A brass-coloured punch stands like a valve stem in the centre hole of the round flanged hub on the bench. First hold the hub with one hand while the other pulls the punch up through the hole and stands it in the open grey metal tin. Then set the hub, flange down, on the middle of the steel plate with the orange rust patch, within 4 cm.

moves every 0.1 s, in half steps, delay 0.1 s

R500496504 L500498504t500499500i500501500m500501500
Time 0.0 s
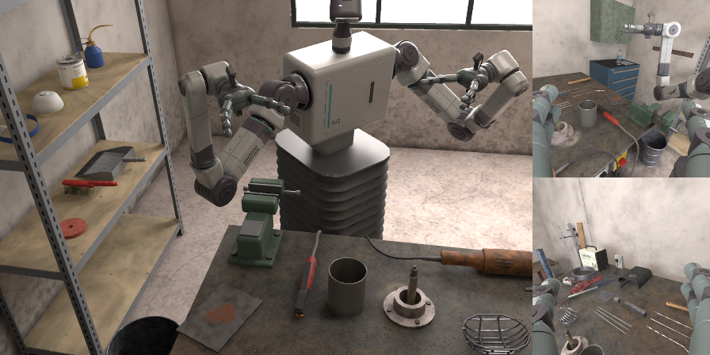C533 R485640525544507410410505456126t500425646i512574647m488574647e447727589 L615665601415507448447493585126t500575645i512426647m488426647e666738685

R514500502502500502500t500506500i500494500m500494500 L494506496502496498500t500494500i500506500m500506500
R534508501506500504500t500512500i500489500m500489500 L485518482504488498500t500488500i500512500m500512500
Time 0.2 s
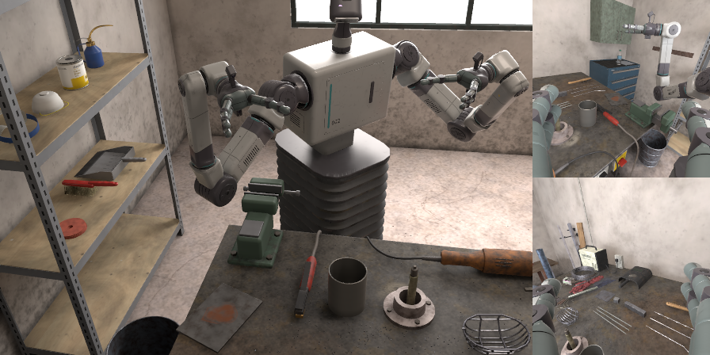C533 R487640524544509411410505456124t500429646i512570647m488570647e446727589 L614667599416508446446492584124t500571646i512430647m488430647e666738686

R554514498512502506500t500511500i500489500m500489500 L475532469506480496500t500489500i500512500m500512500
R572520494516502508500t500509499i500490499m500490499 L467544457508476494500t500494500i500499500m500499500
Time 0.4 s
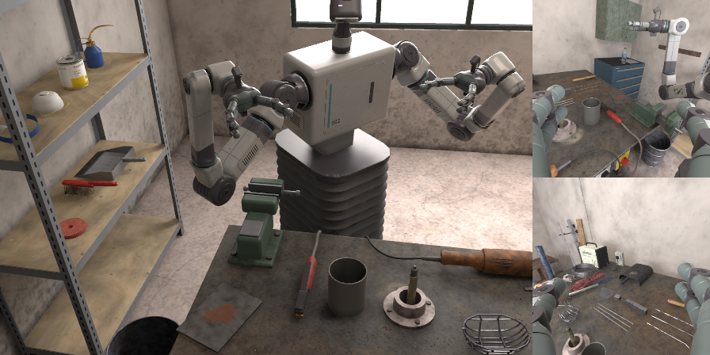C533 R491642524543513411410505457111t500436646i512563647m488563647e445725589 L612670596420510441441492580110t500564646i512437647m488437647e666738687

R584526494518502509500t500507500i500489500m500489500 L460552449510472494500t500493502i500505501m500505501
R590534493520502509500t500506500i500489500m500489500 L456556443512468494500t500504500i500503500m500503500
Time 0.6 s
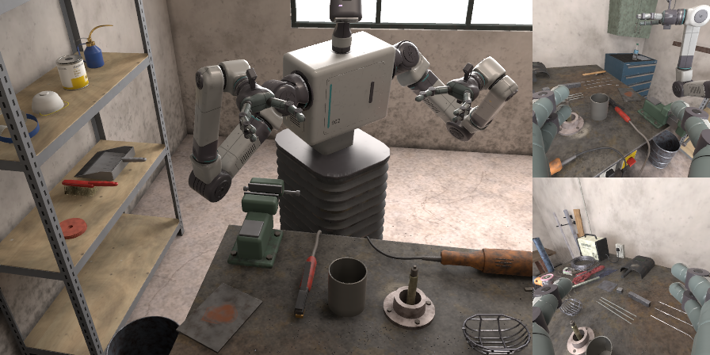C533 R500645523542520412409505458100t500440646i512557647m488557647e441719588 L608676590426514434433490573109t500562646i512436647m488436647e666738687

R596538493522502509500t500506500i500488500m500488500 L454560439512464492500t500500499i500503499m500503499e498498486
R592540493522502509500t500506500i500489500m500489500 L454558439512466490500t500499498i500502499m500502499e493498472
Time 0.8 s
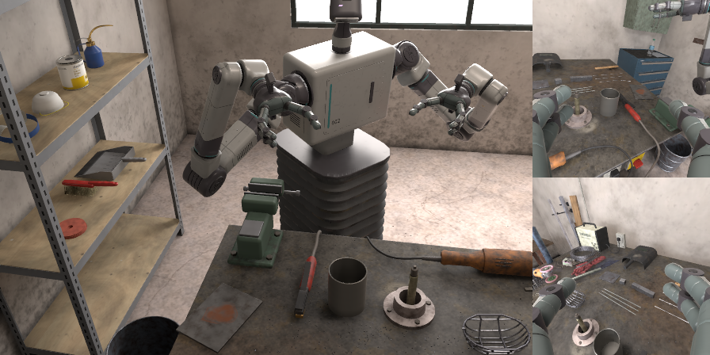C533 R513652521539532414408505460087t500445646i512548647m488548647e438711586 L602684581439521424421489561106t500563646i512440647m488440647e666738686

R586542493520500509500t500507500i500489500m500489500 L456556443512468492500t500491501i500506501m500506501e487498464
R580542494520500509500t500508500i500488500m500488500 L458552447510468494500t500479501i500516501m500516501e481502459
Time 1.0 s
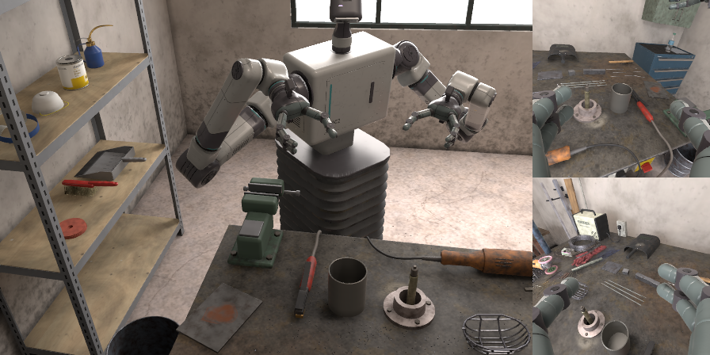C533 R522657520538540416408505461077t500449646i512542647m488542647e434701585 L597691574448526418414489551097t500557646i512443647m488443647e664738682

R572540496518500507500t500509500i500488500m500488500 L465548453510472494500t500501500i500499500m500499500e475506457
R552532498512500506500t500509500i500488500m500488500 L475536463508478494500i500495499m500495499
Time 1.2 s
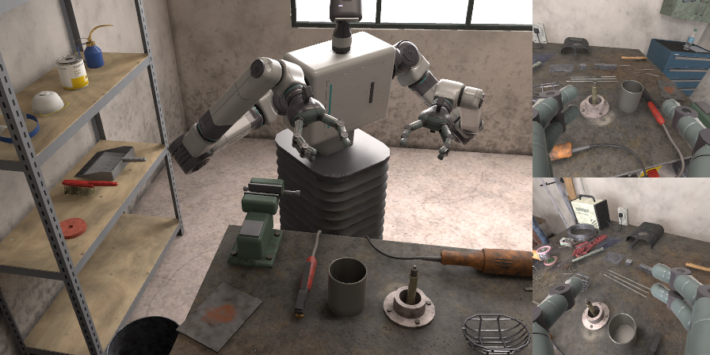C533 R529662519535546419408504462064t500454646i512535647m488535647e430685586 L594696569457530415410490542089t500553647i512447648m488447648e662739678

R534522499510500504500t500509500i500495500m500495500e477366539 L481524475506482496500
R532520501510500504500t500509500i500495500m500495500e491358542 L481524479506484496500t500504499
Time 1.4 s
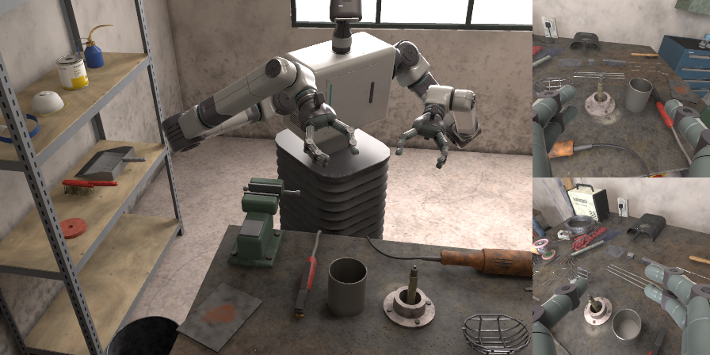C533 R532664518534549420407504463056t500458646i512531647m488531647e428670590 L592698566462532413408490537100t500559646i512442647m488442647e659739675

R532518501508500504500t500512500e509380530 L483522478506486496500
R542528499510498504500t500505499i500494499m500494499e528404509 L481530471506484496500
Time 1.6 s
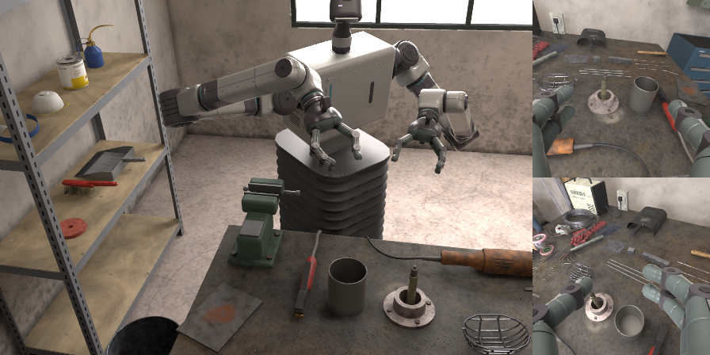C533 R535667518533552421407504464048t500464646i512529647m488529647e429656594 L590701564467534412406491532101t500560646i512442647m488442647e657740672

R558546492516500506500i500499500m500499500 L471546453508476494500
R566560492520500507500t500503500 L466556443510470494500
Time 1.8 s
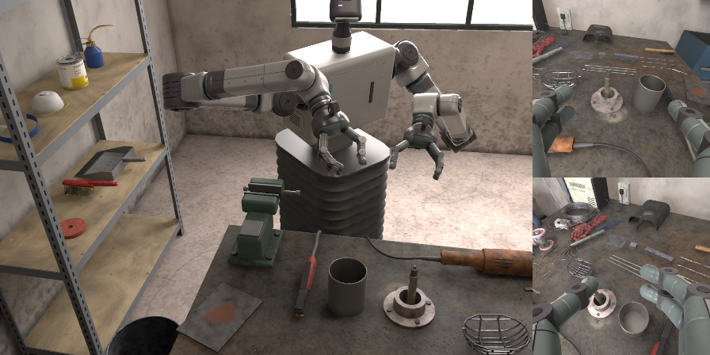C533 R541672517531558425407504464043t500467645i512527646m488527646e434644593 L587707558475538411403492524101t500560646i512441647m488441647e652741667

R558556496518500507500t500511499i500495499m500495499 L473550451510472494500
R548546499514500506500t500501500i500501500m500501500 L473542459510478494500e479480453
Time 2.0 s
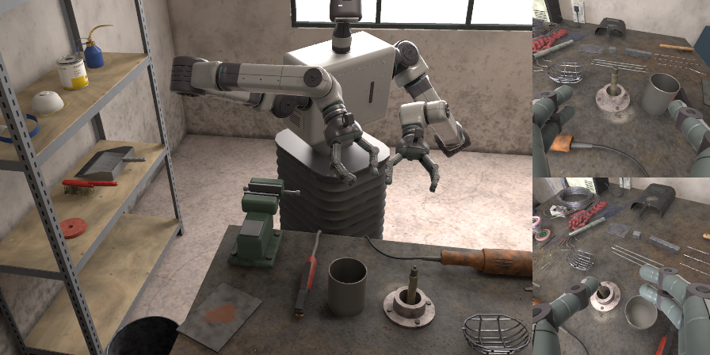C533 R547679516529564429406503465040t500470645i512527647m488527647e442635590 L584713552486542410401493513101t500560646i512441647m488441647e646741662

R542544501512500506500t500502500i500499500m500499500 L473538463508480494500e532422435
R544550499514500506500t500497500i500503500m500503500 L477544461508476494500e556374418
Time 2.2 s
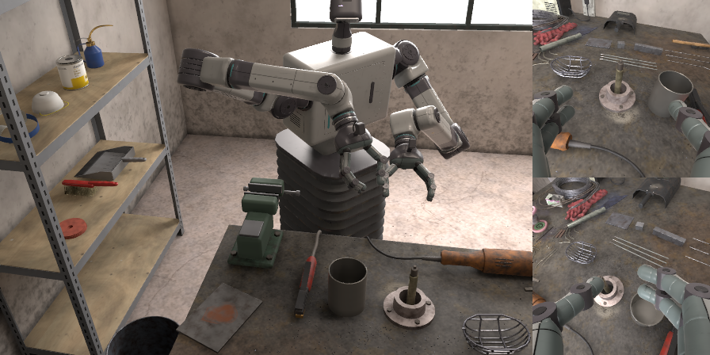C533 R552685516527568432406503465038t500471645i512526646m488526646e449631588 L581717548493544411400496505101t500560646i512441647m488441647e649734655

R546554497516500506500 L485548456510474494500e530370417
R548562493518500507500t500499500i500502500m500502500 L484554448508478496500e494396424
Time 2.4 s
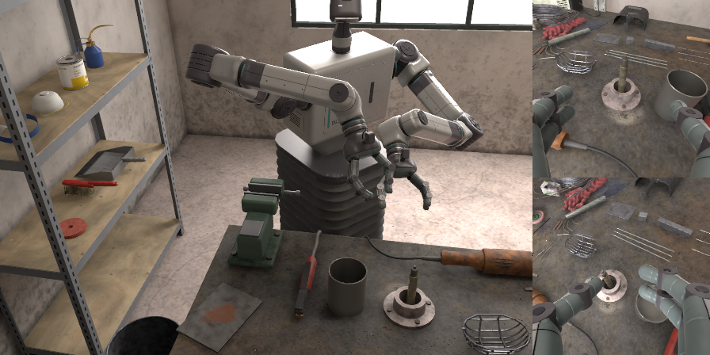C533 R558693515525574438406503466041t500470645i512528646m488528646e456629584 L579725541506548412400499493101t500560646i512441647m488441647e653719646

R550570491518502509500 L480562443506484498500e470430441
R554578490520502509500e582512446 L480570439506490498500e459452451
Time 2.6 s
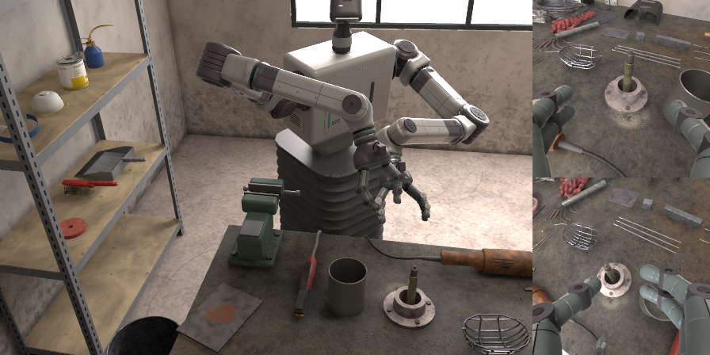C533 R562700514522579442406502467041t500470645i512528646m488528646e465627579 L577731536510549413401499488101t500560646i512441647m488441647e649711639

R554574488520500507500e568544436 L484568438e457468463
R546574487520500507500e558558438 L490570442e461482471
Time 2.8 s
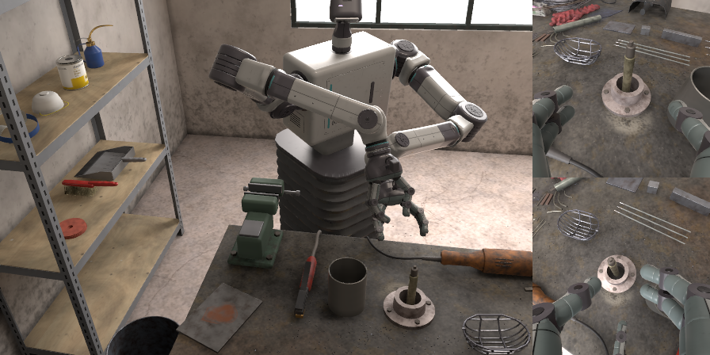C533 R570711512518585450405501468041t500470645i512528646m488528646e473631573 L576741527512550414401501486101t500560646i512441647m488441647e645708635

R536566487516502508500e555544454 L495562450e463490479
R528556487514502506500 L497552460e465496483
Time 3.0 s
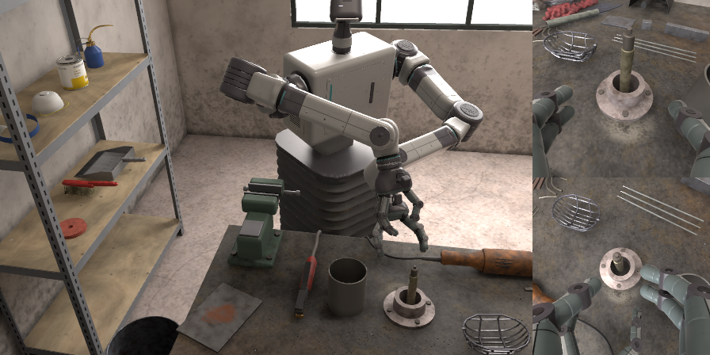C533 R572717510515588455405500468041t500470645i512528646m488528646e479636567 L575747522512550414401501486101t500560646i512441647m488441647e641706633

R520542487510500504500 L499538470e472498487
R510530492508500504500 L499528480e478500491
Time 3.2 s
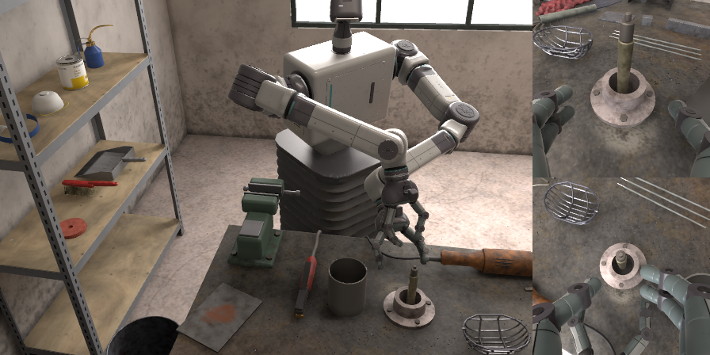C533 R575723508513590459405500469041t500470645i512528646m488528646e483639565 L575752517512550414401500486101t500560646i512441647m488441647e638706631

R504514498 L500510492
L500500502
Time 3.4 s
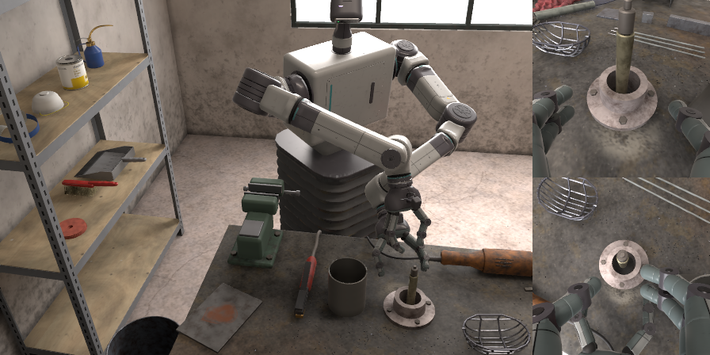C533 R575725508513591460405500469041t500470645i512528646m488528646e485640564 L575753516512550414401500486101t500560646i512441647m488441647e636706631

hold
hold
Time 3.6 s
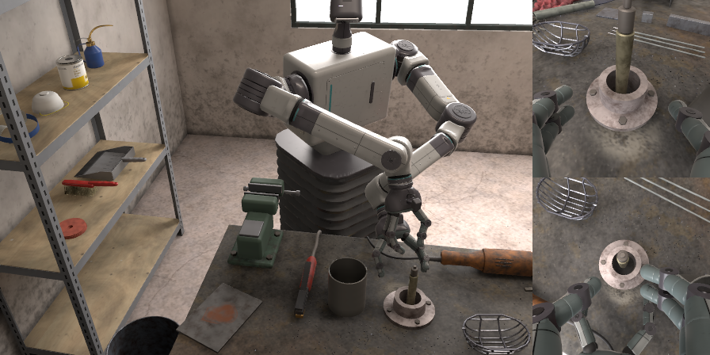C533 R575724508513591460405500469041t500470645i512528646m488528646e485640564 L575753517512550414401500487101t500560646i512441647m488441647e637706631

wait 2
R500494504 L502496504
hold
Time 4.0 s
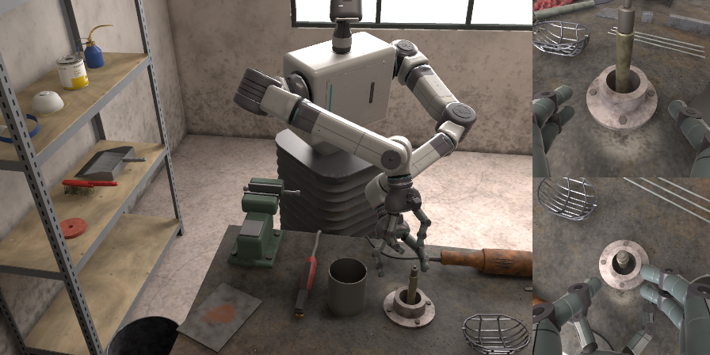C533 R575724508513591460405500469041t500470645i512528646m488528646e484640564 L575753517512550414401500487101t500560646i512441647m488441647e637706631

L500494504
hold
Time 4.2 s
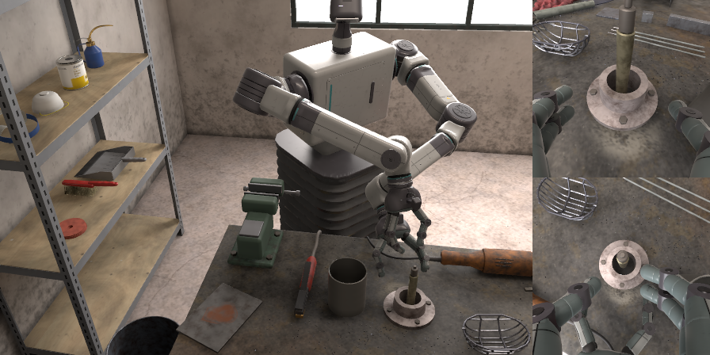C533 R575724508513591460405500469041t500470645i512528646m488528646e484640564 L575753517512550414401500487101t500560646i512441647m488441647e637706631

R500496504
R500498502t500501500i500498500m500498500 L500498502t500497500i500502500m500502500
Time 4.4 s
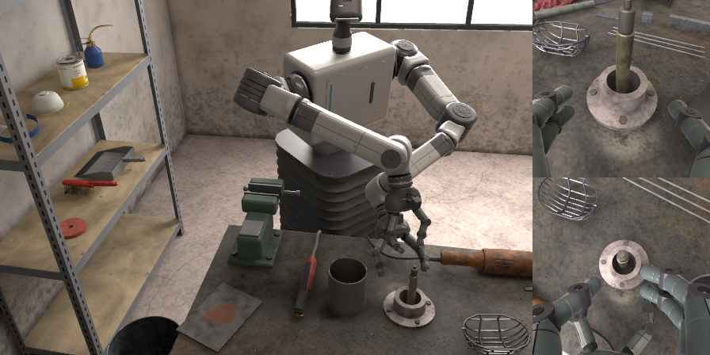C533 R575724508513591460405500469041t500470645i512528646m488528646e484640564 L575753517512550414401500487101t500560646i512441647m488441647e637706631

R502512496t500502500 L502508490498500500500t500495500
R504530488t500508498i500494499m500494499 L503520474t500490501i500505501m500505501e472498489
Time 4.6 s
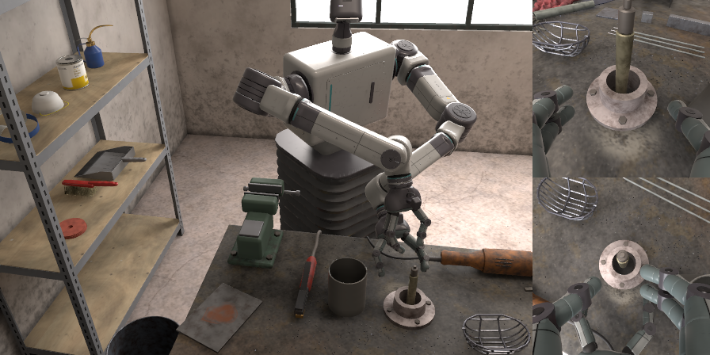C533 R575726507513591460405500469038t500472645i512527646m488527646e485640564 L575755515512550414401500487096t500556646i512443647m488443647e636706631

R505544480t500501500i500499500m500499500 L503528462t500499500i500501500m500501500e459486481
R507550476t500506499i500495499m500495499 L503530454t500496501i500505501m500505501e449476475
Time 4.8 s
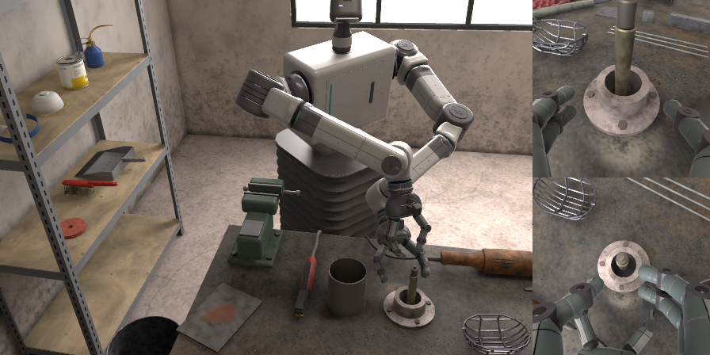C533 R576730505513591460405500469033t500475644i512524646m488524646e487642562 L576757511512550414401500487091t500553646i512445647m488445647e632705629

R507548478t500498502i500502501m500502501 L505526458t500504499i500500499m500500499e447478478
R505540482t500498501 L507520462t500499500i500503500m500503500e450492485
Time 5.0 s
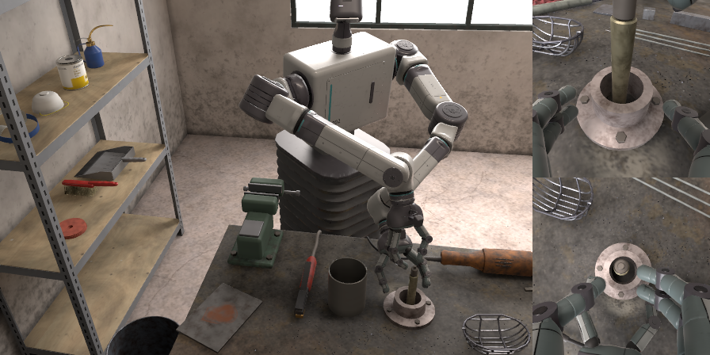C533 R576738501513591460405500469032t500475645i512524646m488524646e490645561 L576761505512550414401500486091t500554646i512446647m488446647e626702626

R506530488498500498500 L507512470t500503499i500498499m500498499
R506524494 L503512480i500498500m500498500
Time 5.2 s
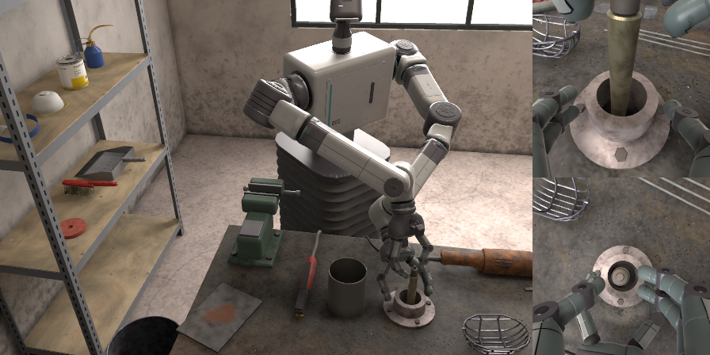C533 R577740500513591460405500469036t500473645i512526647m488526647e491647560 L576763502512550414401500487091t500555646i512446647m488446647e622702626

R504512498
L500498500t500501500
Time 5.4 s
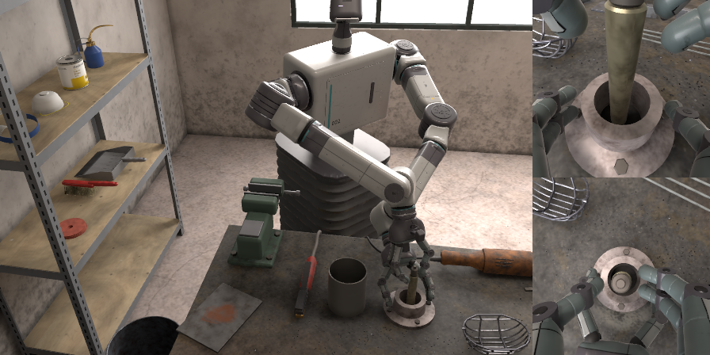C533 R577742500513591460405500469036t500473645i512526647m488526647e492648559 L577764500512550414401500487094t500556645i512445647m488445647e620702625

hold
L502498504
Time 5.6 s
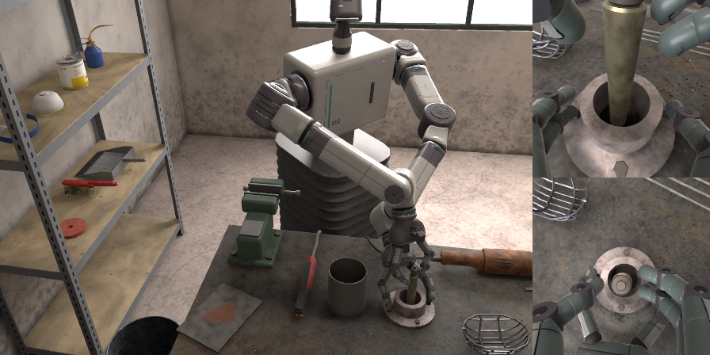C533 R577742500513591460405500469036t500473645i512526647m488526647e492648559 L577764500512550414401500487095t500557645i512444647m488444647e620702625

hold
hold
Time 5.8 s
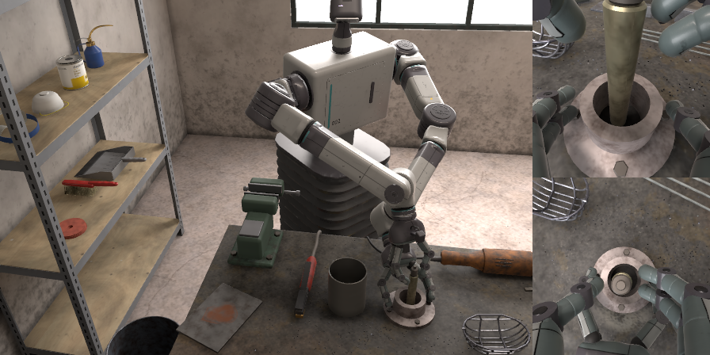C533 R577742500513591460405500469036t500473645i512526647m488526647e492648559 L577764500512550414401500487095t500557645i512444647m488444647e620703625

hold
L502496506
hold
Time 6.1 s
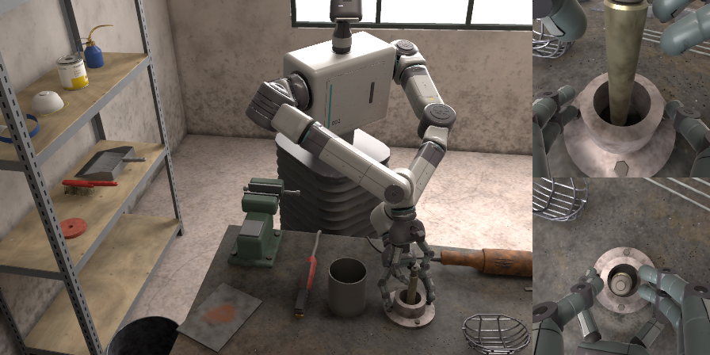C533 R577742500513591460405500469036t500473645i512526647m488526647e492648559 L577764500512550414401500487095t500557645i512444647m488444647e620703625

R500496504
hold
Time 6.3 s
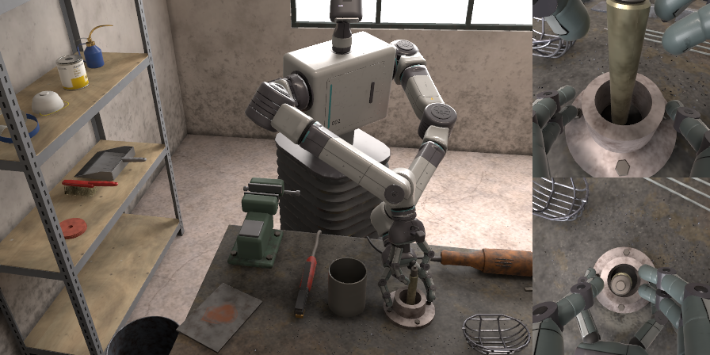C533 R577742500513591460405500469036t500473645i512526647m488526647e492648559 L577764500512550414401500487095t500557645i512444647m488444647e620703625

hold
R500496502t500505500i500494500m500494500 Lt500494500i500505500m500505500
R500496500
R500496500t500505500i500494500m500494500
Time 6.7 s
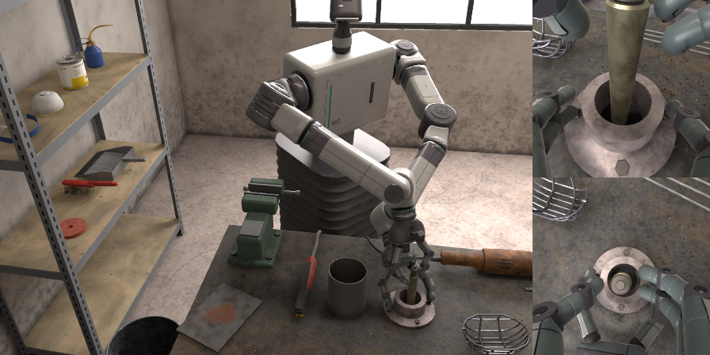C533 R577742499513591460405500469032t500475645i512524647m488524647e492648559 L577764500512550414401500487090t500554645i512447647m488447647e620703625

Rt500505500i500494500m500494500 Li500505500m500505500
Rt500505500i500494500m500494500 Li500505500m500505500
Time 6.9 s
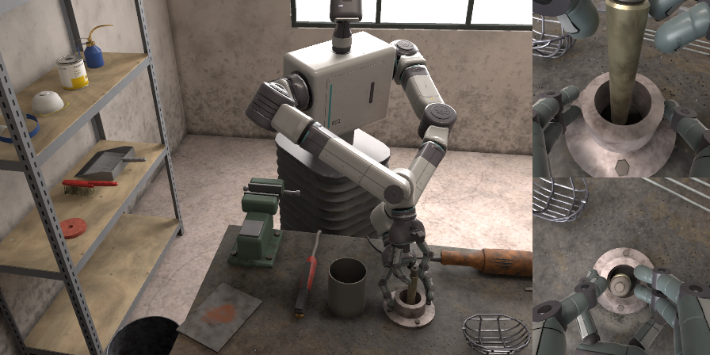C533 R577742499513591460405500469025t500478645i512520647m488520647e492648559 L577764500512550414401500487085t500551645i512449647m488449647e620703625

Rt500505500i500494500m500494500 Lt500498500i500505500m500505500
Rt500505500i500494500m500494500 Lt500497500i500505500m500505500
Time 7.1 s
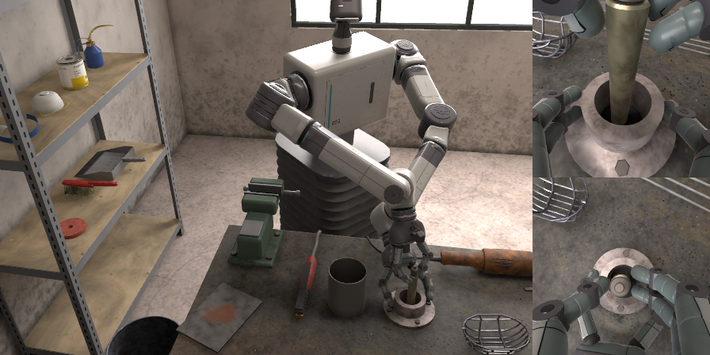C533 R577742499513591460405500469019t500481646i512517647m488517647e492648559 L577764500512550414401500487082t500551645i512452647m488452647e620703625

Rt500501500i500494500m500494500 Lt500496500i500505500m500505500
Ri500499499m500498499 Lt500496500i500505500m500505500
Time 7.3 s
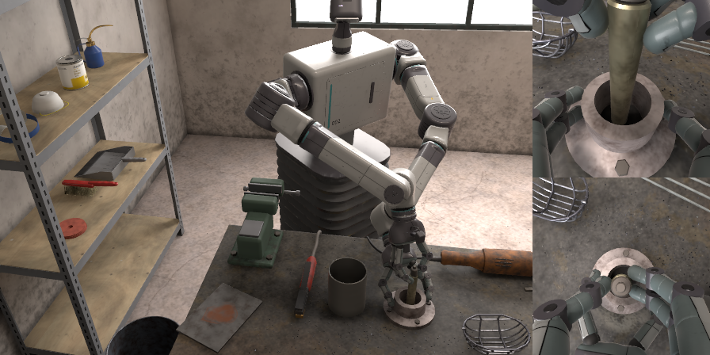C533 R577742499513591460405500469015t500482646i512513647m488514648e492648559 L577764500512550414401500487076t500549645i512456647m488455647e620703625

Rt500512495i500492496m500491496 Li500505500m500505500
Rt500524489i500485493m500484492 Lt500501500i500501500m500501500
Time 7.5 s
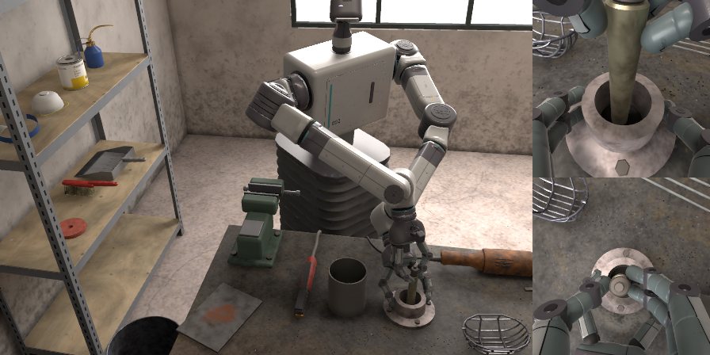C533 R577742499513591460405500469013t500483645i512512646m488513647e492648559 L577764500512550414401500487074t500548645i512457647m488457647e620703625

Rt500530484i500478490m500478489 Lt500489499i500509499m500509499
Ri500479490m500478489 Lt500476497i500518498m500518498
R500492504i500479490m500477489 Lt500468494i500524496m500525496
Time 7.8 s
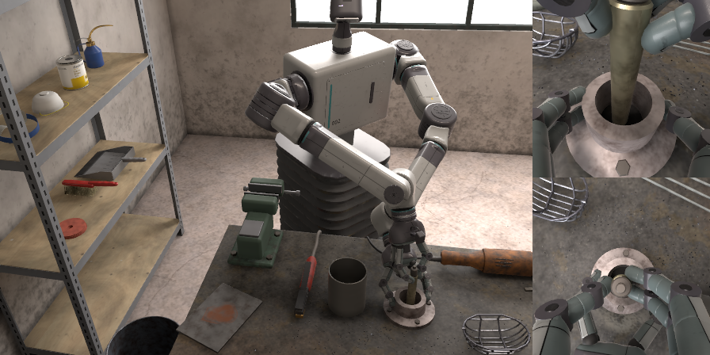C533 R577742499513591460405500469011t500484645i512512646m488513646e492649559 L577764500512550414401500487071t500546645i512458646m488458646e620703625

R500476504 Li500524496
R500454502 Lt500467493i500527495m500527495
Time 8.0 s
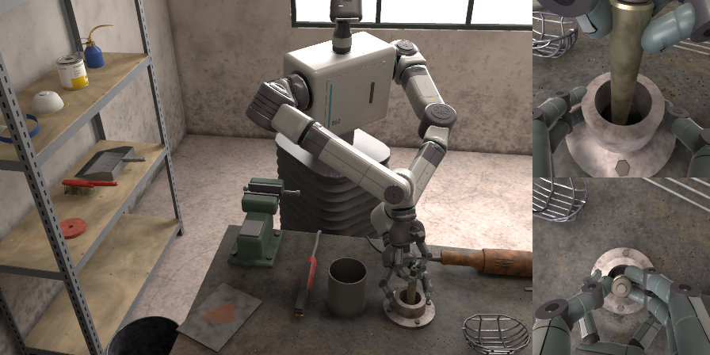C533 R577742499513591460405500469011t500485645i512511646m488513646e492648559 L577764500512550414401500487070t500545645i512458646m488458646e620703625

R502432504
R500416506
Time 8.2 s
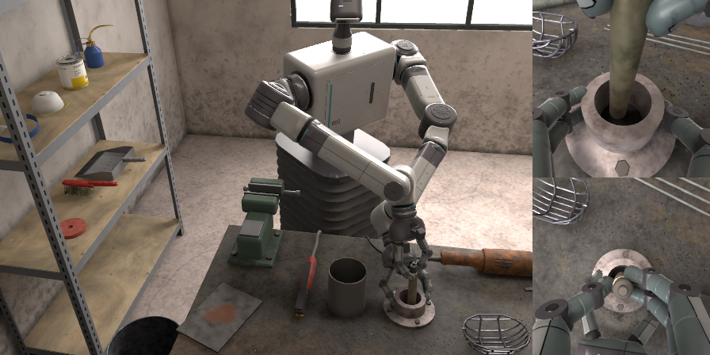C533 R577735499513591460405500469011t500485645i512511646m488513646e490645561 L577764500512550414401500487070t500545645i512458646m488458646e620703625

R500404506e486480510
R496398504
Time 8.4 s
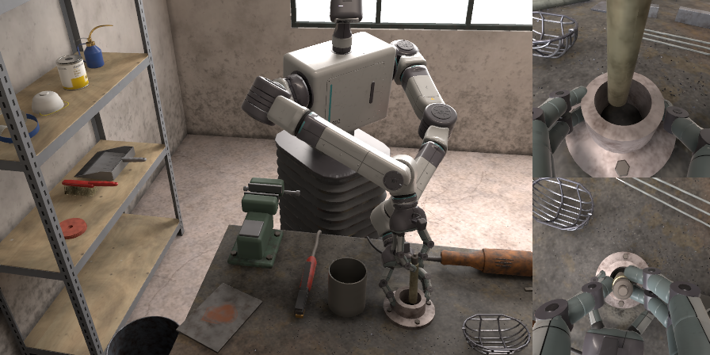C533 R577725499514590460405500469011t500485645i512511646m488513647e488642562 L577764500512550414401500487070t500545645i512458646m488458646e620703625

R476402507
R456412513
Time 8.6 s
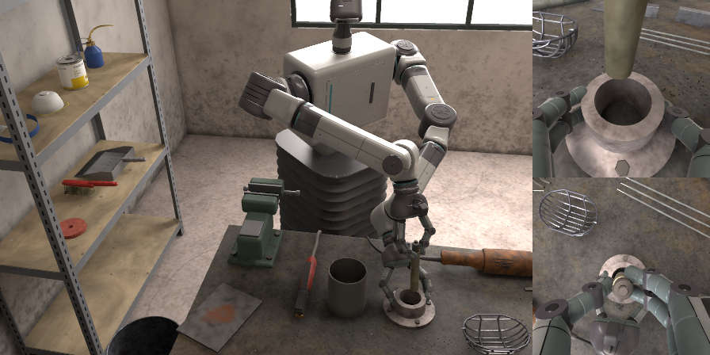C533 R575715499514590460405500469011t500485645i512511646m488513647e484639564 L577764500511550414401500487070t500545645i512458646m488458646e620703625

R431438518
R413464521
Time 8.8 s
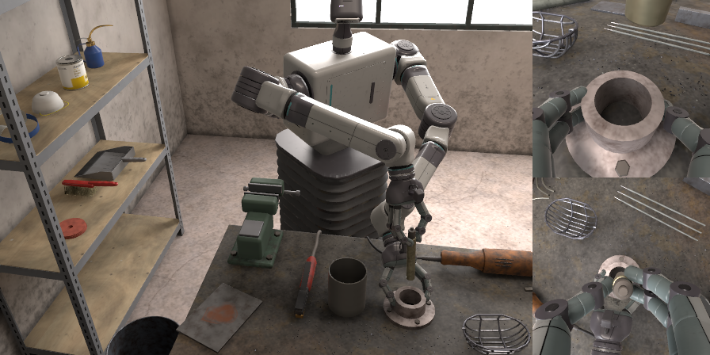C533 R568708501514590459405500469011t500485645i512511646m488513647e477637567 L577764500512550414401500487070t500545645i512458646m488458646e620703625

R407484523e415520521
R411490523
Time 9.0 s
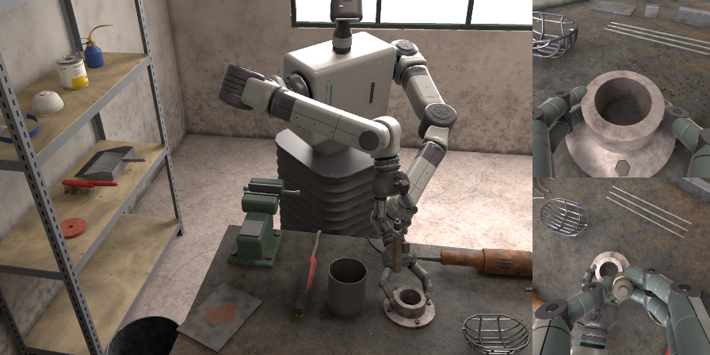C533 R557706503514590459405501469011t500485645i512511646m488513647e466639570 L577764500512550414401500487070t500545645i512458646m488458646e620703625

R421492520
R433492518
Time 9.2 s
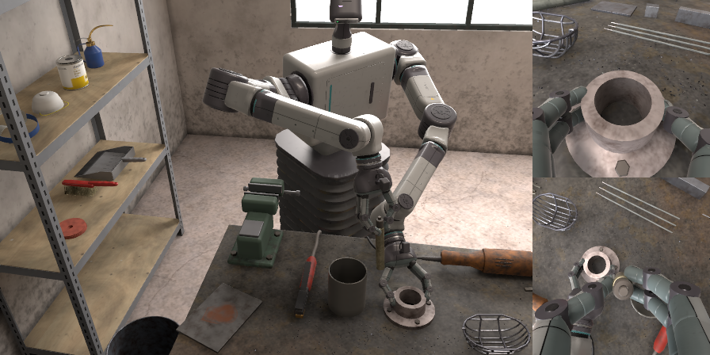C533 R550706504514590460405501469011t500485645i512511646m488513647e458642573 L577764500512550414401500487070t500545645i512458646m488458646e621703625

R446494516
R458496513
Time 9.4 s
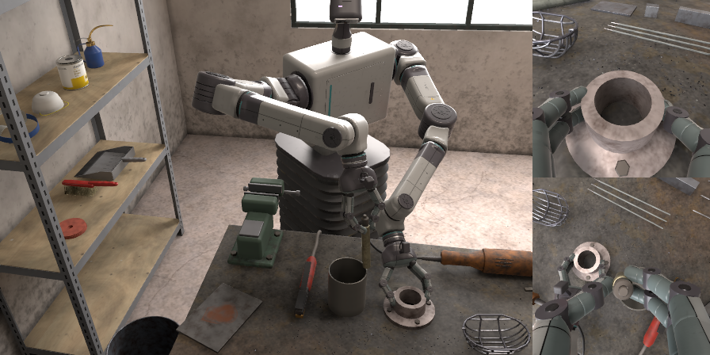C533 R543706506514590460405501469011t500485645i512511646m488513647e452645575 L577764500512550414401500487070t500545645i512458646m488458646e621703625

R476494509
hold
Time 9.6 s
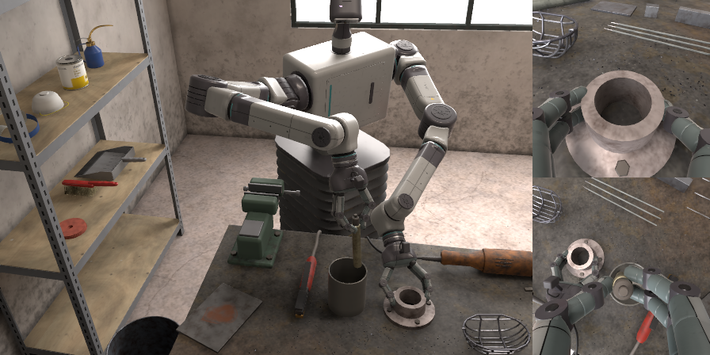C533 R539706507514590460405501469011t500485645i512511646m488513647e449647576 L577764500512550414401500487070t500545645i512458646m488458646e621703625

R500494504
hold
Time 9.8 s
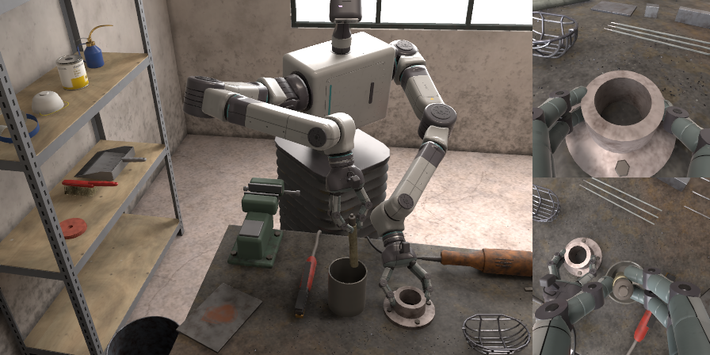C533 R539706507514591460405500469011t500485645i512511646m488513647e449647576 L577764500512550414401500487070t500545645i512458646m488458646e621703625

hold
hold
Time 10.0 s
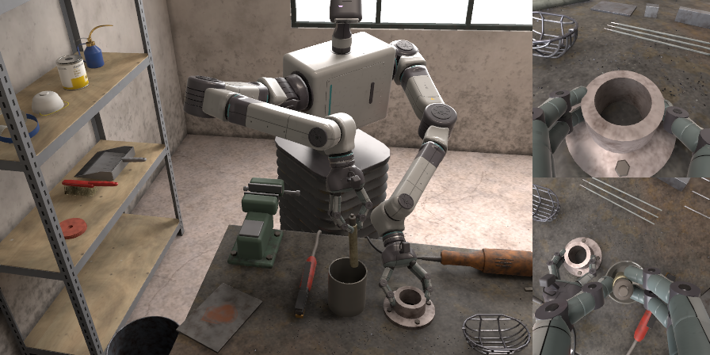C533 R539706507513591460405500469011t500485645i512511646m488513647e449647576 L577764500512550414401500487070t500545645i512458646m488458646e621703625

L500494504
R500492506
L498494504
hold
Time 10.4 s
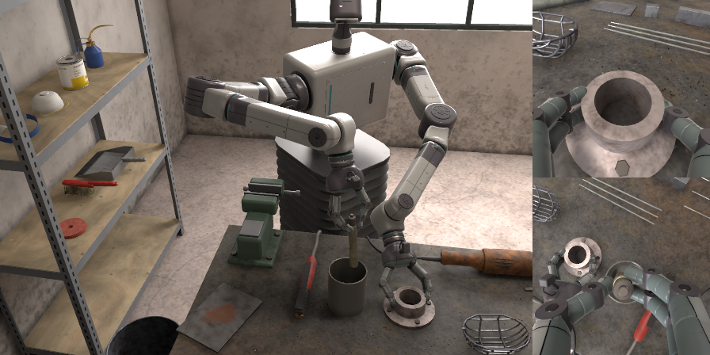C533 R539706507513591460405500469011t500485645i512511646m488513647e449647577 L577764500512550414401500487070t500545645i512458646m488458646e620703625

hold
R498514504500500502500
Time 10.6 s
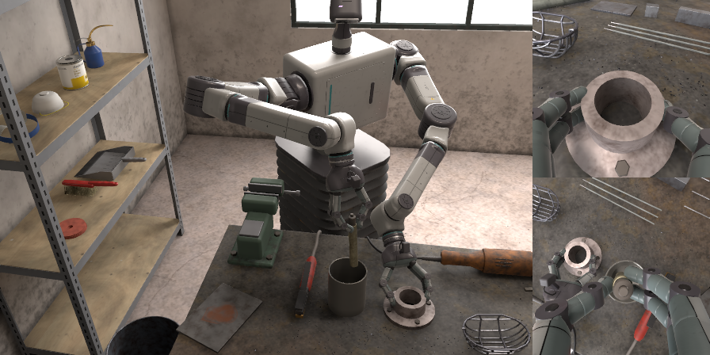C533 R539706507513591460405500469011t500485645i512511646m488513647e449647577 L577764500512550414401500487070t500545645i512458646m488458646e620703625

R498536502500500504500
R498556502502500506500
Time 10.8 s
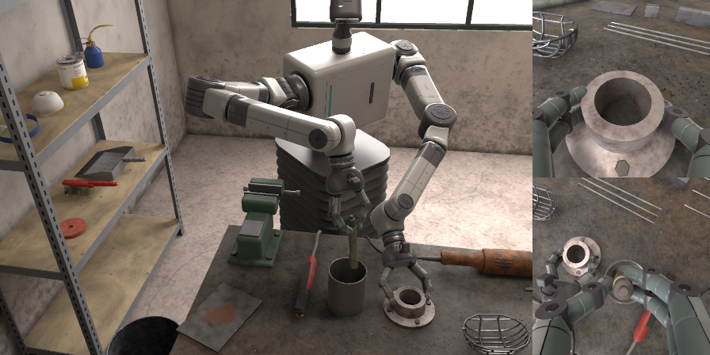C533 R539710507512591460405499469011t500485645i512511646m488513647e450647576 L577764500512550414401500487070t500545645i512458646m488458646e620703625

R500566504502500508500e521510479
R500572504
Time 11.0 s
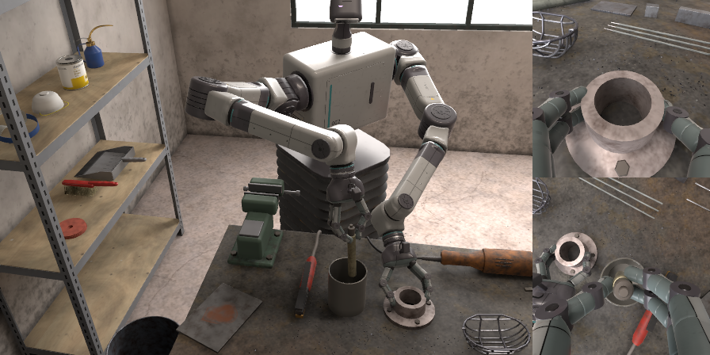C533 R539720507509592461405496469010t500485645i512511646m488513647e451648574 L577764500512550414401500487070t500545645i512458646m488458646e620703625

R500572504500500502500
R500566504
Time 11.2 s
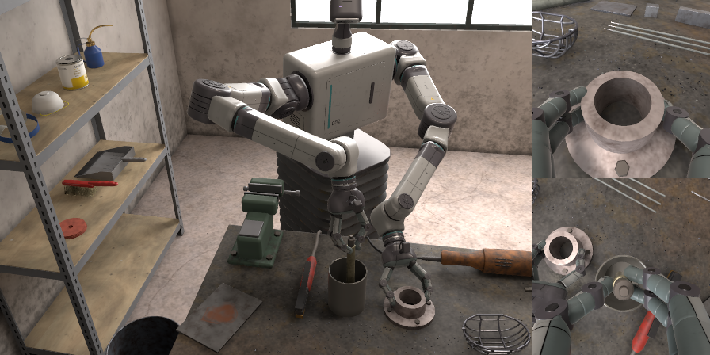C533 R538727507508592461405496469010t500485645i512511646m488513647e453649572 L577764500512550414401500487070t500545645i512458646m488458646e620703625

R500556506
R500544506
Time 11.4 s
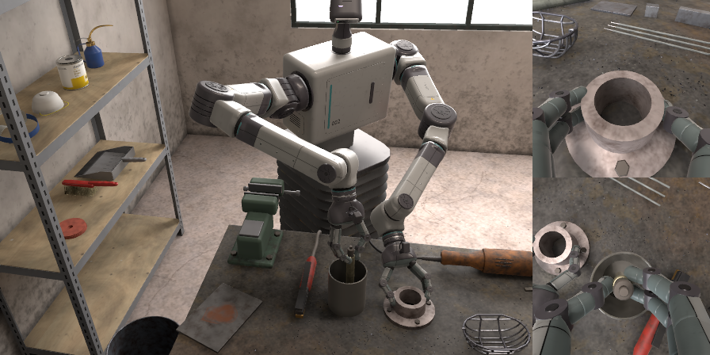C533 R538735507508592461405495469010t500485645i512511646m488513647e454650571 L577764500512550414401500487070t500545645i512458646m488458646e620703625

R500534504
R500522502
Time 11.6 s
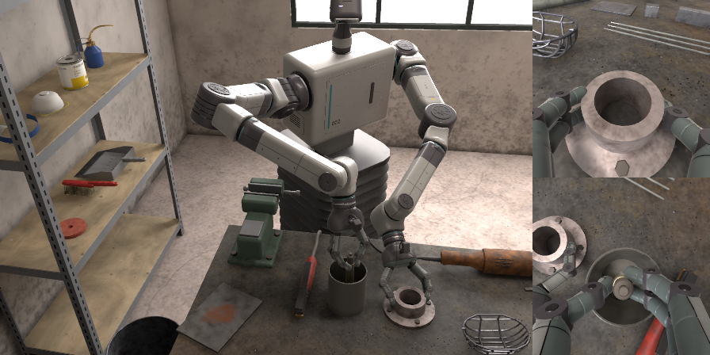C533 R539738507508592461405496469010t500485645i512511646m488513647e455651570 L577764500512550414401500487070t500545645i512458646m488458646e620703625

R500516504
R500506506
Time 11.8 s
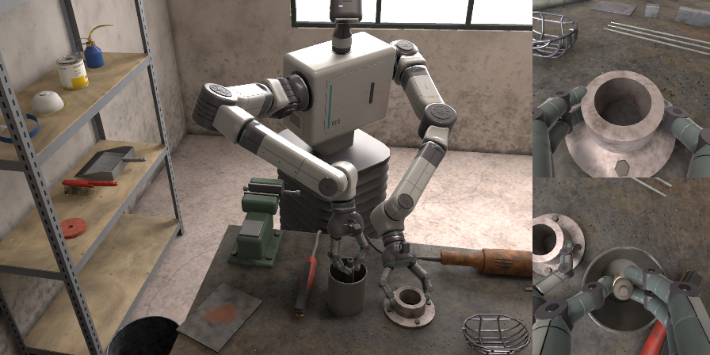C533 R539741507508592461405496469010t500485645i512511646m488513647e456651569 L577764500512550414401500487070t500545645i512458646m488458646e620703625

hold
hold
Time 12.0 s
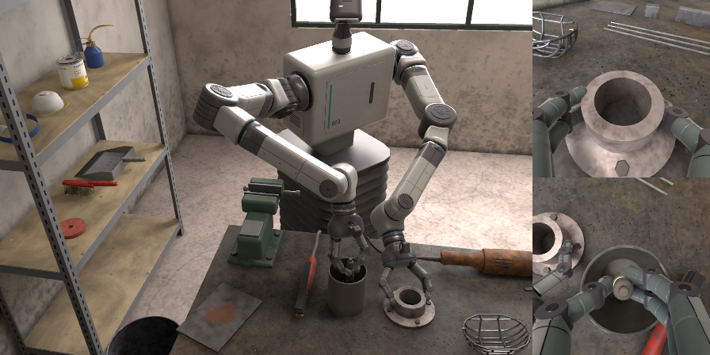C533 R539741507508592461405496469010t500485645i512511646m488513647e456651569 L577764500512550414401500487070t500545645i512458646m488458646e620703625

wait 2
R500496502500498502500t500520490i500485493m500482491 L498494504498498500500t500475496i500521497m500521497
Rt500507497i500495498m500493498 Lt500491500i500507500m500507500
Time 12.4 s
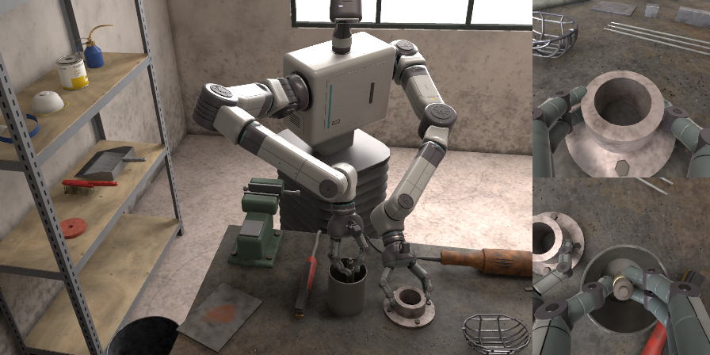C533 R539741507508592461405495469011t500485645i512511646m488513647e456651569 L577764500512550414401500486070t500545645i512458646m488458646e620703625

Rt500499500i500501500m500501500 Lt500501500i500499500m500499500
Rt500499500i500501500m500501500 L500494504t500501500i500499500m500499500
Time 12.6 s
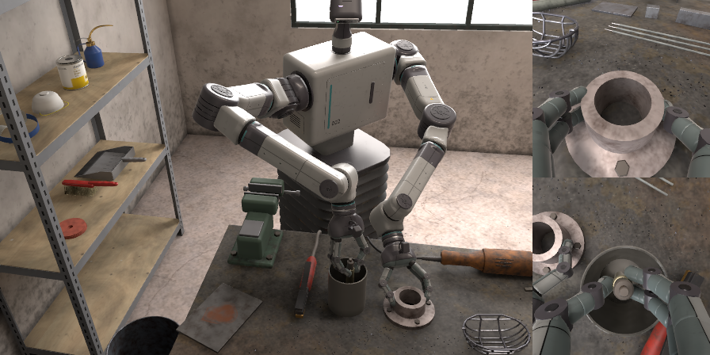C533 R539741507508592461405495468012t500484645i512512646m488514647e456651569 L577764500512549414401500486071t500546645i512457647m488457647e620703625

R500496504500502500500t500499500i500501500m500502500 Lt500502500i500499500m500499500
R500498504t500498500i500502500m500502500 Lt500502500i500499500m500499500
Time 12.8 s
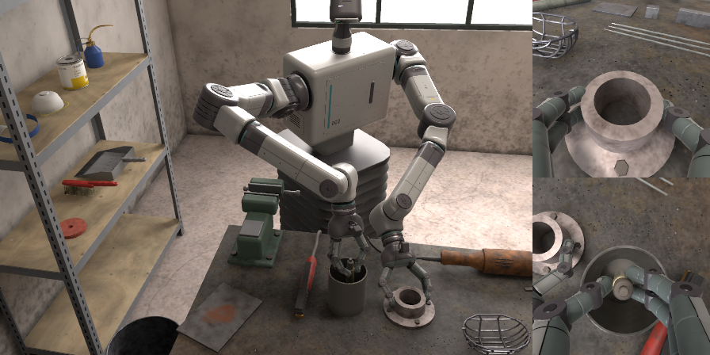C533 R538741507508592461405495468015t500482645i512513647m488515647e457651569 L577764500512549414401500486074t500547645i512456647m488455647e620703625

R500498504t500495500i500507500m500507500 Lt500505500i500494500m500495500
R500494504t500487500i500515499m500513499 L502494506t500510500i500488500m500488500
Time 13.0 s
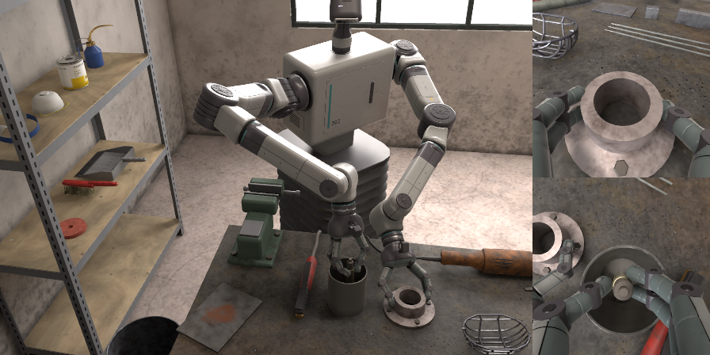C533 R538741507508592461405495469018t500481645i512515647m488517647e457651569 L577764500512549414401500486076t500548645i512455647m488454647e620703625

R498476506t500484500i500518499m500516499 L501482518t500512500i500486500m500486500
R498456510t500482500i500519500m500517500 L499468530t500508500i500491500m500491500
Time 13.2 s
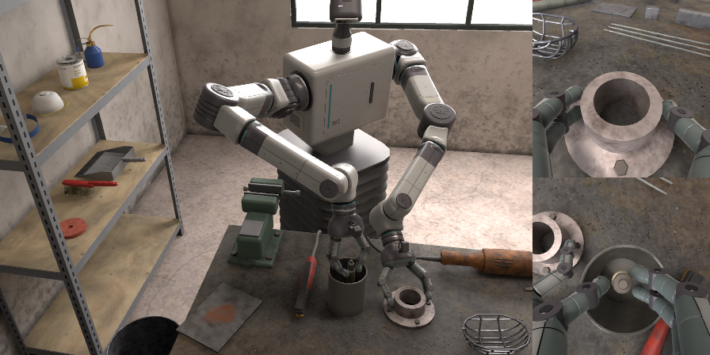C533 R538741507508592461405495469033t500474645i512523646m488524647e456651570 L576763501512549414401500486090t500554645i512447647m488447647e622702625

R500436514498498498500t500482500i500518500m500517500e478498515 L501454542t500504500
R502424516498496498500t500482500i500518500m500518500e478498515 L508448552
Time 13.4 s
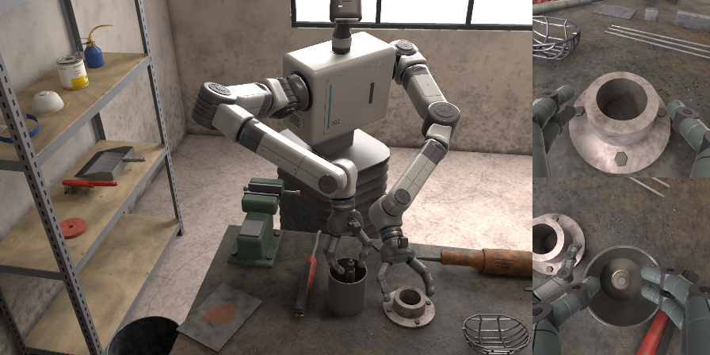C533 R538736508508592461405495469055t500463645i512534646m488534647e453650572 L576759504512549414401500486101t500559645i512442647m488441647e627700626

R516414516496494498500t500482500i500518500m500518500e490488512 L520446565e566450510
R536412515496492498500t500484500i500517500m500517500 L532448573e574442516
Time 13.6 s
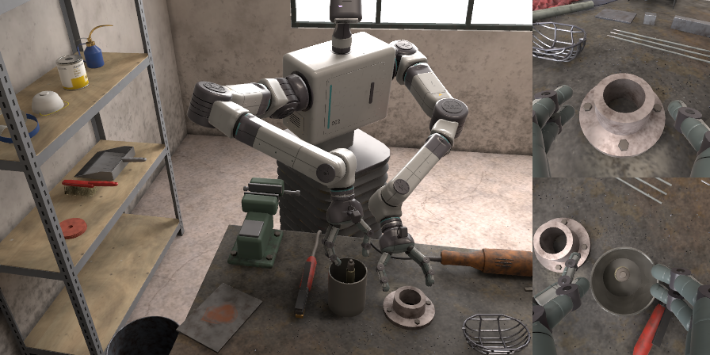C533 R539725509510591460406496466082t500449645i512548646m488548647e451649573 L578752512512549414401500486101t500560645i512441647m488441647e635695627

R558426514496492496500t500491500 L546458577502500500500e579456526
R574450512496492496500 L554464576
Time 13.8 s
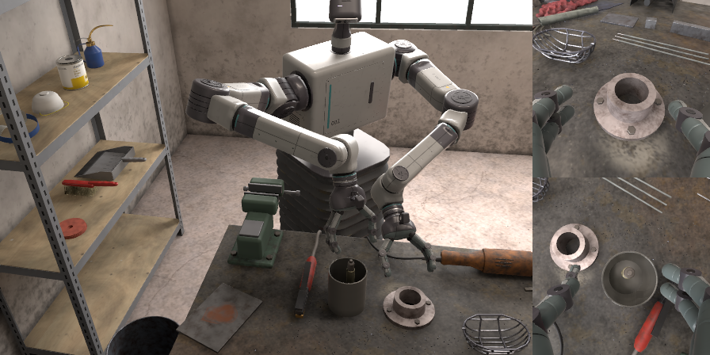C533 R543718510512591459407496464097t500442646i512556647m488556647e454646573 L581749518512549414401500486101t500560645i512441647m488441647e644690630

R578496512496492496500i500502500 L556464574
R570542510496492496500 L552468570
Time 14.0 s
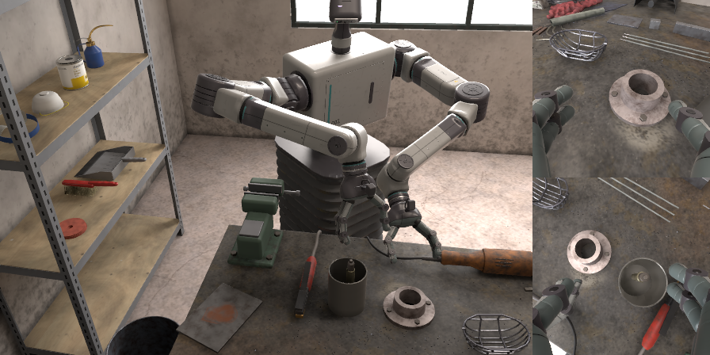C533 R552714511515590458408497461101t500440646i512559646m488559647e461642571 L587745527512549414401500486102t500560645i512441647m488441647e653687635

R556570506496490496500 L546470565
R546580505494490496500 L540472557
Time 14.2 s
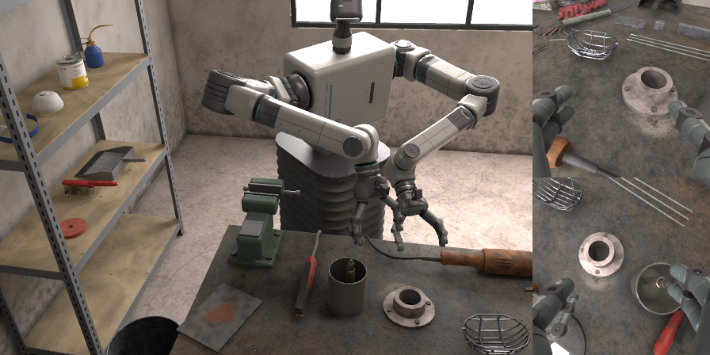C533 R561723512517589458409498458102t500440645i512559646m488559647e467642568 L594741536512549414401500486102t500560645i512441647m488441647e660684640

R538580501494492494500e545524471 L531476547
R534576497496492494500 L527480539
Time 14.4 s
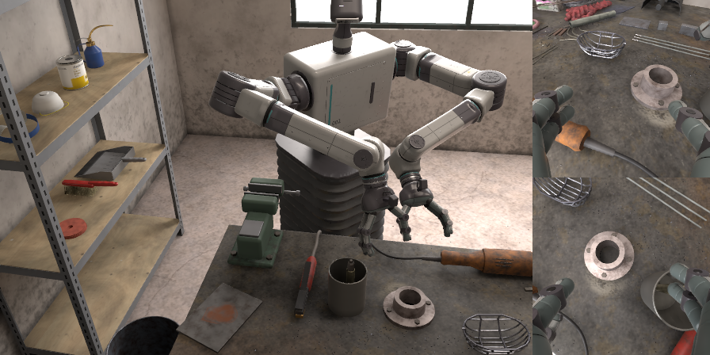C533 R566733512520588456411498455102t500440645i512559646m488559647e472644565 L597739541512550414401500486102t500560645i512441647m488441647e665683643

R528566491496494496500 L517488524
R524556487496494496500
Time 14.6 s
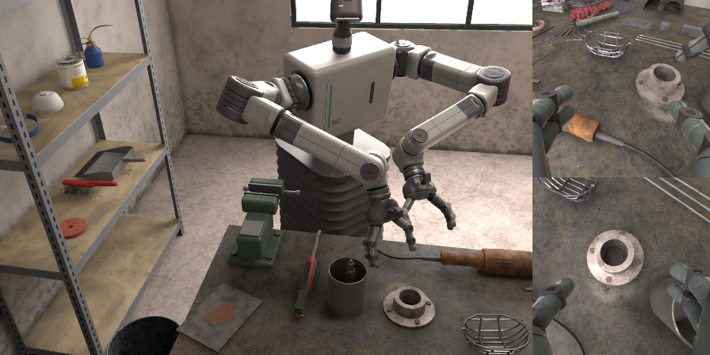C533 R569740510522587456412499453102t500440645i512559646m488559647e476647563 L599737543512550414401500486102t500560645i512441647m488441647e667682646

R518548485498494496500
R512536488498496498500
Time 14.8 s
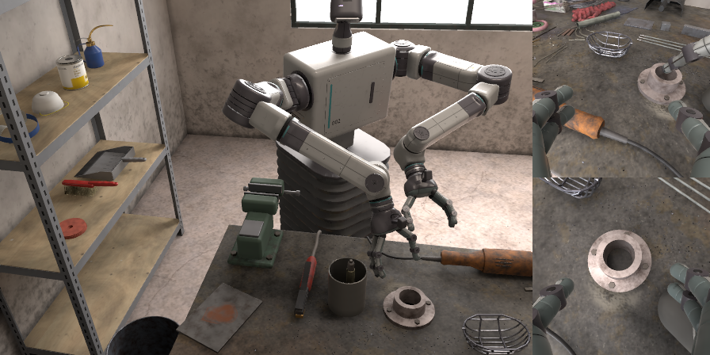C533 R571745509524586456413499451102t500440645i512559646m488559647e479649561 L600738544512550414401500486102t500560645i512441647m488441647e667682646

R506516494
hold
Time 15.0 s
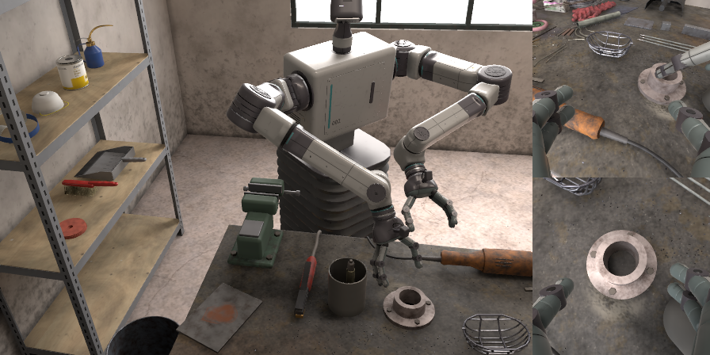C533 R572749507525586456413499450102t500440645i512559646m488559647e481650560 L599738543512550414401500486102t500560645i512441647m488441647e667682646

hold
hold
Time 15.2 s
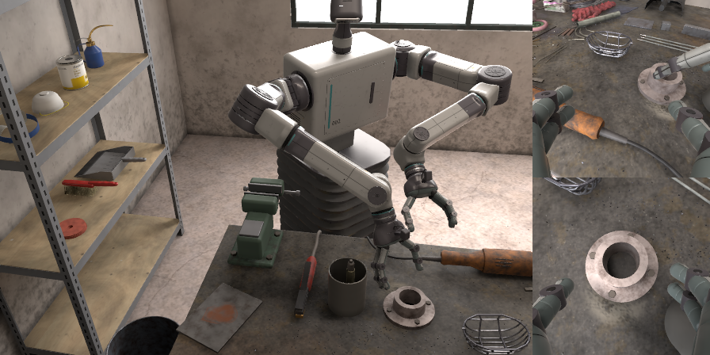C533 R572749507525586455413499450102t500440645i512559646m488559647e481650560 L599738543512550414401500486102t500560645i512441647m488441647e667682646

hold
hold
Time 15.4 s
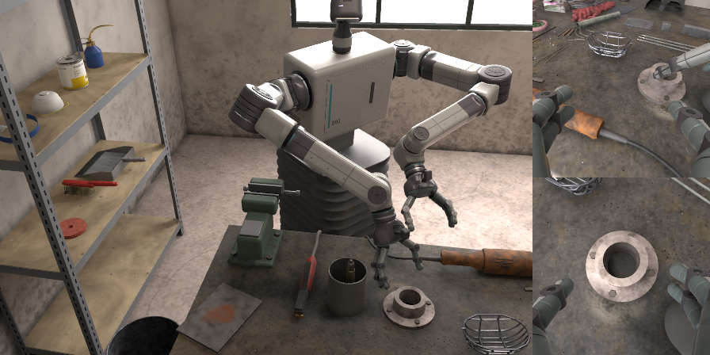C533 R572749507525586455413499450102t500440645i512559646m488559647e481650560 L599738543512550414401500486102t500560645i512441647m488441647e667682646

R500498502 L500498502
L502500500
hold
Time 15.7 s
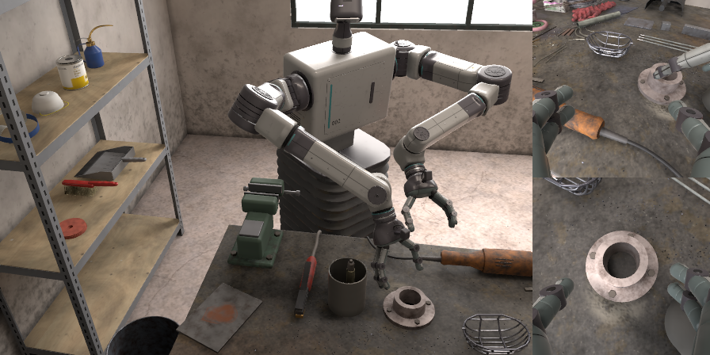C533 R572749507525586455413499450102t500440645i512559646m488559647e481650560 L599738543512550414401500486102t500560645i512441647m488441647e667682645

hold
L500496504
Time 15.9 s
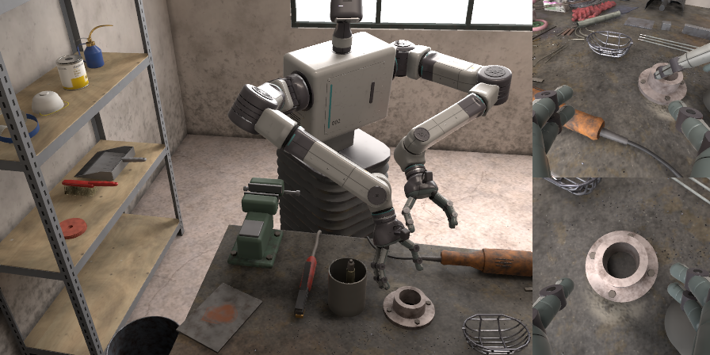C533 R572749507525586455413499450102t500440645i512559646m488559647e481650560 L600738543512550414401500486102t500560645i512441647m488441647e667682645

hold
R504504498t500502500i500499500
R508518490t500508501i500494501m500495501
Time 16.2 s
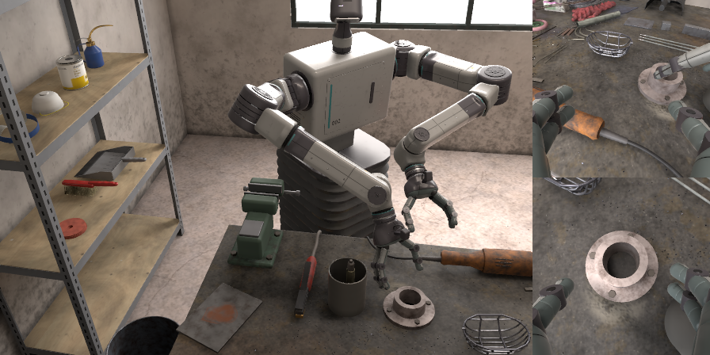C533 R572750507525586455413499450102t500440645i512559646m488559647e481650560 L599738543512550414401500486102t500560645i512441647m488441647e667682645

R512532484t500503500i500497500m500498500
R513540482500500498500t500504500i500496500m500497500
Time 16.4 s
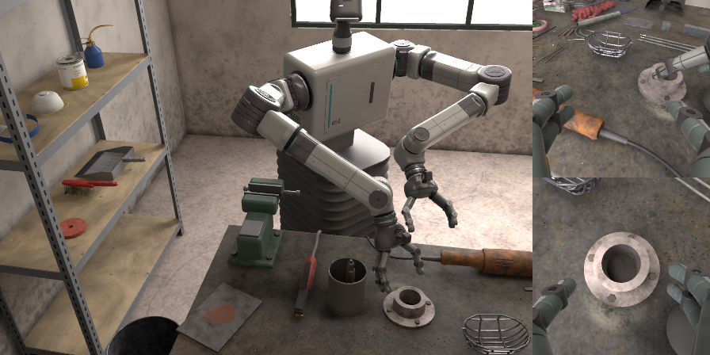C533 R573753505525586455413499450094t500445646i512556647m488556647e484652559 L600738543512550414401500486102t500560645i512441647m488441647e667682645

R515538482t500511501i500491501m500491501
R512532484t500499500i500499500m500499500
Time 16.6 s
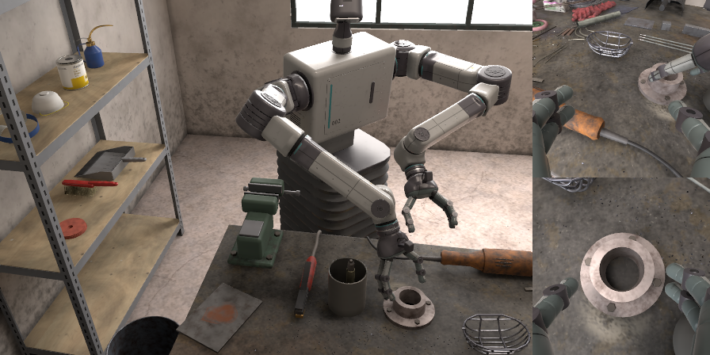C533 R575758502526586456413500450089t500448646i512553647m488554647e487655557 L600738543512550414401500486102t500560645i512441647m488441647e667682645

R510526488t500496499i500502499
R508520490t500493499i500505499m500504499
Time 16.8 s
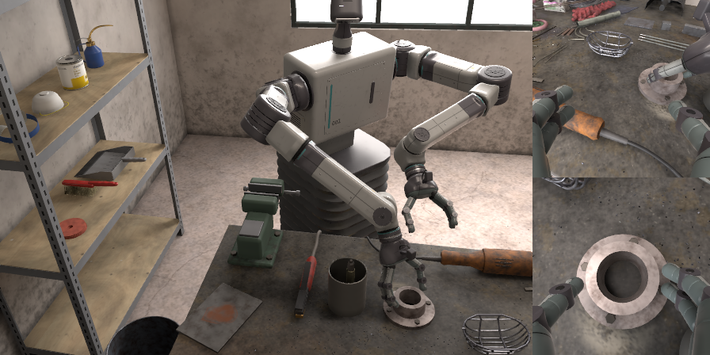C533 R576762500526586456413500450091t500445646i512553647m488554647e490657557 L600738543512550414401500486102t500560645i512441647m488441647e667682645

R506512496
R502504500
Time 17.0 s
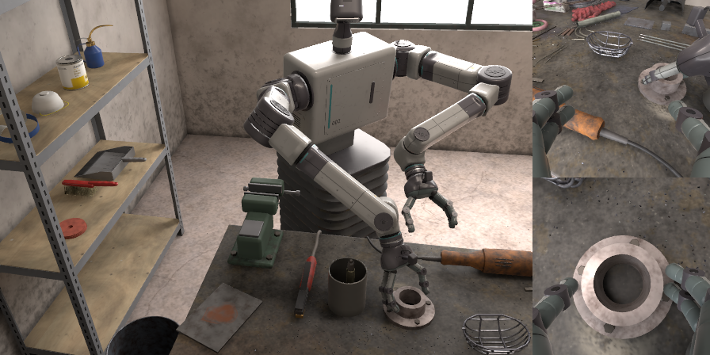C533 R577764499526586456413500450094t500444646i512555646m488555647e491658556 L600738543512550414401500486102t500560645i512441647m488441647e667682645

R500498502
hold
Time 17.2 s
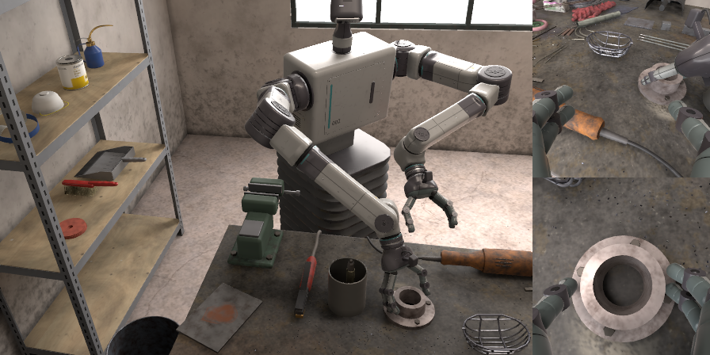C533 R577764499526586455413500450095t500444646i512555646m488556647e491658556 L600738543512550414401500486102t500560645i512441647m488441647e667682645

hold
Rt500507500i500494500m500495500
hold
Ri500494500m500495500
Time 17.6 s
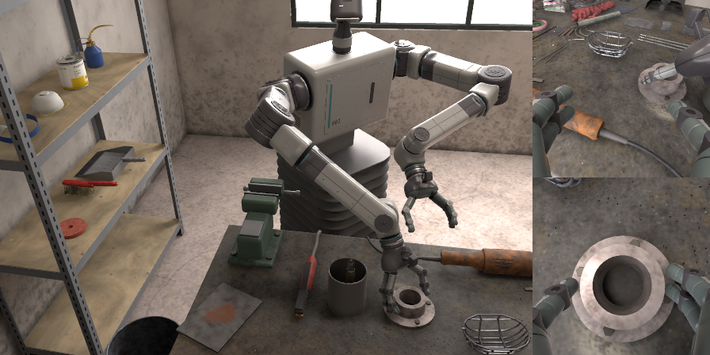C533 R577764499526586455413500450085t500449646i512551646m488552647e491658556 L600738543512550414401500486102t500560645i512441647m488441647e667682645

Rt500501500i500494500m500495500
Ri500494500m500495500
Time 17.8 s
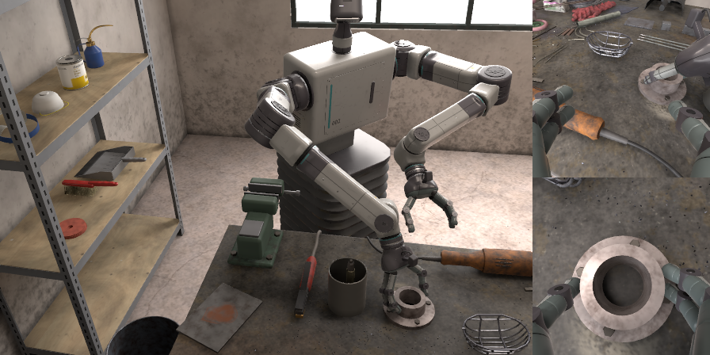C533 R577764499526586455413500450083t500450646i512549646m488550647e491658556 L600738543512550414401500486102t500560645i512441647m488441647e667682645

Rt500501500i500494500m500495500
Rt500503500i500494500m500495500
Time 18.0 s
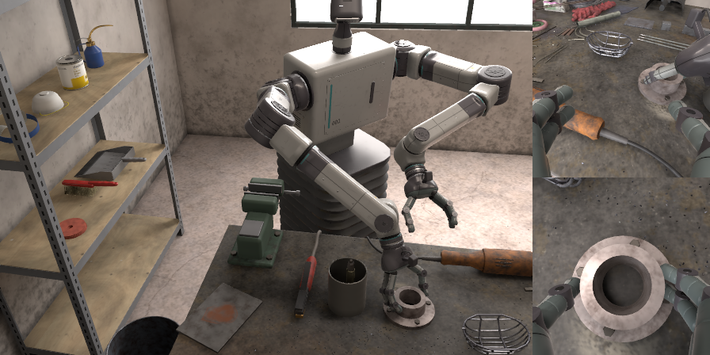C533 R577764499526586455413500450080t500450646i512545646m488547647e491658556 L600738543512550414401500486102t500560645i512441647m488441647e667682645

Rt500504500i500495500m500495500
Rt500504500i500500501m500501500
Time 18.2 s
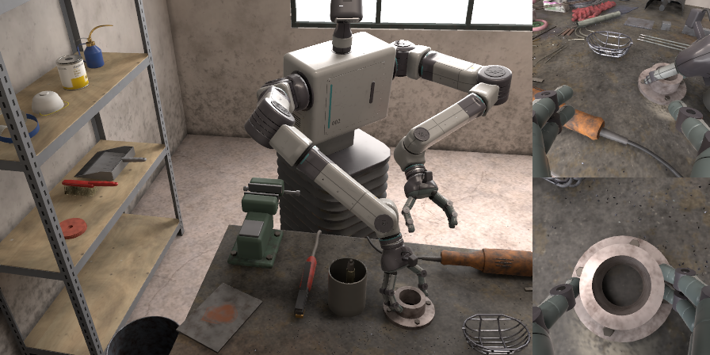C533 R576764499526586455413500450076t500452646i512544646m488546647e491658556 L600738543512550414401500486102t500560645i512441647m488441647e667682645

Rt500504500i500501500m500501500
Rt500504500i500495500m500495500
Rt500516499i500484499m500484499
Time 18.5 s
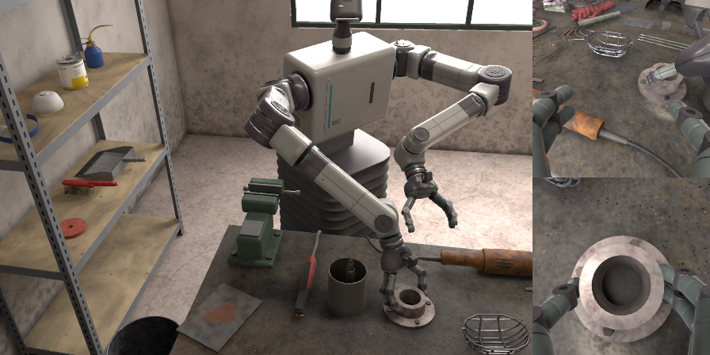C533 R577764499526586455413500450075t500454646i512545647m488547647e491658556 L600738543512550414401500486102t500560645i512441647m488441647e667682646

Rt500527495i500475496m500475497
Rt500530494i500473495m500473496
R502486504t500532493i500472495m500472496e496508498
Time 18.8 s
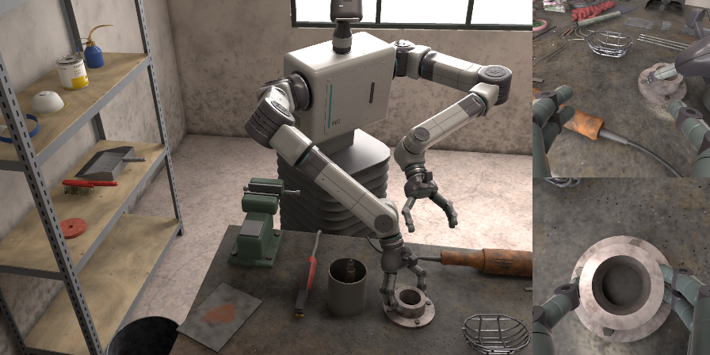C533 R576764499526586455413500450071t500455645i512542647m488544647e491658556 L600738543512550414401500486102t500560645i512441647m488441647e667682646

R500466502
R498442494t500532493 L500496504
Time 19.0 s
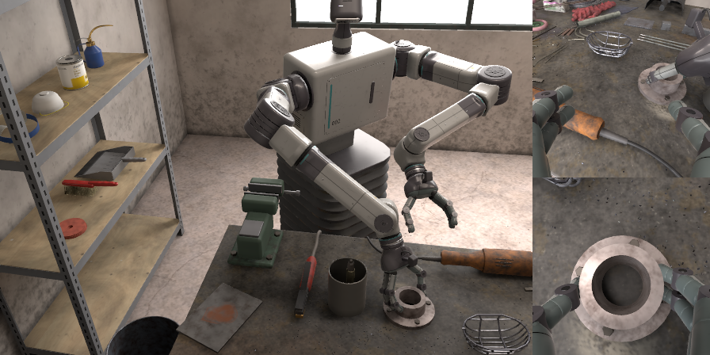C533 R576763499525586456413500450070t500455646i512542647m488543647e490659556 L600738543512550414401500486102t500560645i512441647m488441647e667682645

R492416484
R477404473498504498500
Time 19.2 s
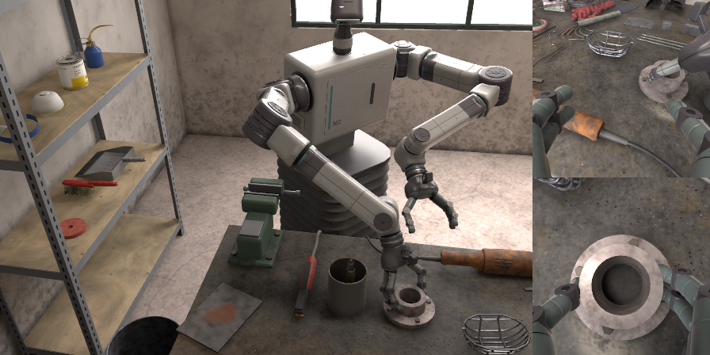C533 R576758498526586456413500450070t500455646i512541647m488543647e487656557 L600738543512550414401500486102t500560645i512441647m488441647e667682646

R463412453498510500500
R452432433498514500500
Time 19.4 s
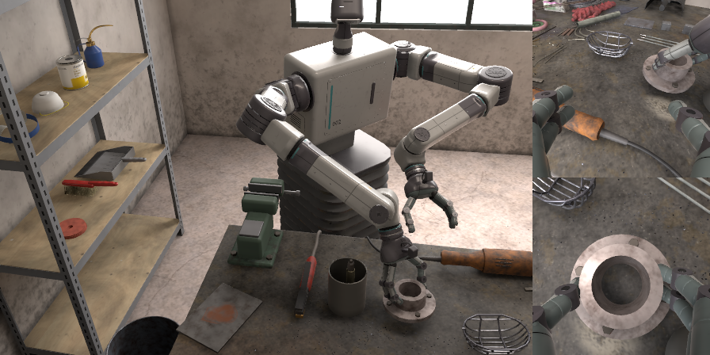C533 R571747492524586454412500453070t500455646i512541647m488543647e483654558 L599738543512550414401500486102t500560645i512441647m488441647e667682646

R446458424500518500500
R438470426500520500500e486520496
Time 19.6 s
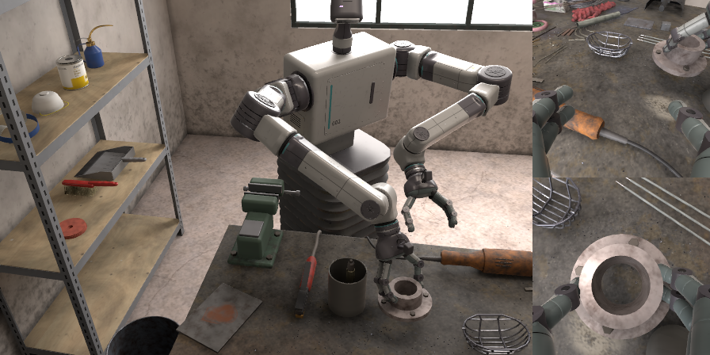C533 R567744485522586454410500457070t500455646i512541647m488543647e481655559 L599738543512550414401500486102t500560645i512441647m488441647e667682646

R428474438498518500500
R415476452498520498500
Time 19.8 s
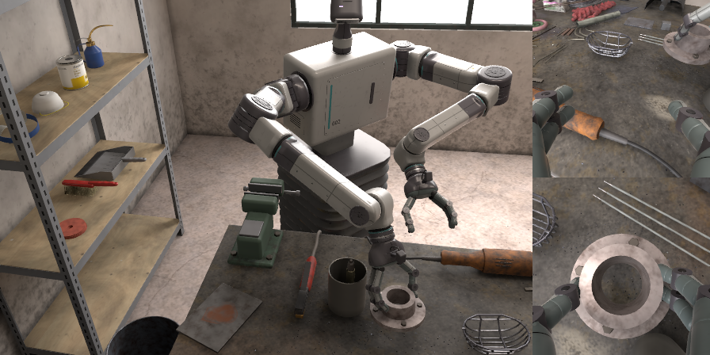C533 R560743477518586453407500464070t500455646i512541647m488543647e478657559 L600738543512550414401500486102t500560645i512441647m488441647e667682646

R407478467498520498500
R403480483498518500500e462490515
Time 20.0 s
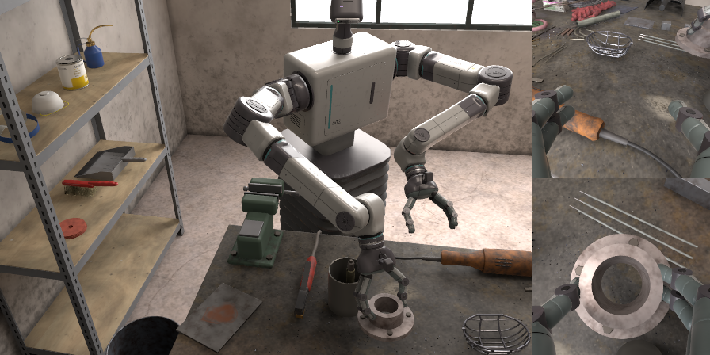C533 R547742470514586451404501473070t500455646i512541647m488543647e473657560 L599738543512550414401500486102t500560645i512441647m488441647e667682646

R402484497498518500500e460490515
R400486509498520500500
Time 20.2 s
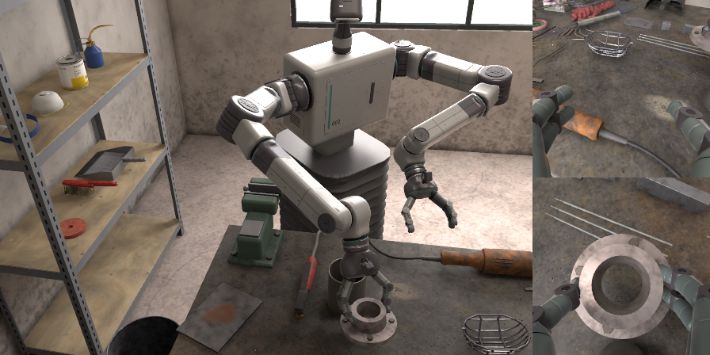C533 R539741469512586450403501478070t500455646i512542647m488543647e468656562 L599738543512550414401500486102t500560645i512441647m488441647e667682646

R398486517500520500500
R401488523500518502500
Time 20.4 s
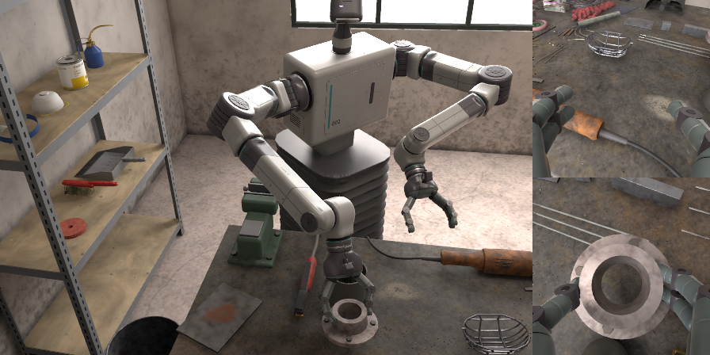C533 R524741470507586449401501487070t500455646i512541647m488543647e460655565 L600738543512550414401500486102t500560645i512441647m488441647e667682646

R401486529500520502500
R403486535500520500500
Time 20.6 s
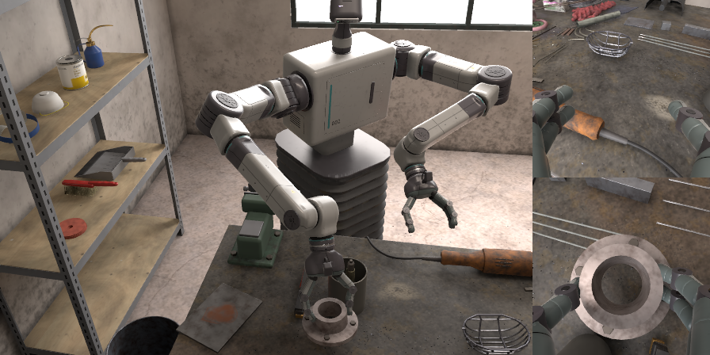C533 R516741472504586448400500492070t500455646i512541647m488543647e453656569 L599738543512550414401500486102t500560645i512441647m488441647e667682646

R405486541500520500500
R405486547498520502500e425546548
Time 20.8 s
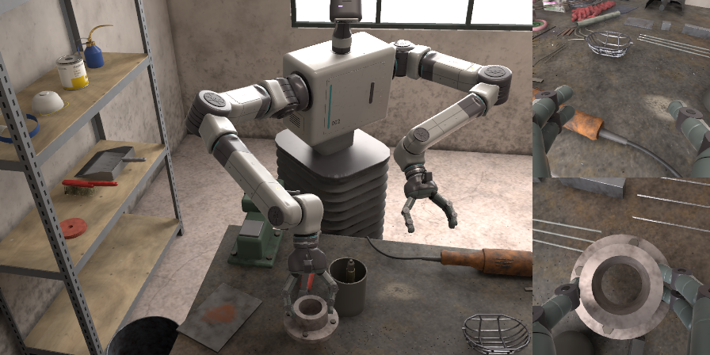C533 R505741475501586448400501500070t500455646i512541647m488543647e444659575 L599738543512550414401500486102t500560645i512441647m488441647e667682646

R409484549498518502500e422580554
R413486551500518500500e428618562
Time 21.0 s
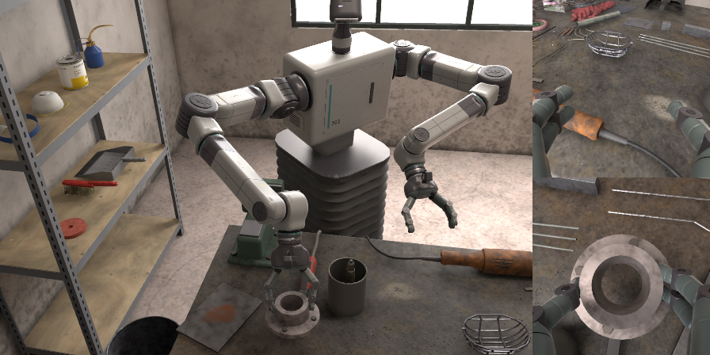C533 R495741480496585448400500507070t500455646i512541647m488543647e435668582 L599738543512550414401500486102t500560645i512441647m488441647e667682646

R423486546500516500500e446638560
R427488544500516500500
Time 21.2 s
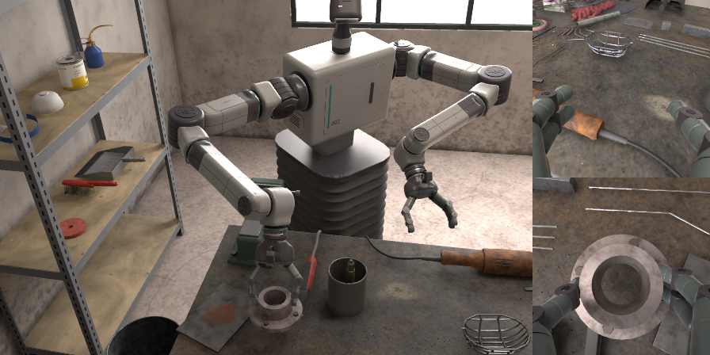C533 R485741485494586449401501514070t500455646i512542647m488543647e428685589 L599738543512550414401500486102t500560645i512441647m488441647e667682646

R421492546500518502500 L502498504
R415494549498518502500e482578565
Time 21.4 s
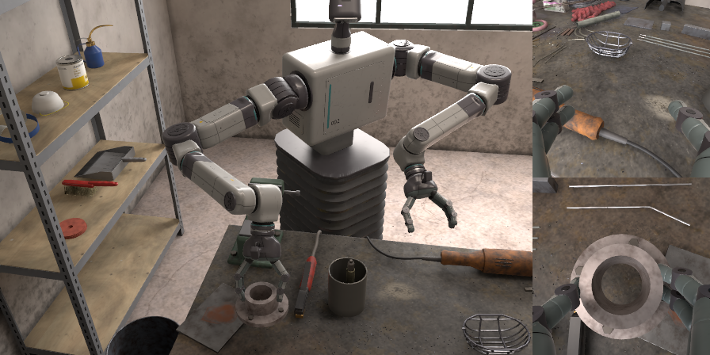C533 R475742490490586450402501521070t500455646i512541647m488543647e426699596 L599738543512550414401500486102t500560645i512441647m488441647e667682646

R411500551498518502500e484556565
R419508546500514502500
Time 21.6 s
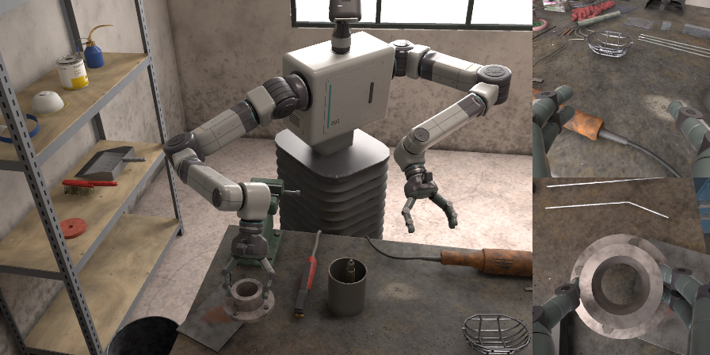C533 R465744495486586450404501528070t500455646i512541647m488543647e424706605 L600738543512550414401500486102t500560645i512441647m488441647e667682646

R437514538500508502500
R453522529
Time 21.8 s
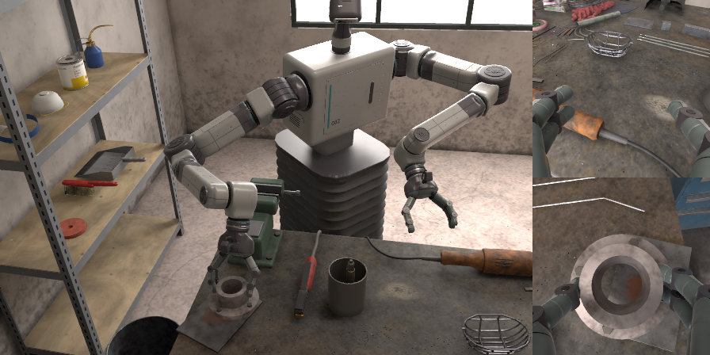C533 R457747499485586451405501531070t500455646i512541647m488543647e423711611 L599738543512550414401500486102t500560645i512441647m488441647e667682646

R473526519
R490520510
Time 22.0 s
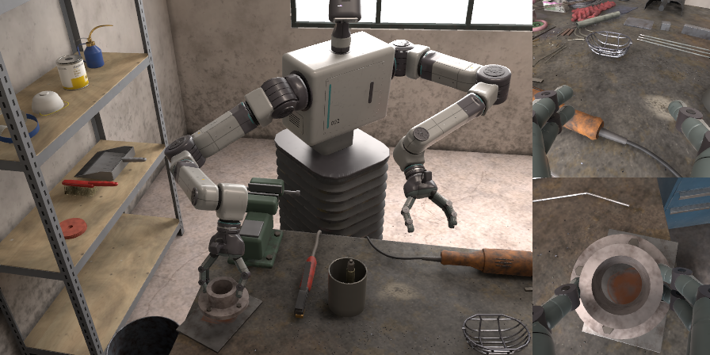C533 R454750501484586451405501532070t500455646i512542647m488543647e423713614 L599738543512550414401500486102t500560645i512441647m488441647e667682646

R498506508
hold
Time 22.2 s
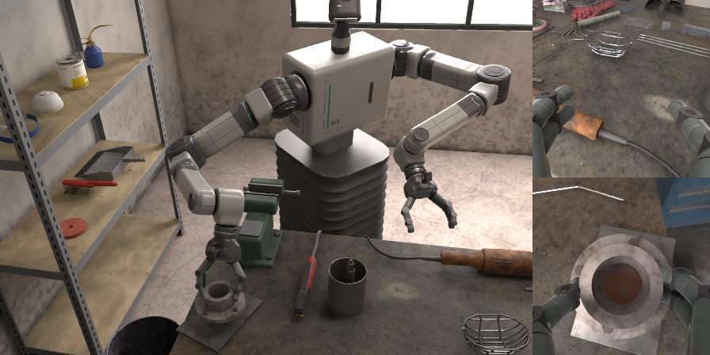C533 R453754501484586451405500532070t500455646i512541647m488543647e423714615 L599738543512550414401500486102t500560645i512441647m488441647e667682646

R502486506
hold
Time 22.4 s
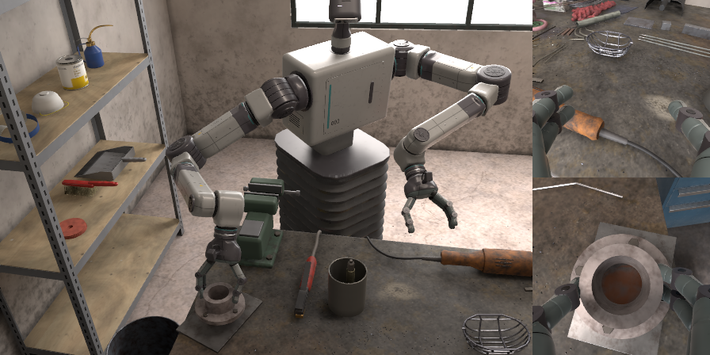C533 R453754501484586451405500532070t500455646i512541647m488543647e423714615 L599738543512550414401500486102t500560645i512441647m488441647e667682646

hold
hold
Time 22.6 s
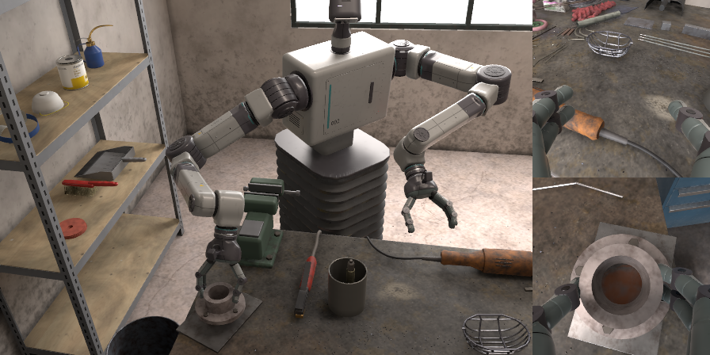C533 R453754501484586451405500532070t500455646i512541647m488543647e423714615 L599738543512550414401500486102t500560645i512441647m488441647e667682646

R502484506
hold
hold
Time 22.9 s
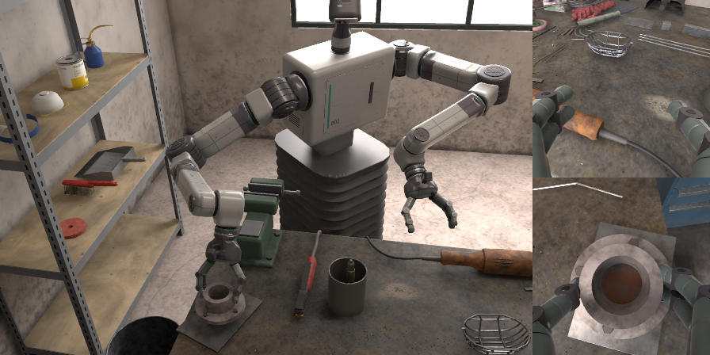C533 R453753501484586451405500532070t500455646i512541647m488543647e423714615 L599738543512550414401500486102t500560645i512441647m488441647e667682646

R502486506
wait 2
R500502504
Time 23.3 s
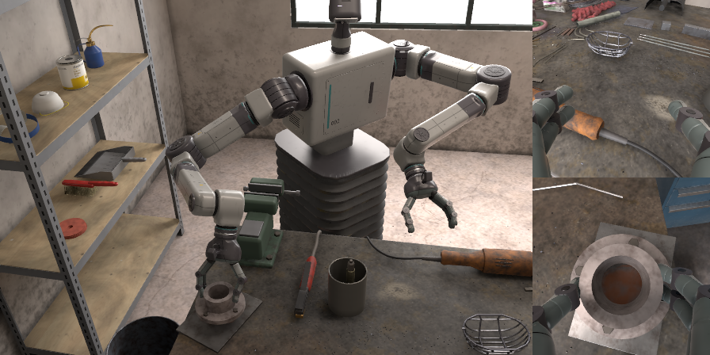C533 R453753501484586451405500532070t500455646i512541647m488543647e423714615 L599738543512550414401500486102t500560645i512441647m488441647e667682646

R500516504
R500522504
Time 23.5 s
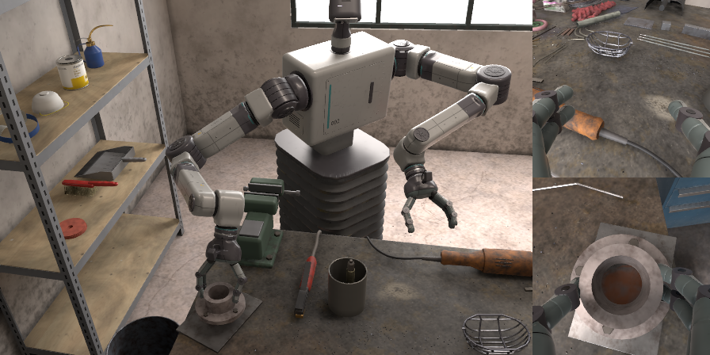C533 R453756501484586451405500532070t500455646i512542647m488543647e423714616 L599738543512550414401500486102t500560645i512441647m488441647e667682646

R500518504
R500512506
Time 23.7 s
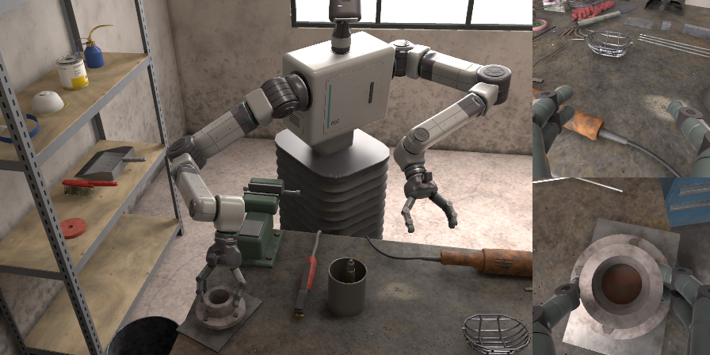C533 R453760501484586451405500532070t500455646i512542647m488543647e423715616 L599738543512550414401500486102t500560645i512441647m488441647e667682646

R502506506
R502496506
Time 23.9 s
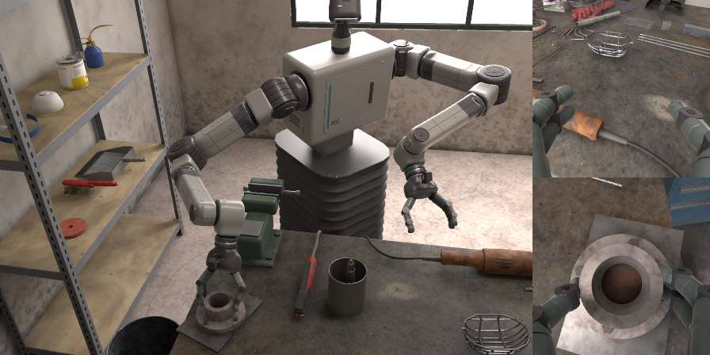C533 R453762501484586451405500532070t500455646i512541647m488543647e423715616 L599738543512550414401500486102t500560645i512441647m488441647e667682646

hold
hold
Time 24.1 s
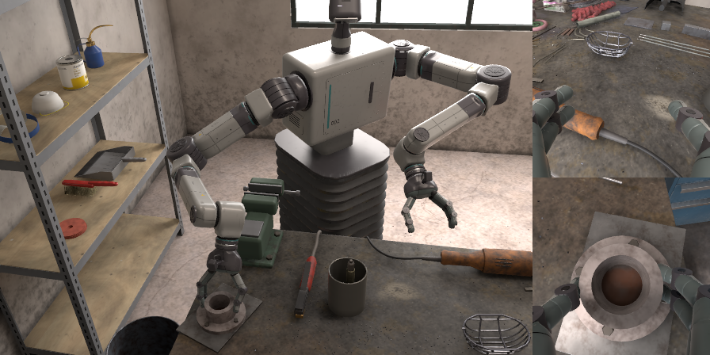C533 R453762501484586451405500532070t500455646i512541647m488543647e423715616 L599738543512550414401500486102t500560645i512441647m488441647e667682646

R500498504t500525496i500479496m500480497
R500498504498498500500t500509500i500493500m500493500
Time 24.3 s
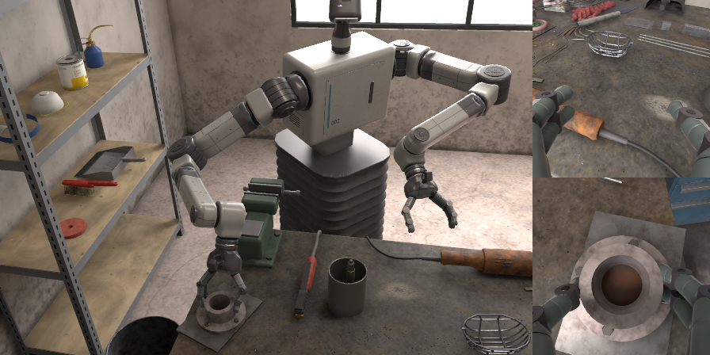C533 R453762501484586451405500531070t500455646i512542647m488543647e423715616 L599738543512550414401500486102t500560645i512441647m488441647e667682646

Rt500499500i500501500m500501500
R500498504500502498500t500499500i500501500m500501500
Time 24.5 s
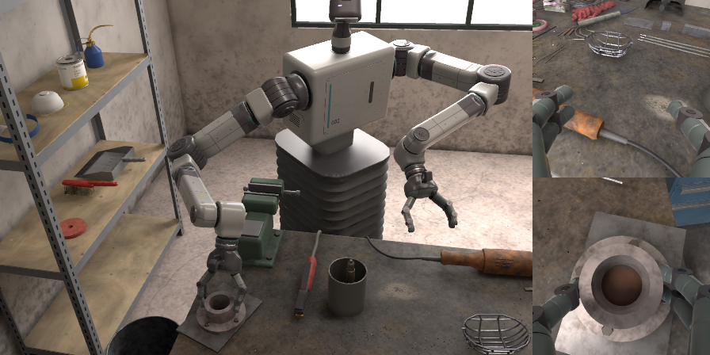C533 R453762501484585450405500531073t500454646i512543647m488544647e423715616 L599738543512550414401500486102t500560645i512441647m488441647e667682646

Rt500499500i500502500m500502500
R500498504500500500500t500498500i500502500m500502500
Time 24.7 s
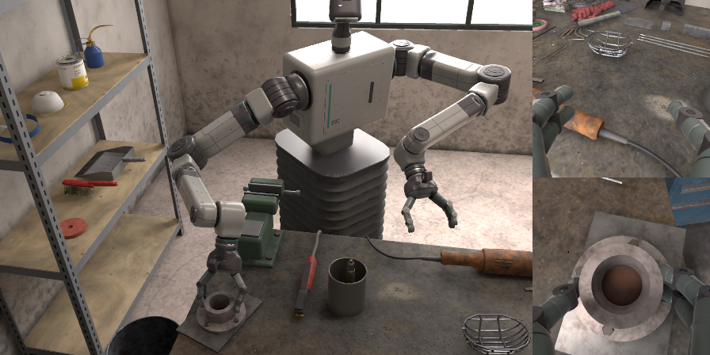C533 R453762501484586451405500532076t500452646i512544647m488546647e423715616 L599738543512550414401500486102t500560645i512441647m488441647e667682646

Rt500495500i500507500m500505500
R500494506t500489500i500512500m500511500
R504478514t500485500i500516500m500515500
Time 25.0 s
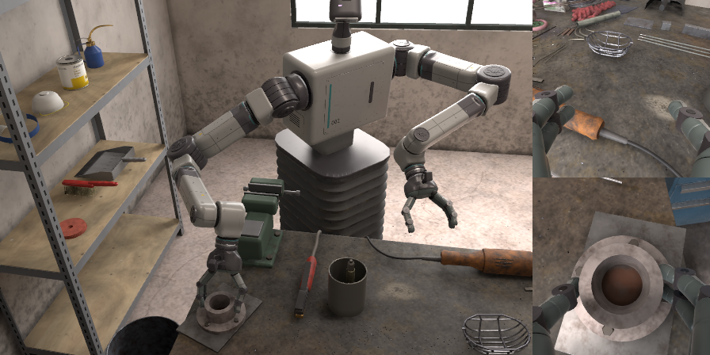C533 R453762501484586451405500532086t500448646i512550647m488551647e423715616 L599738543512550414401500486102t500560645i512441647m488441647e667682646

R509458524i500512499
R511442540
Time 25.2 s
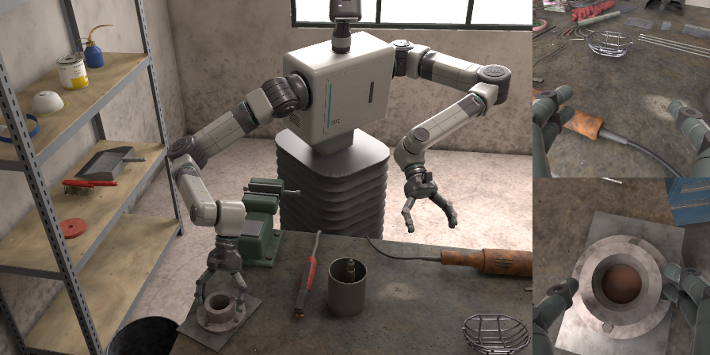C533 R453758503484585451405500531105t500438646i512560647m488560647e423715617 L599738543512550414401500486102t500560645i512441647m488441647e667682646

R516434552t500499499
R518438558
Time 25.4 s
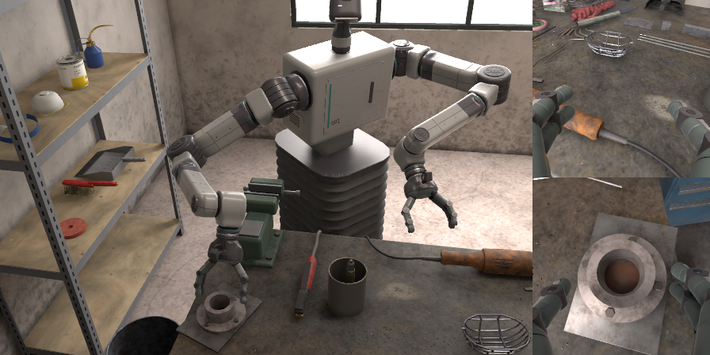C533 R454753507484585450405501531108t500437646i512561647m488562647e422716621 L599738543512550414401500486102t500560645i512441647m488441647e667682646

R520444559
R518456556
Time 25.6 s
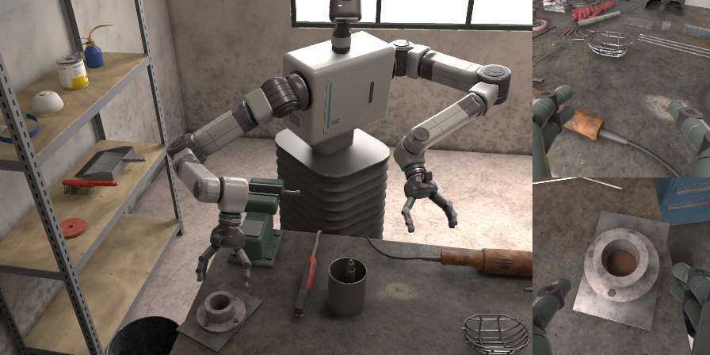C533 R457745515484585450405501531108t500437645i512562647m488562647e422717624 L600738543512550414401500486102t500560645i512441647m488441647e667682646

R513466546
R509480526
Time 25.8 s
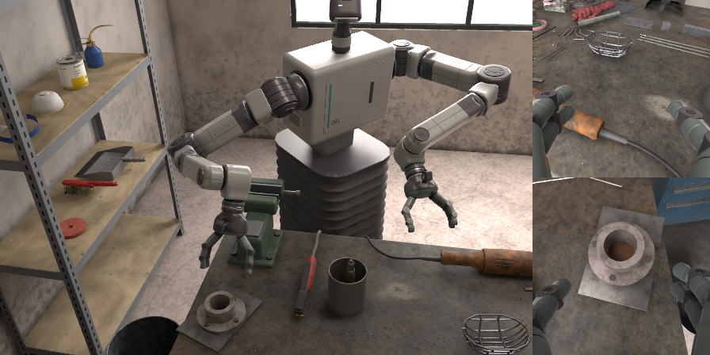C533 R458742519484585450405501531108t500437645i512562647m488562647e422717627 L599738543512550414401500486102t500560645i512441647m488441647e667682646

R504490510
hold
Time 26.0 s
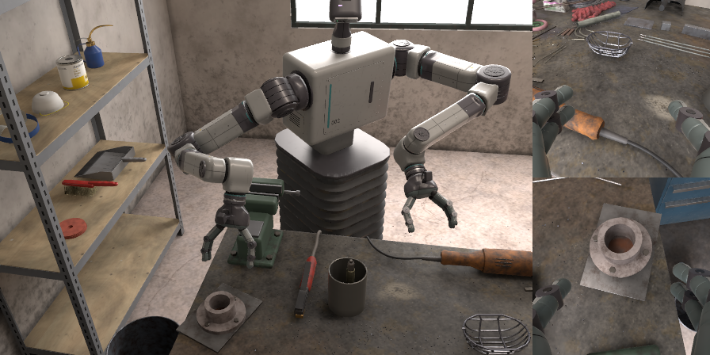C533 R459741521484585451405500531108t500437645i512562647m488562647e422717627 L599738543512550414401500486102t500560645i512441647m488441647e667682646

hold
hold
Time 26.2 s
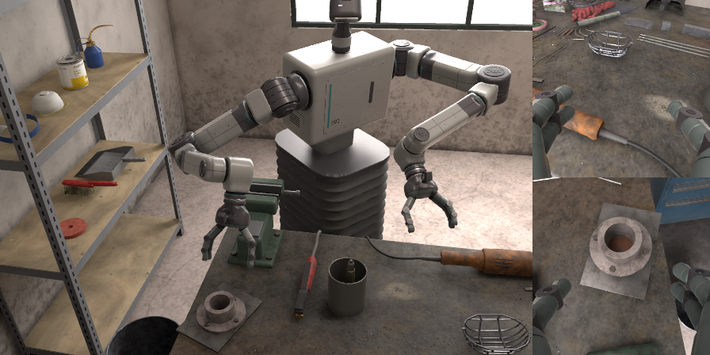C533 R459741521484586451405500532108t500437645i512562647m488562647e422717627 L599738543512550414401500486102t500560645i512441647m488441647e667682646

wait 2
R500498502
hold
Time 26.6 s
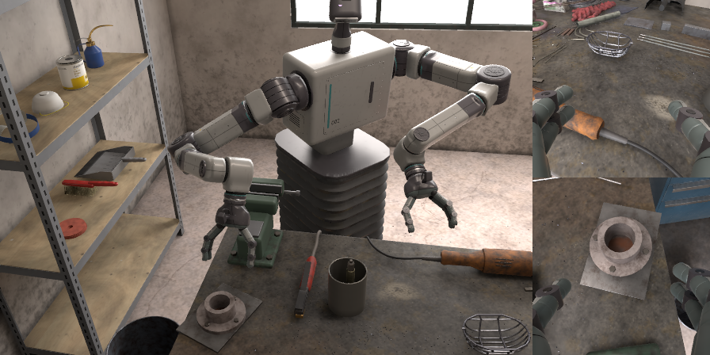C533 R459741521484586451405500532108t500437645i512562647m488562647e422717627 L599738543512550414401500486102t500560645i512441647m488441647e667682646

hold
hold
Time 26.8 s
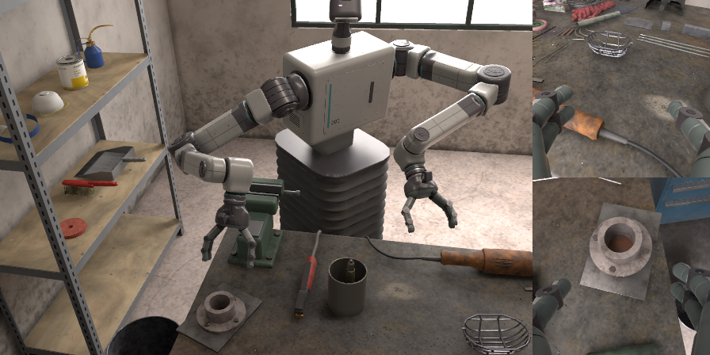C533 R459741521484586451405500531108t500437645i512562647m488562647e422717627 L599738543512550414401500486102t500560645i512441647m488441647e667682646

hold
hold
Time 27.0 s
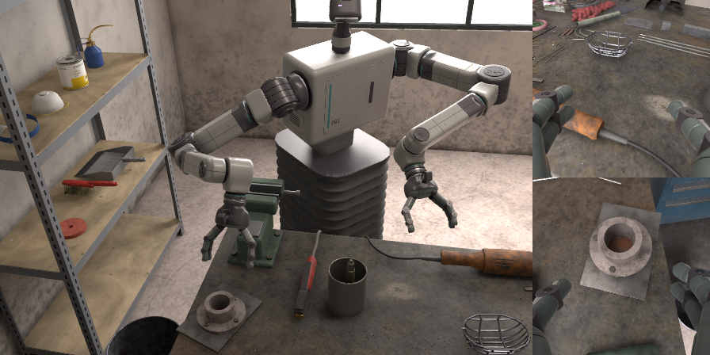C533 R459741521484586451405500532108t500437645i512562647m488562647e422717627 L599738543512550414401500486102t500560645i512441647m488441647e667682646

hold
hold
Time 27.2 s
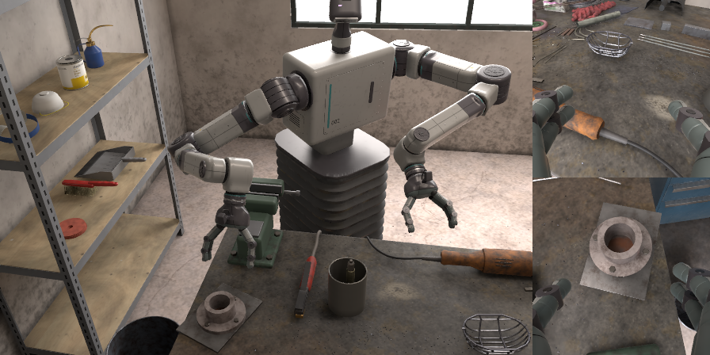C533 R459741521484586451405500532108t500437645i512562647m488562647e422717627 L599738543512550414401500486102t500560645i512441647m488441647e667682646

hold
hold
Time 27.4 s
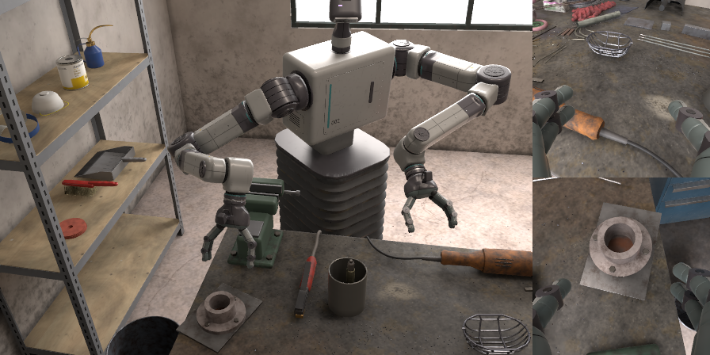C533 R459741521484586451405500532108t500437645i512562647m488562647e422717627 L599738543512550414401500486102t500560645i512441647m488441647e667682646

done
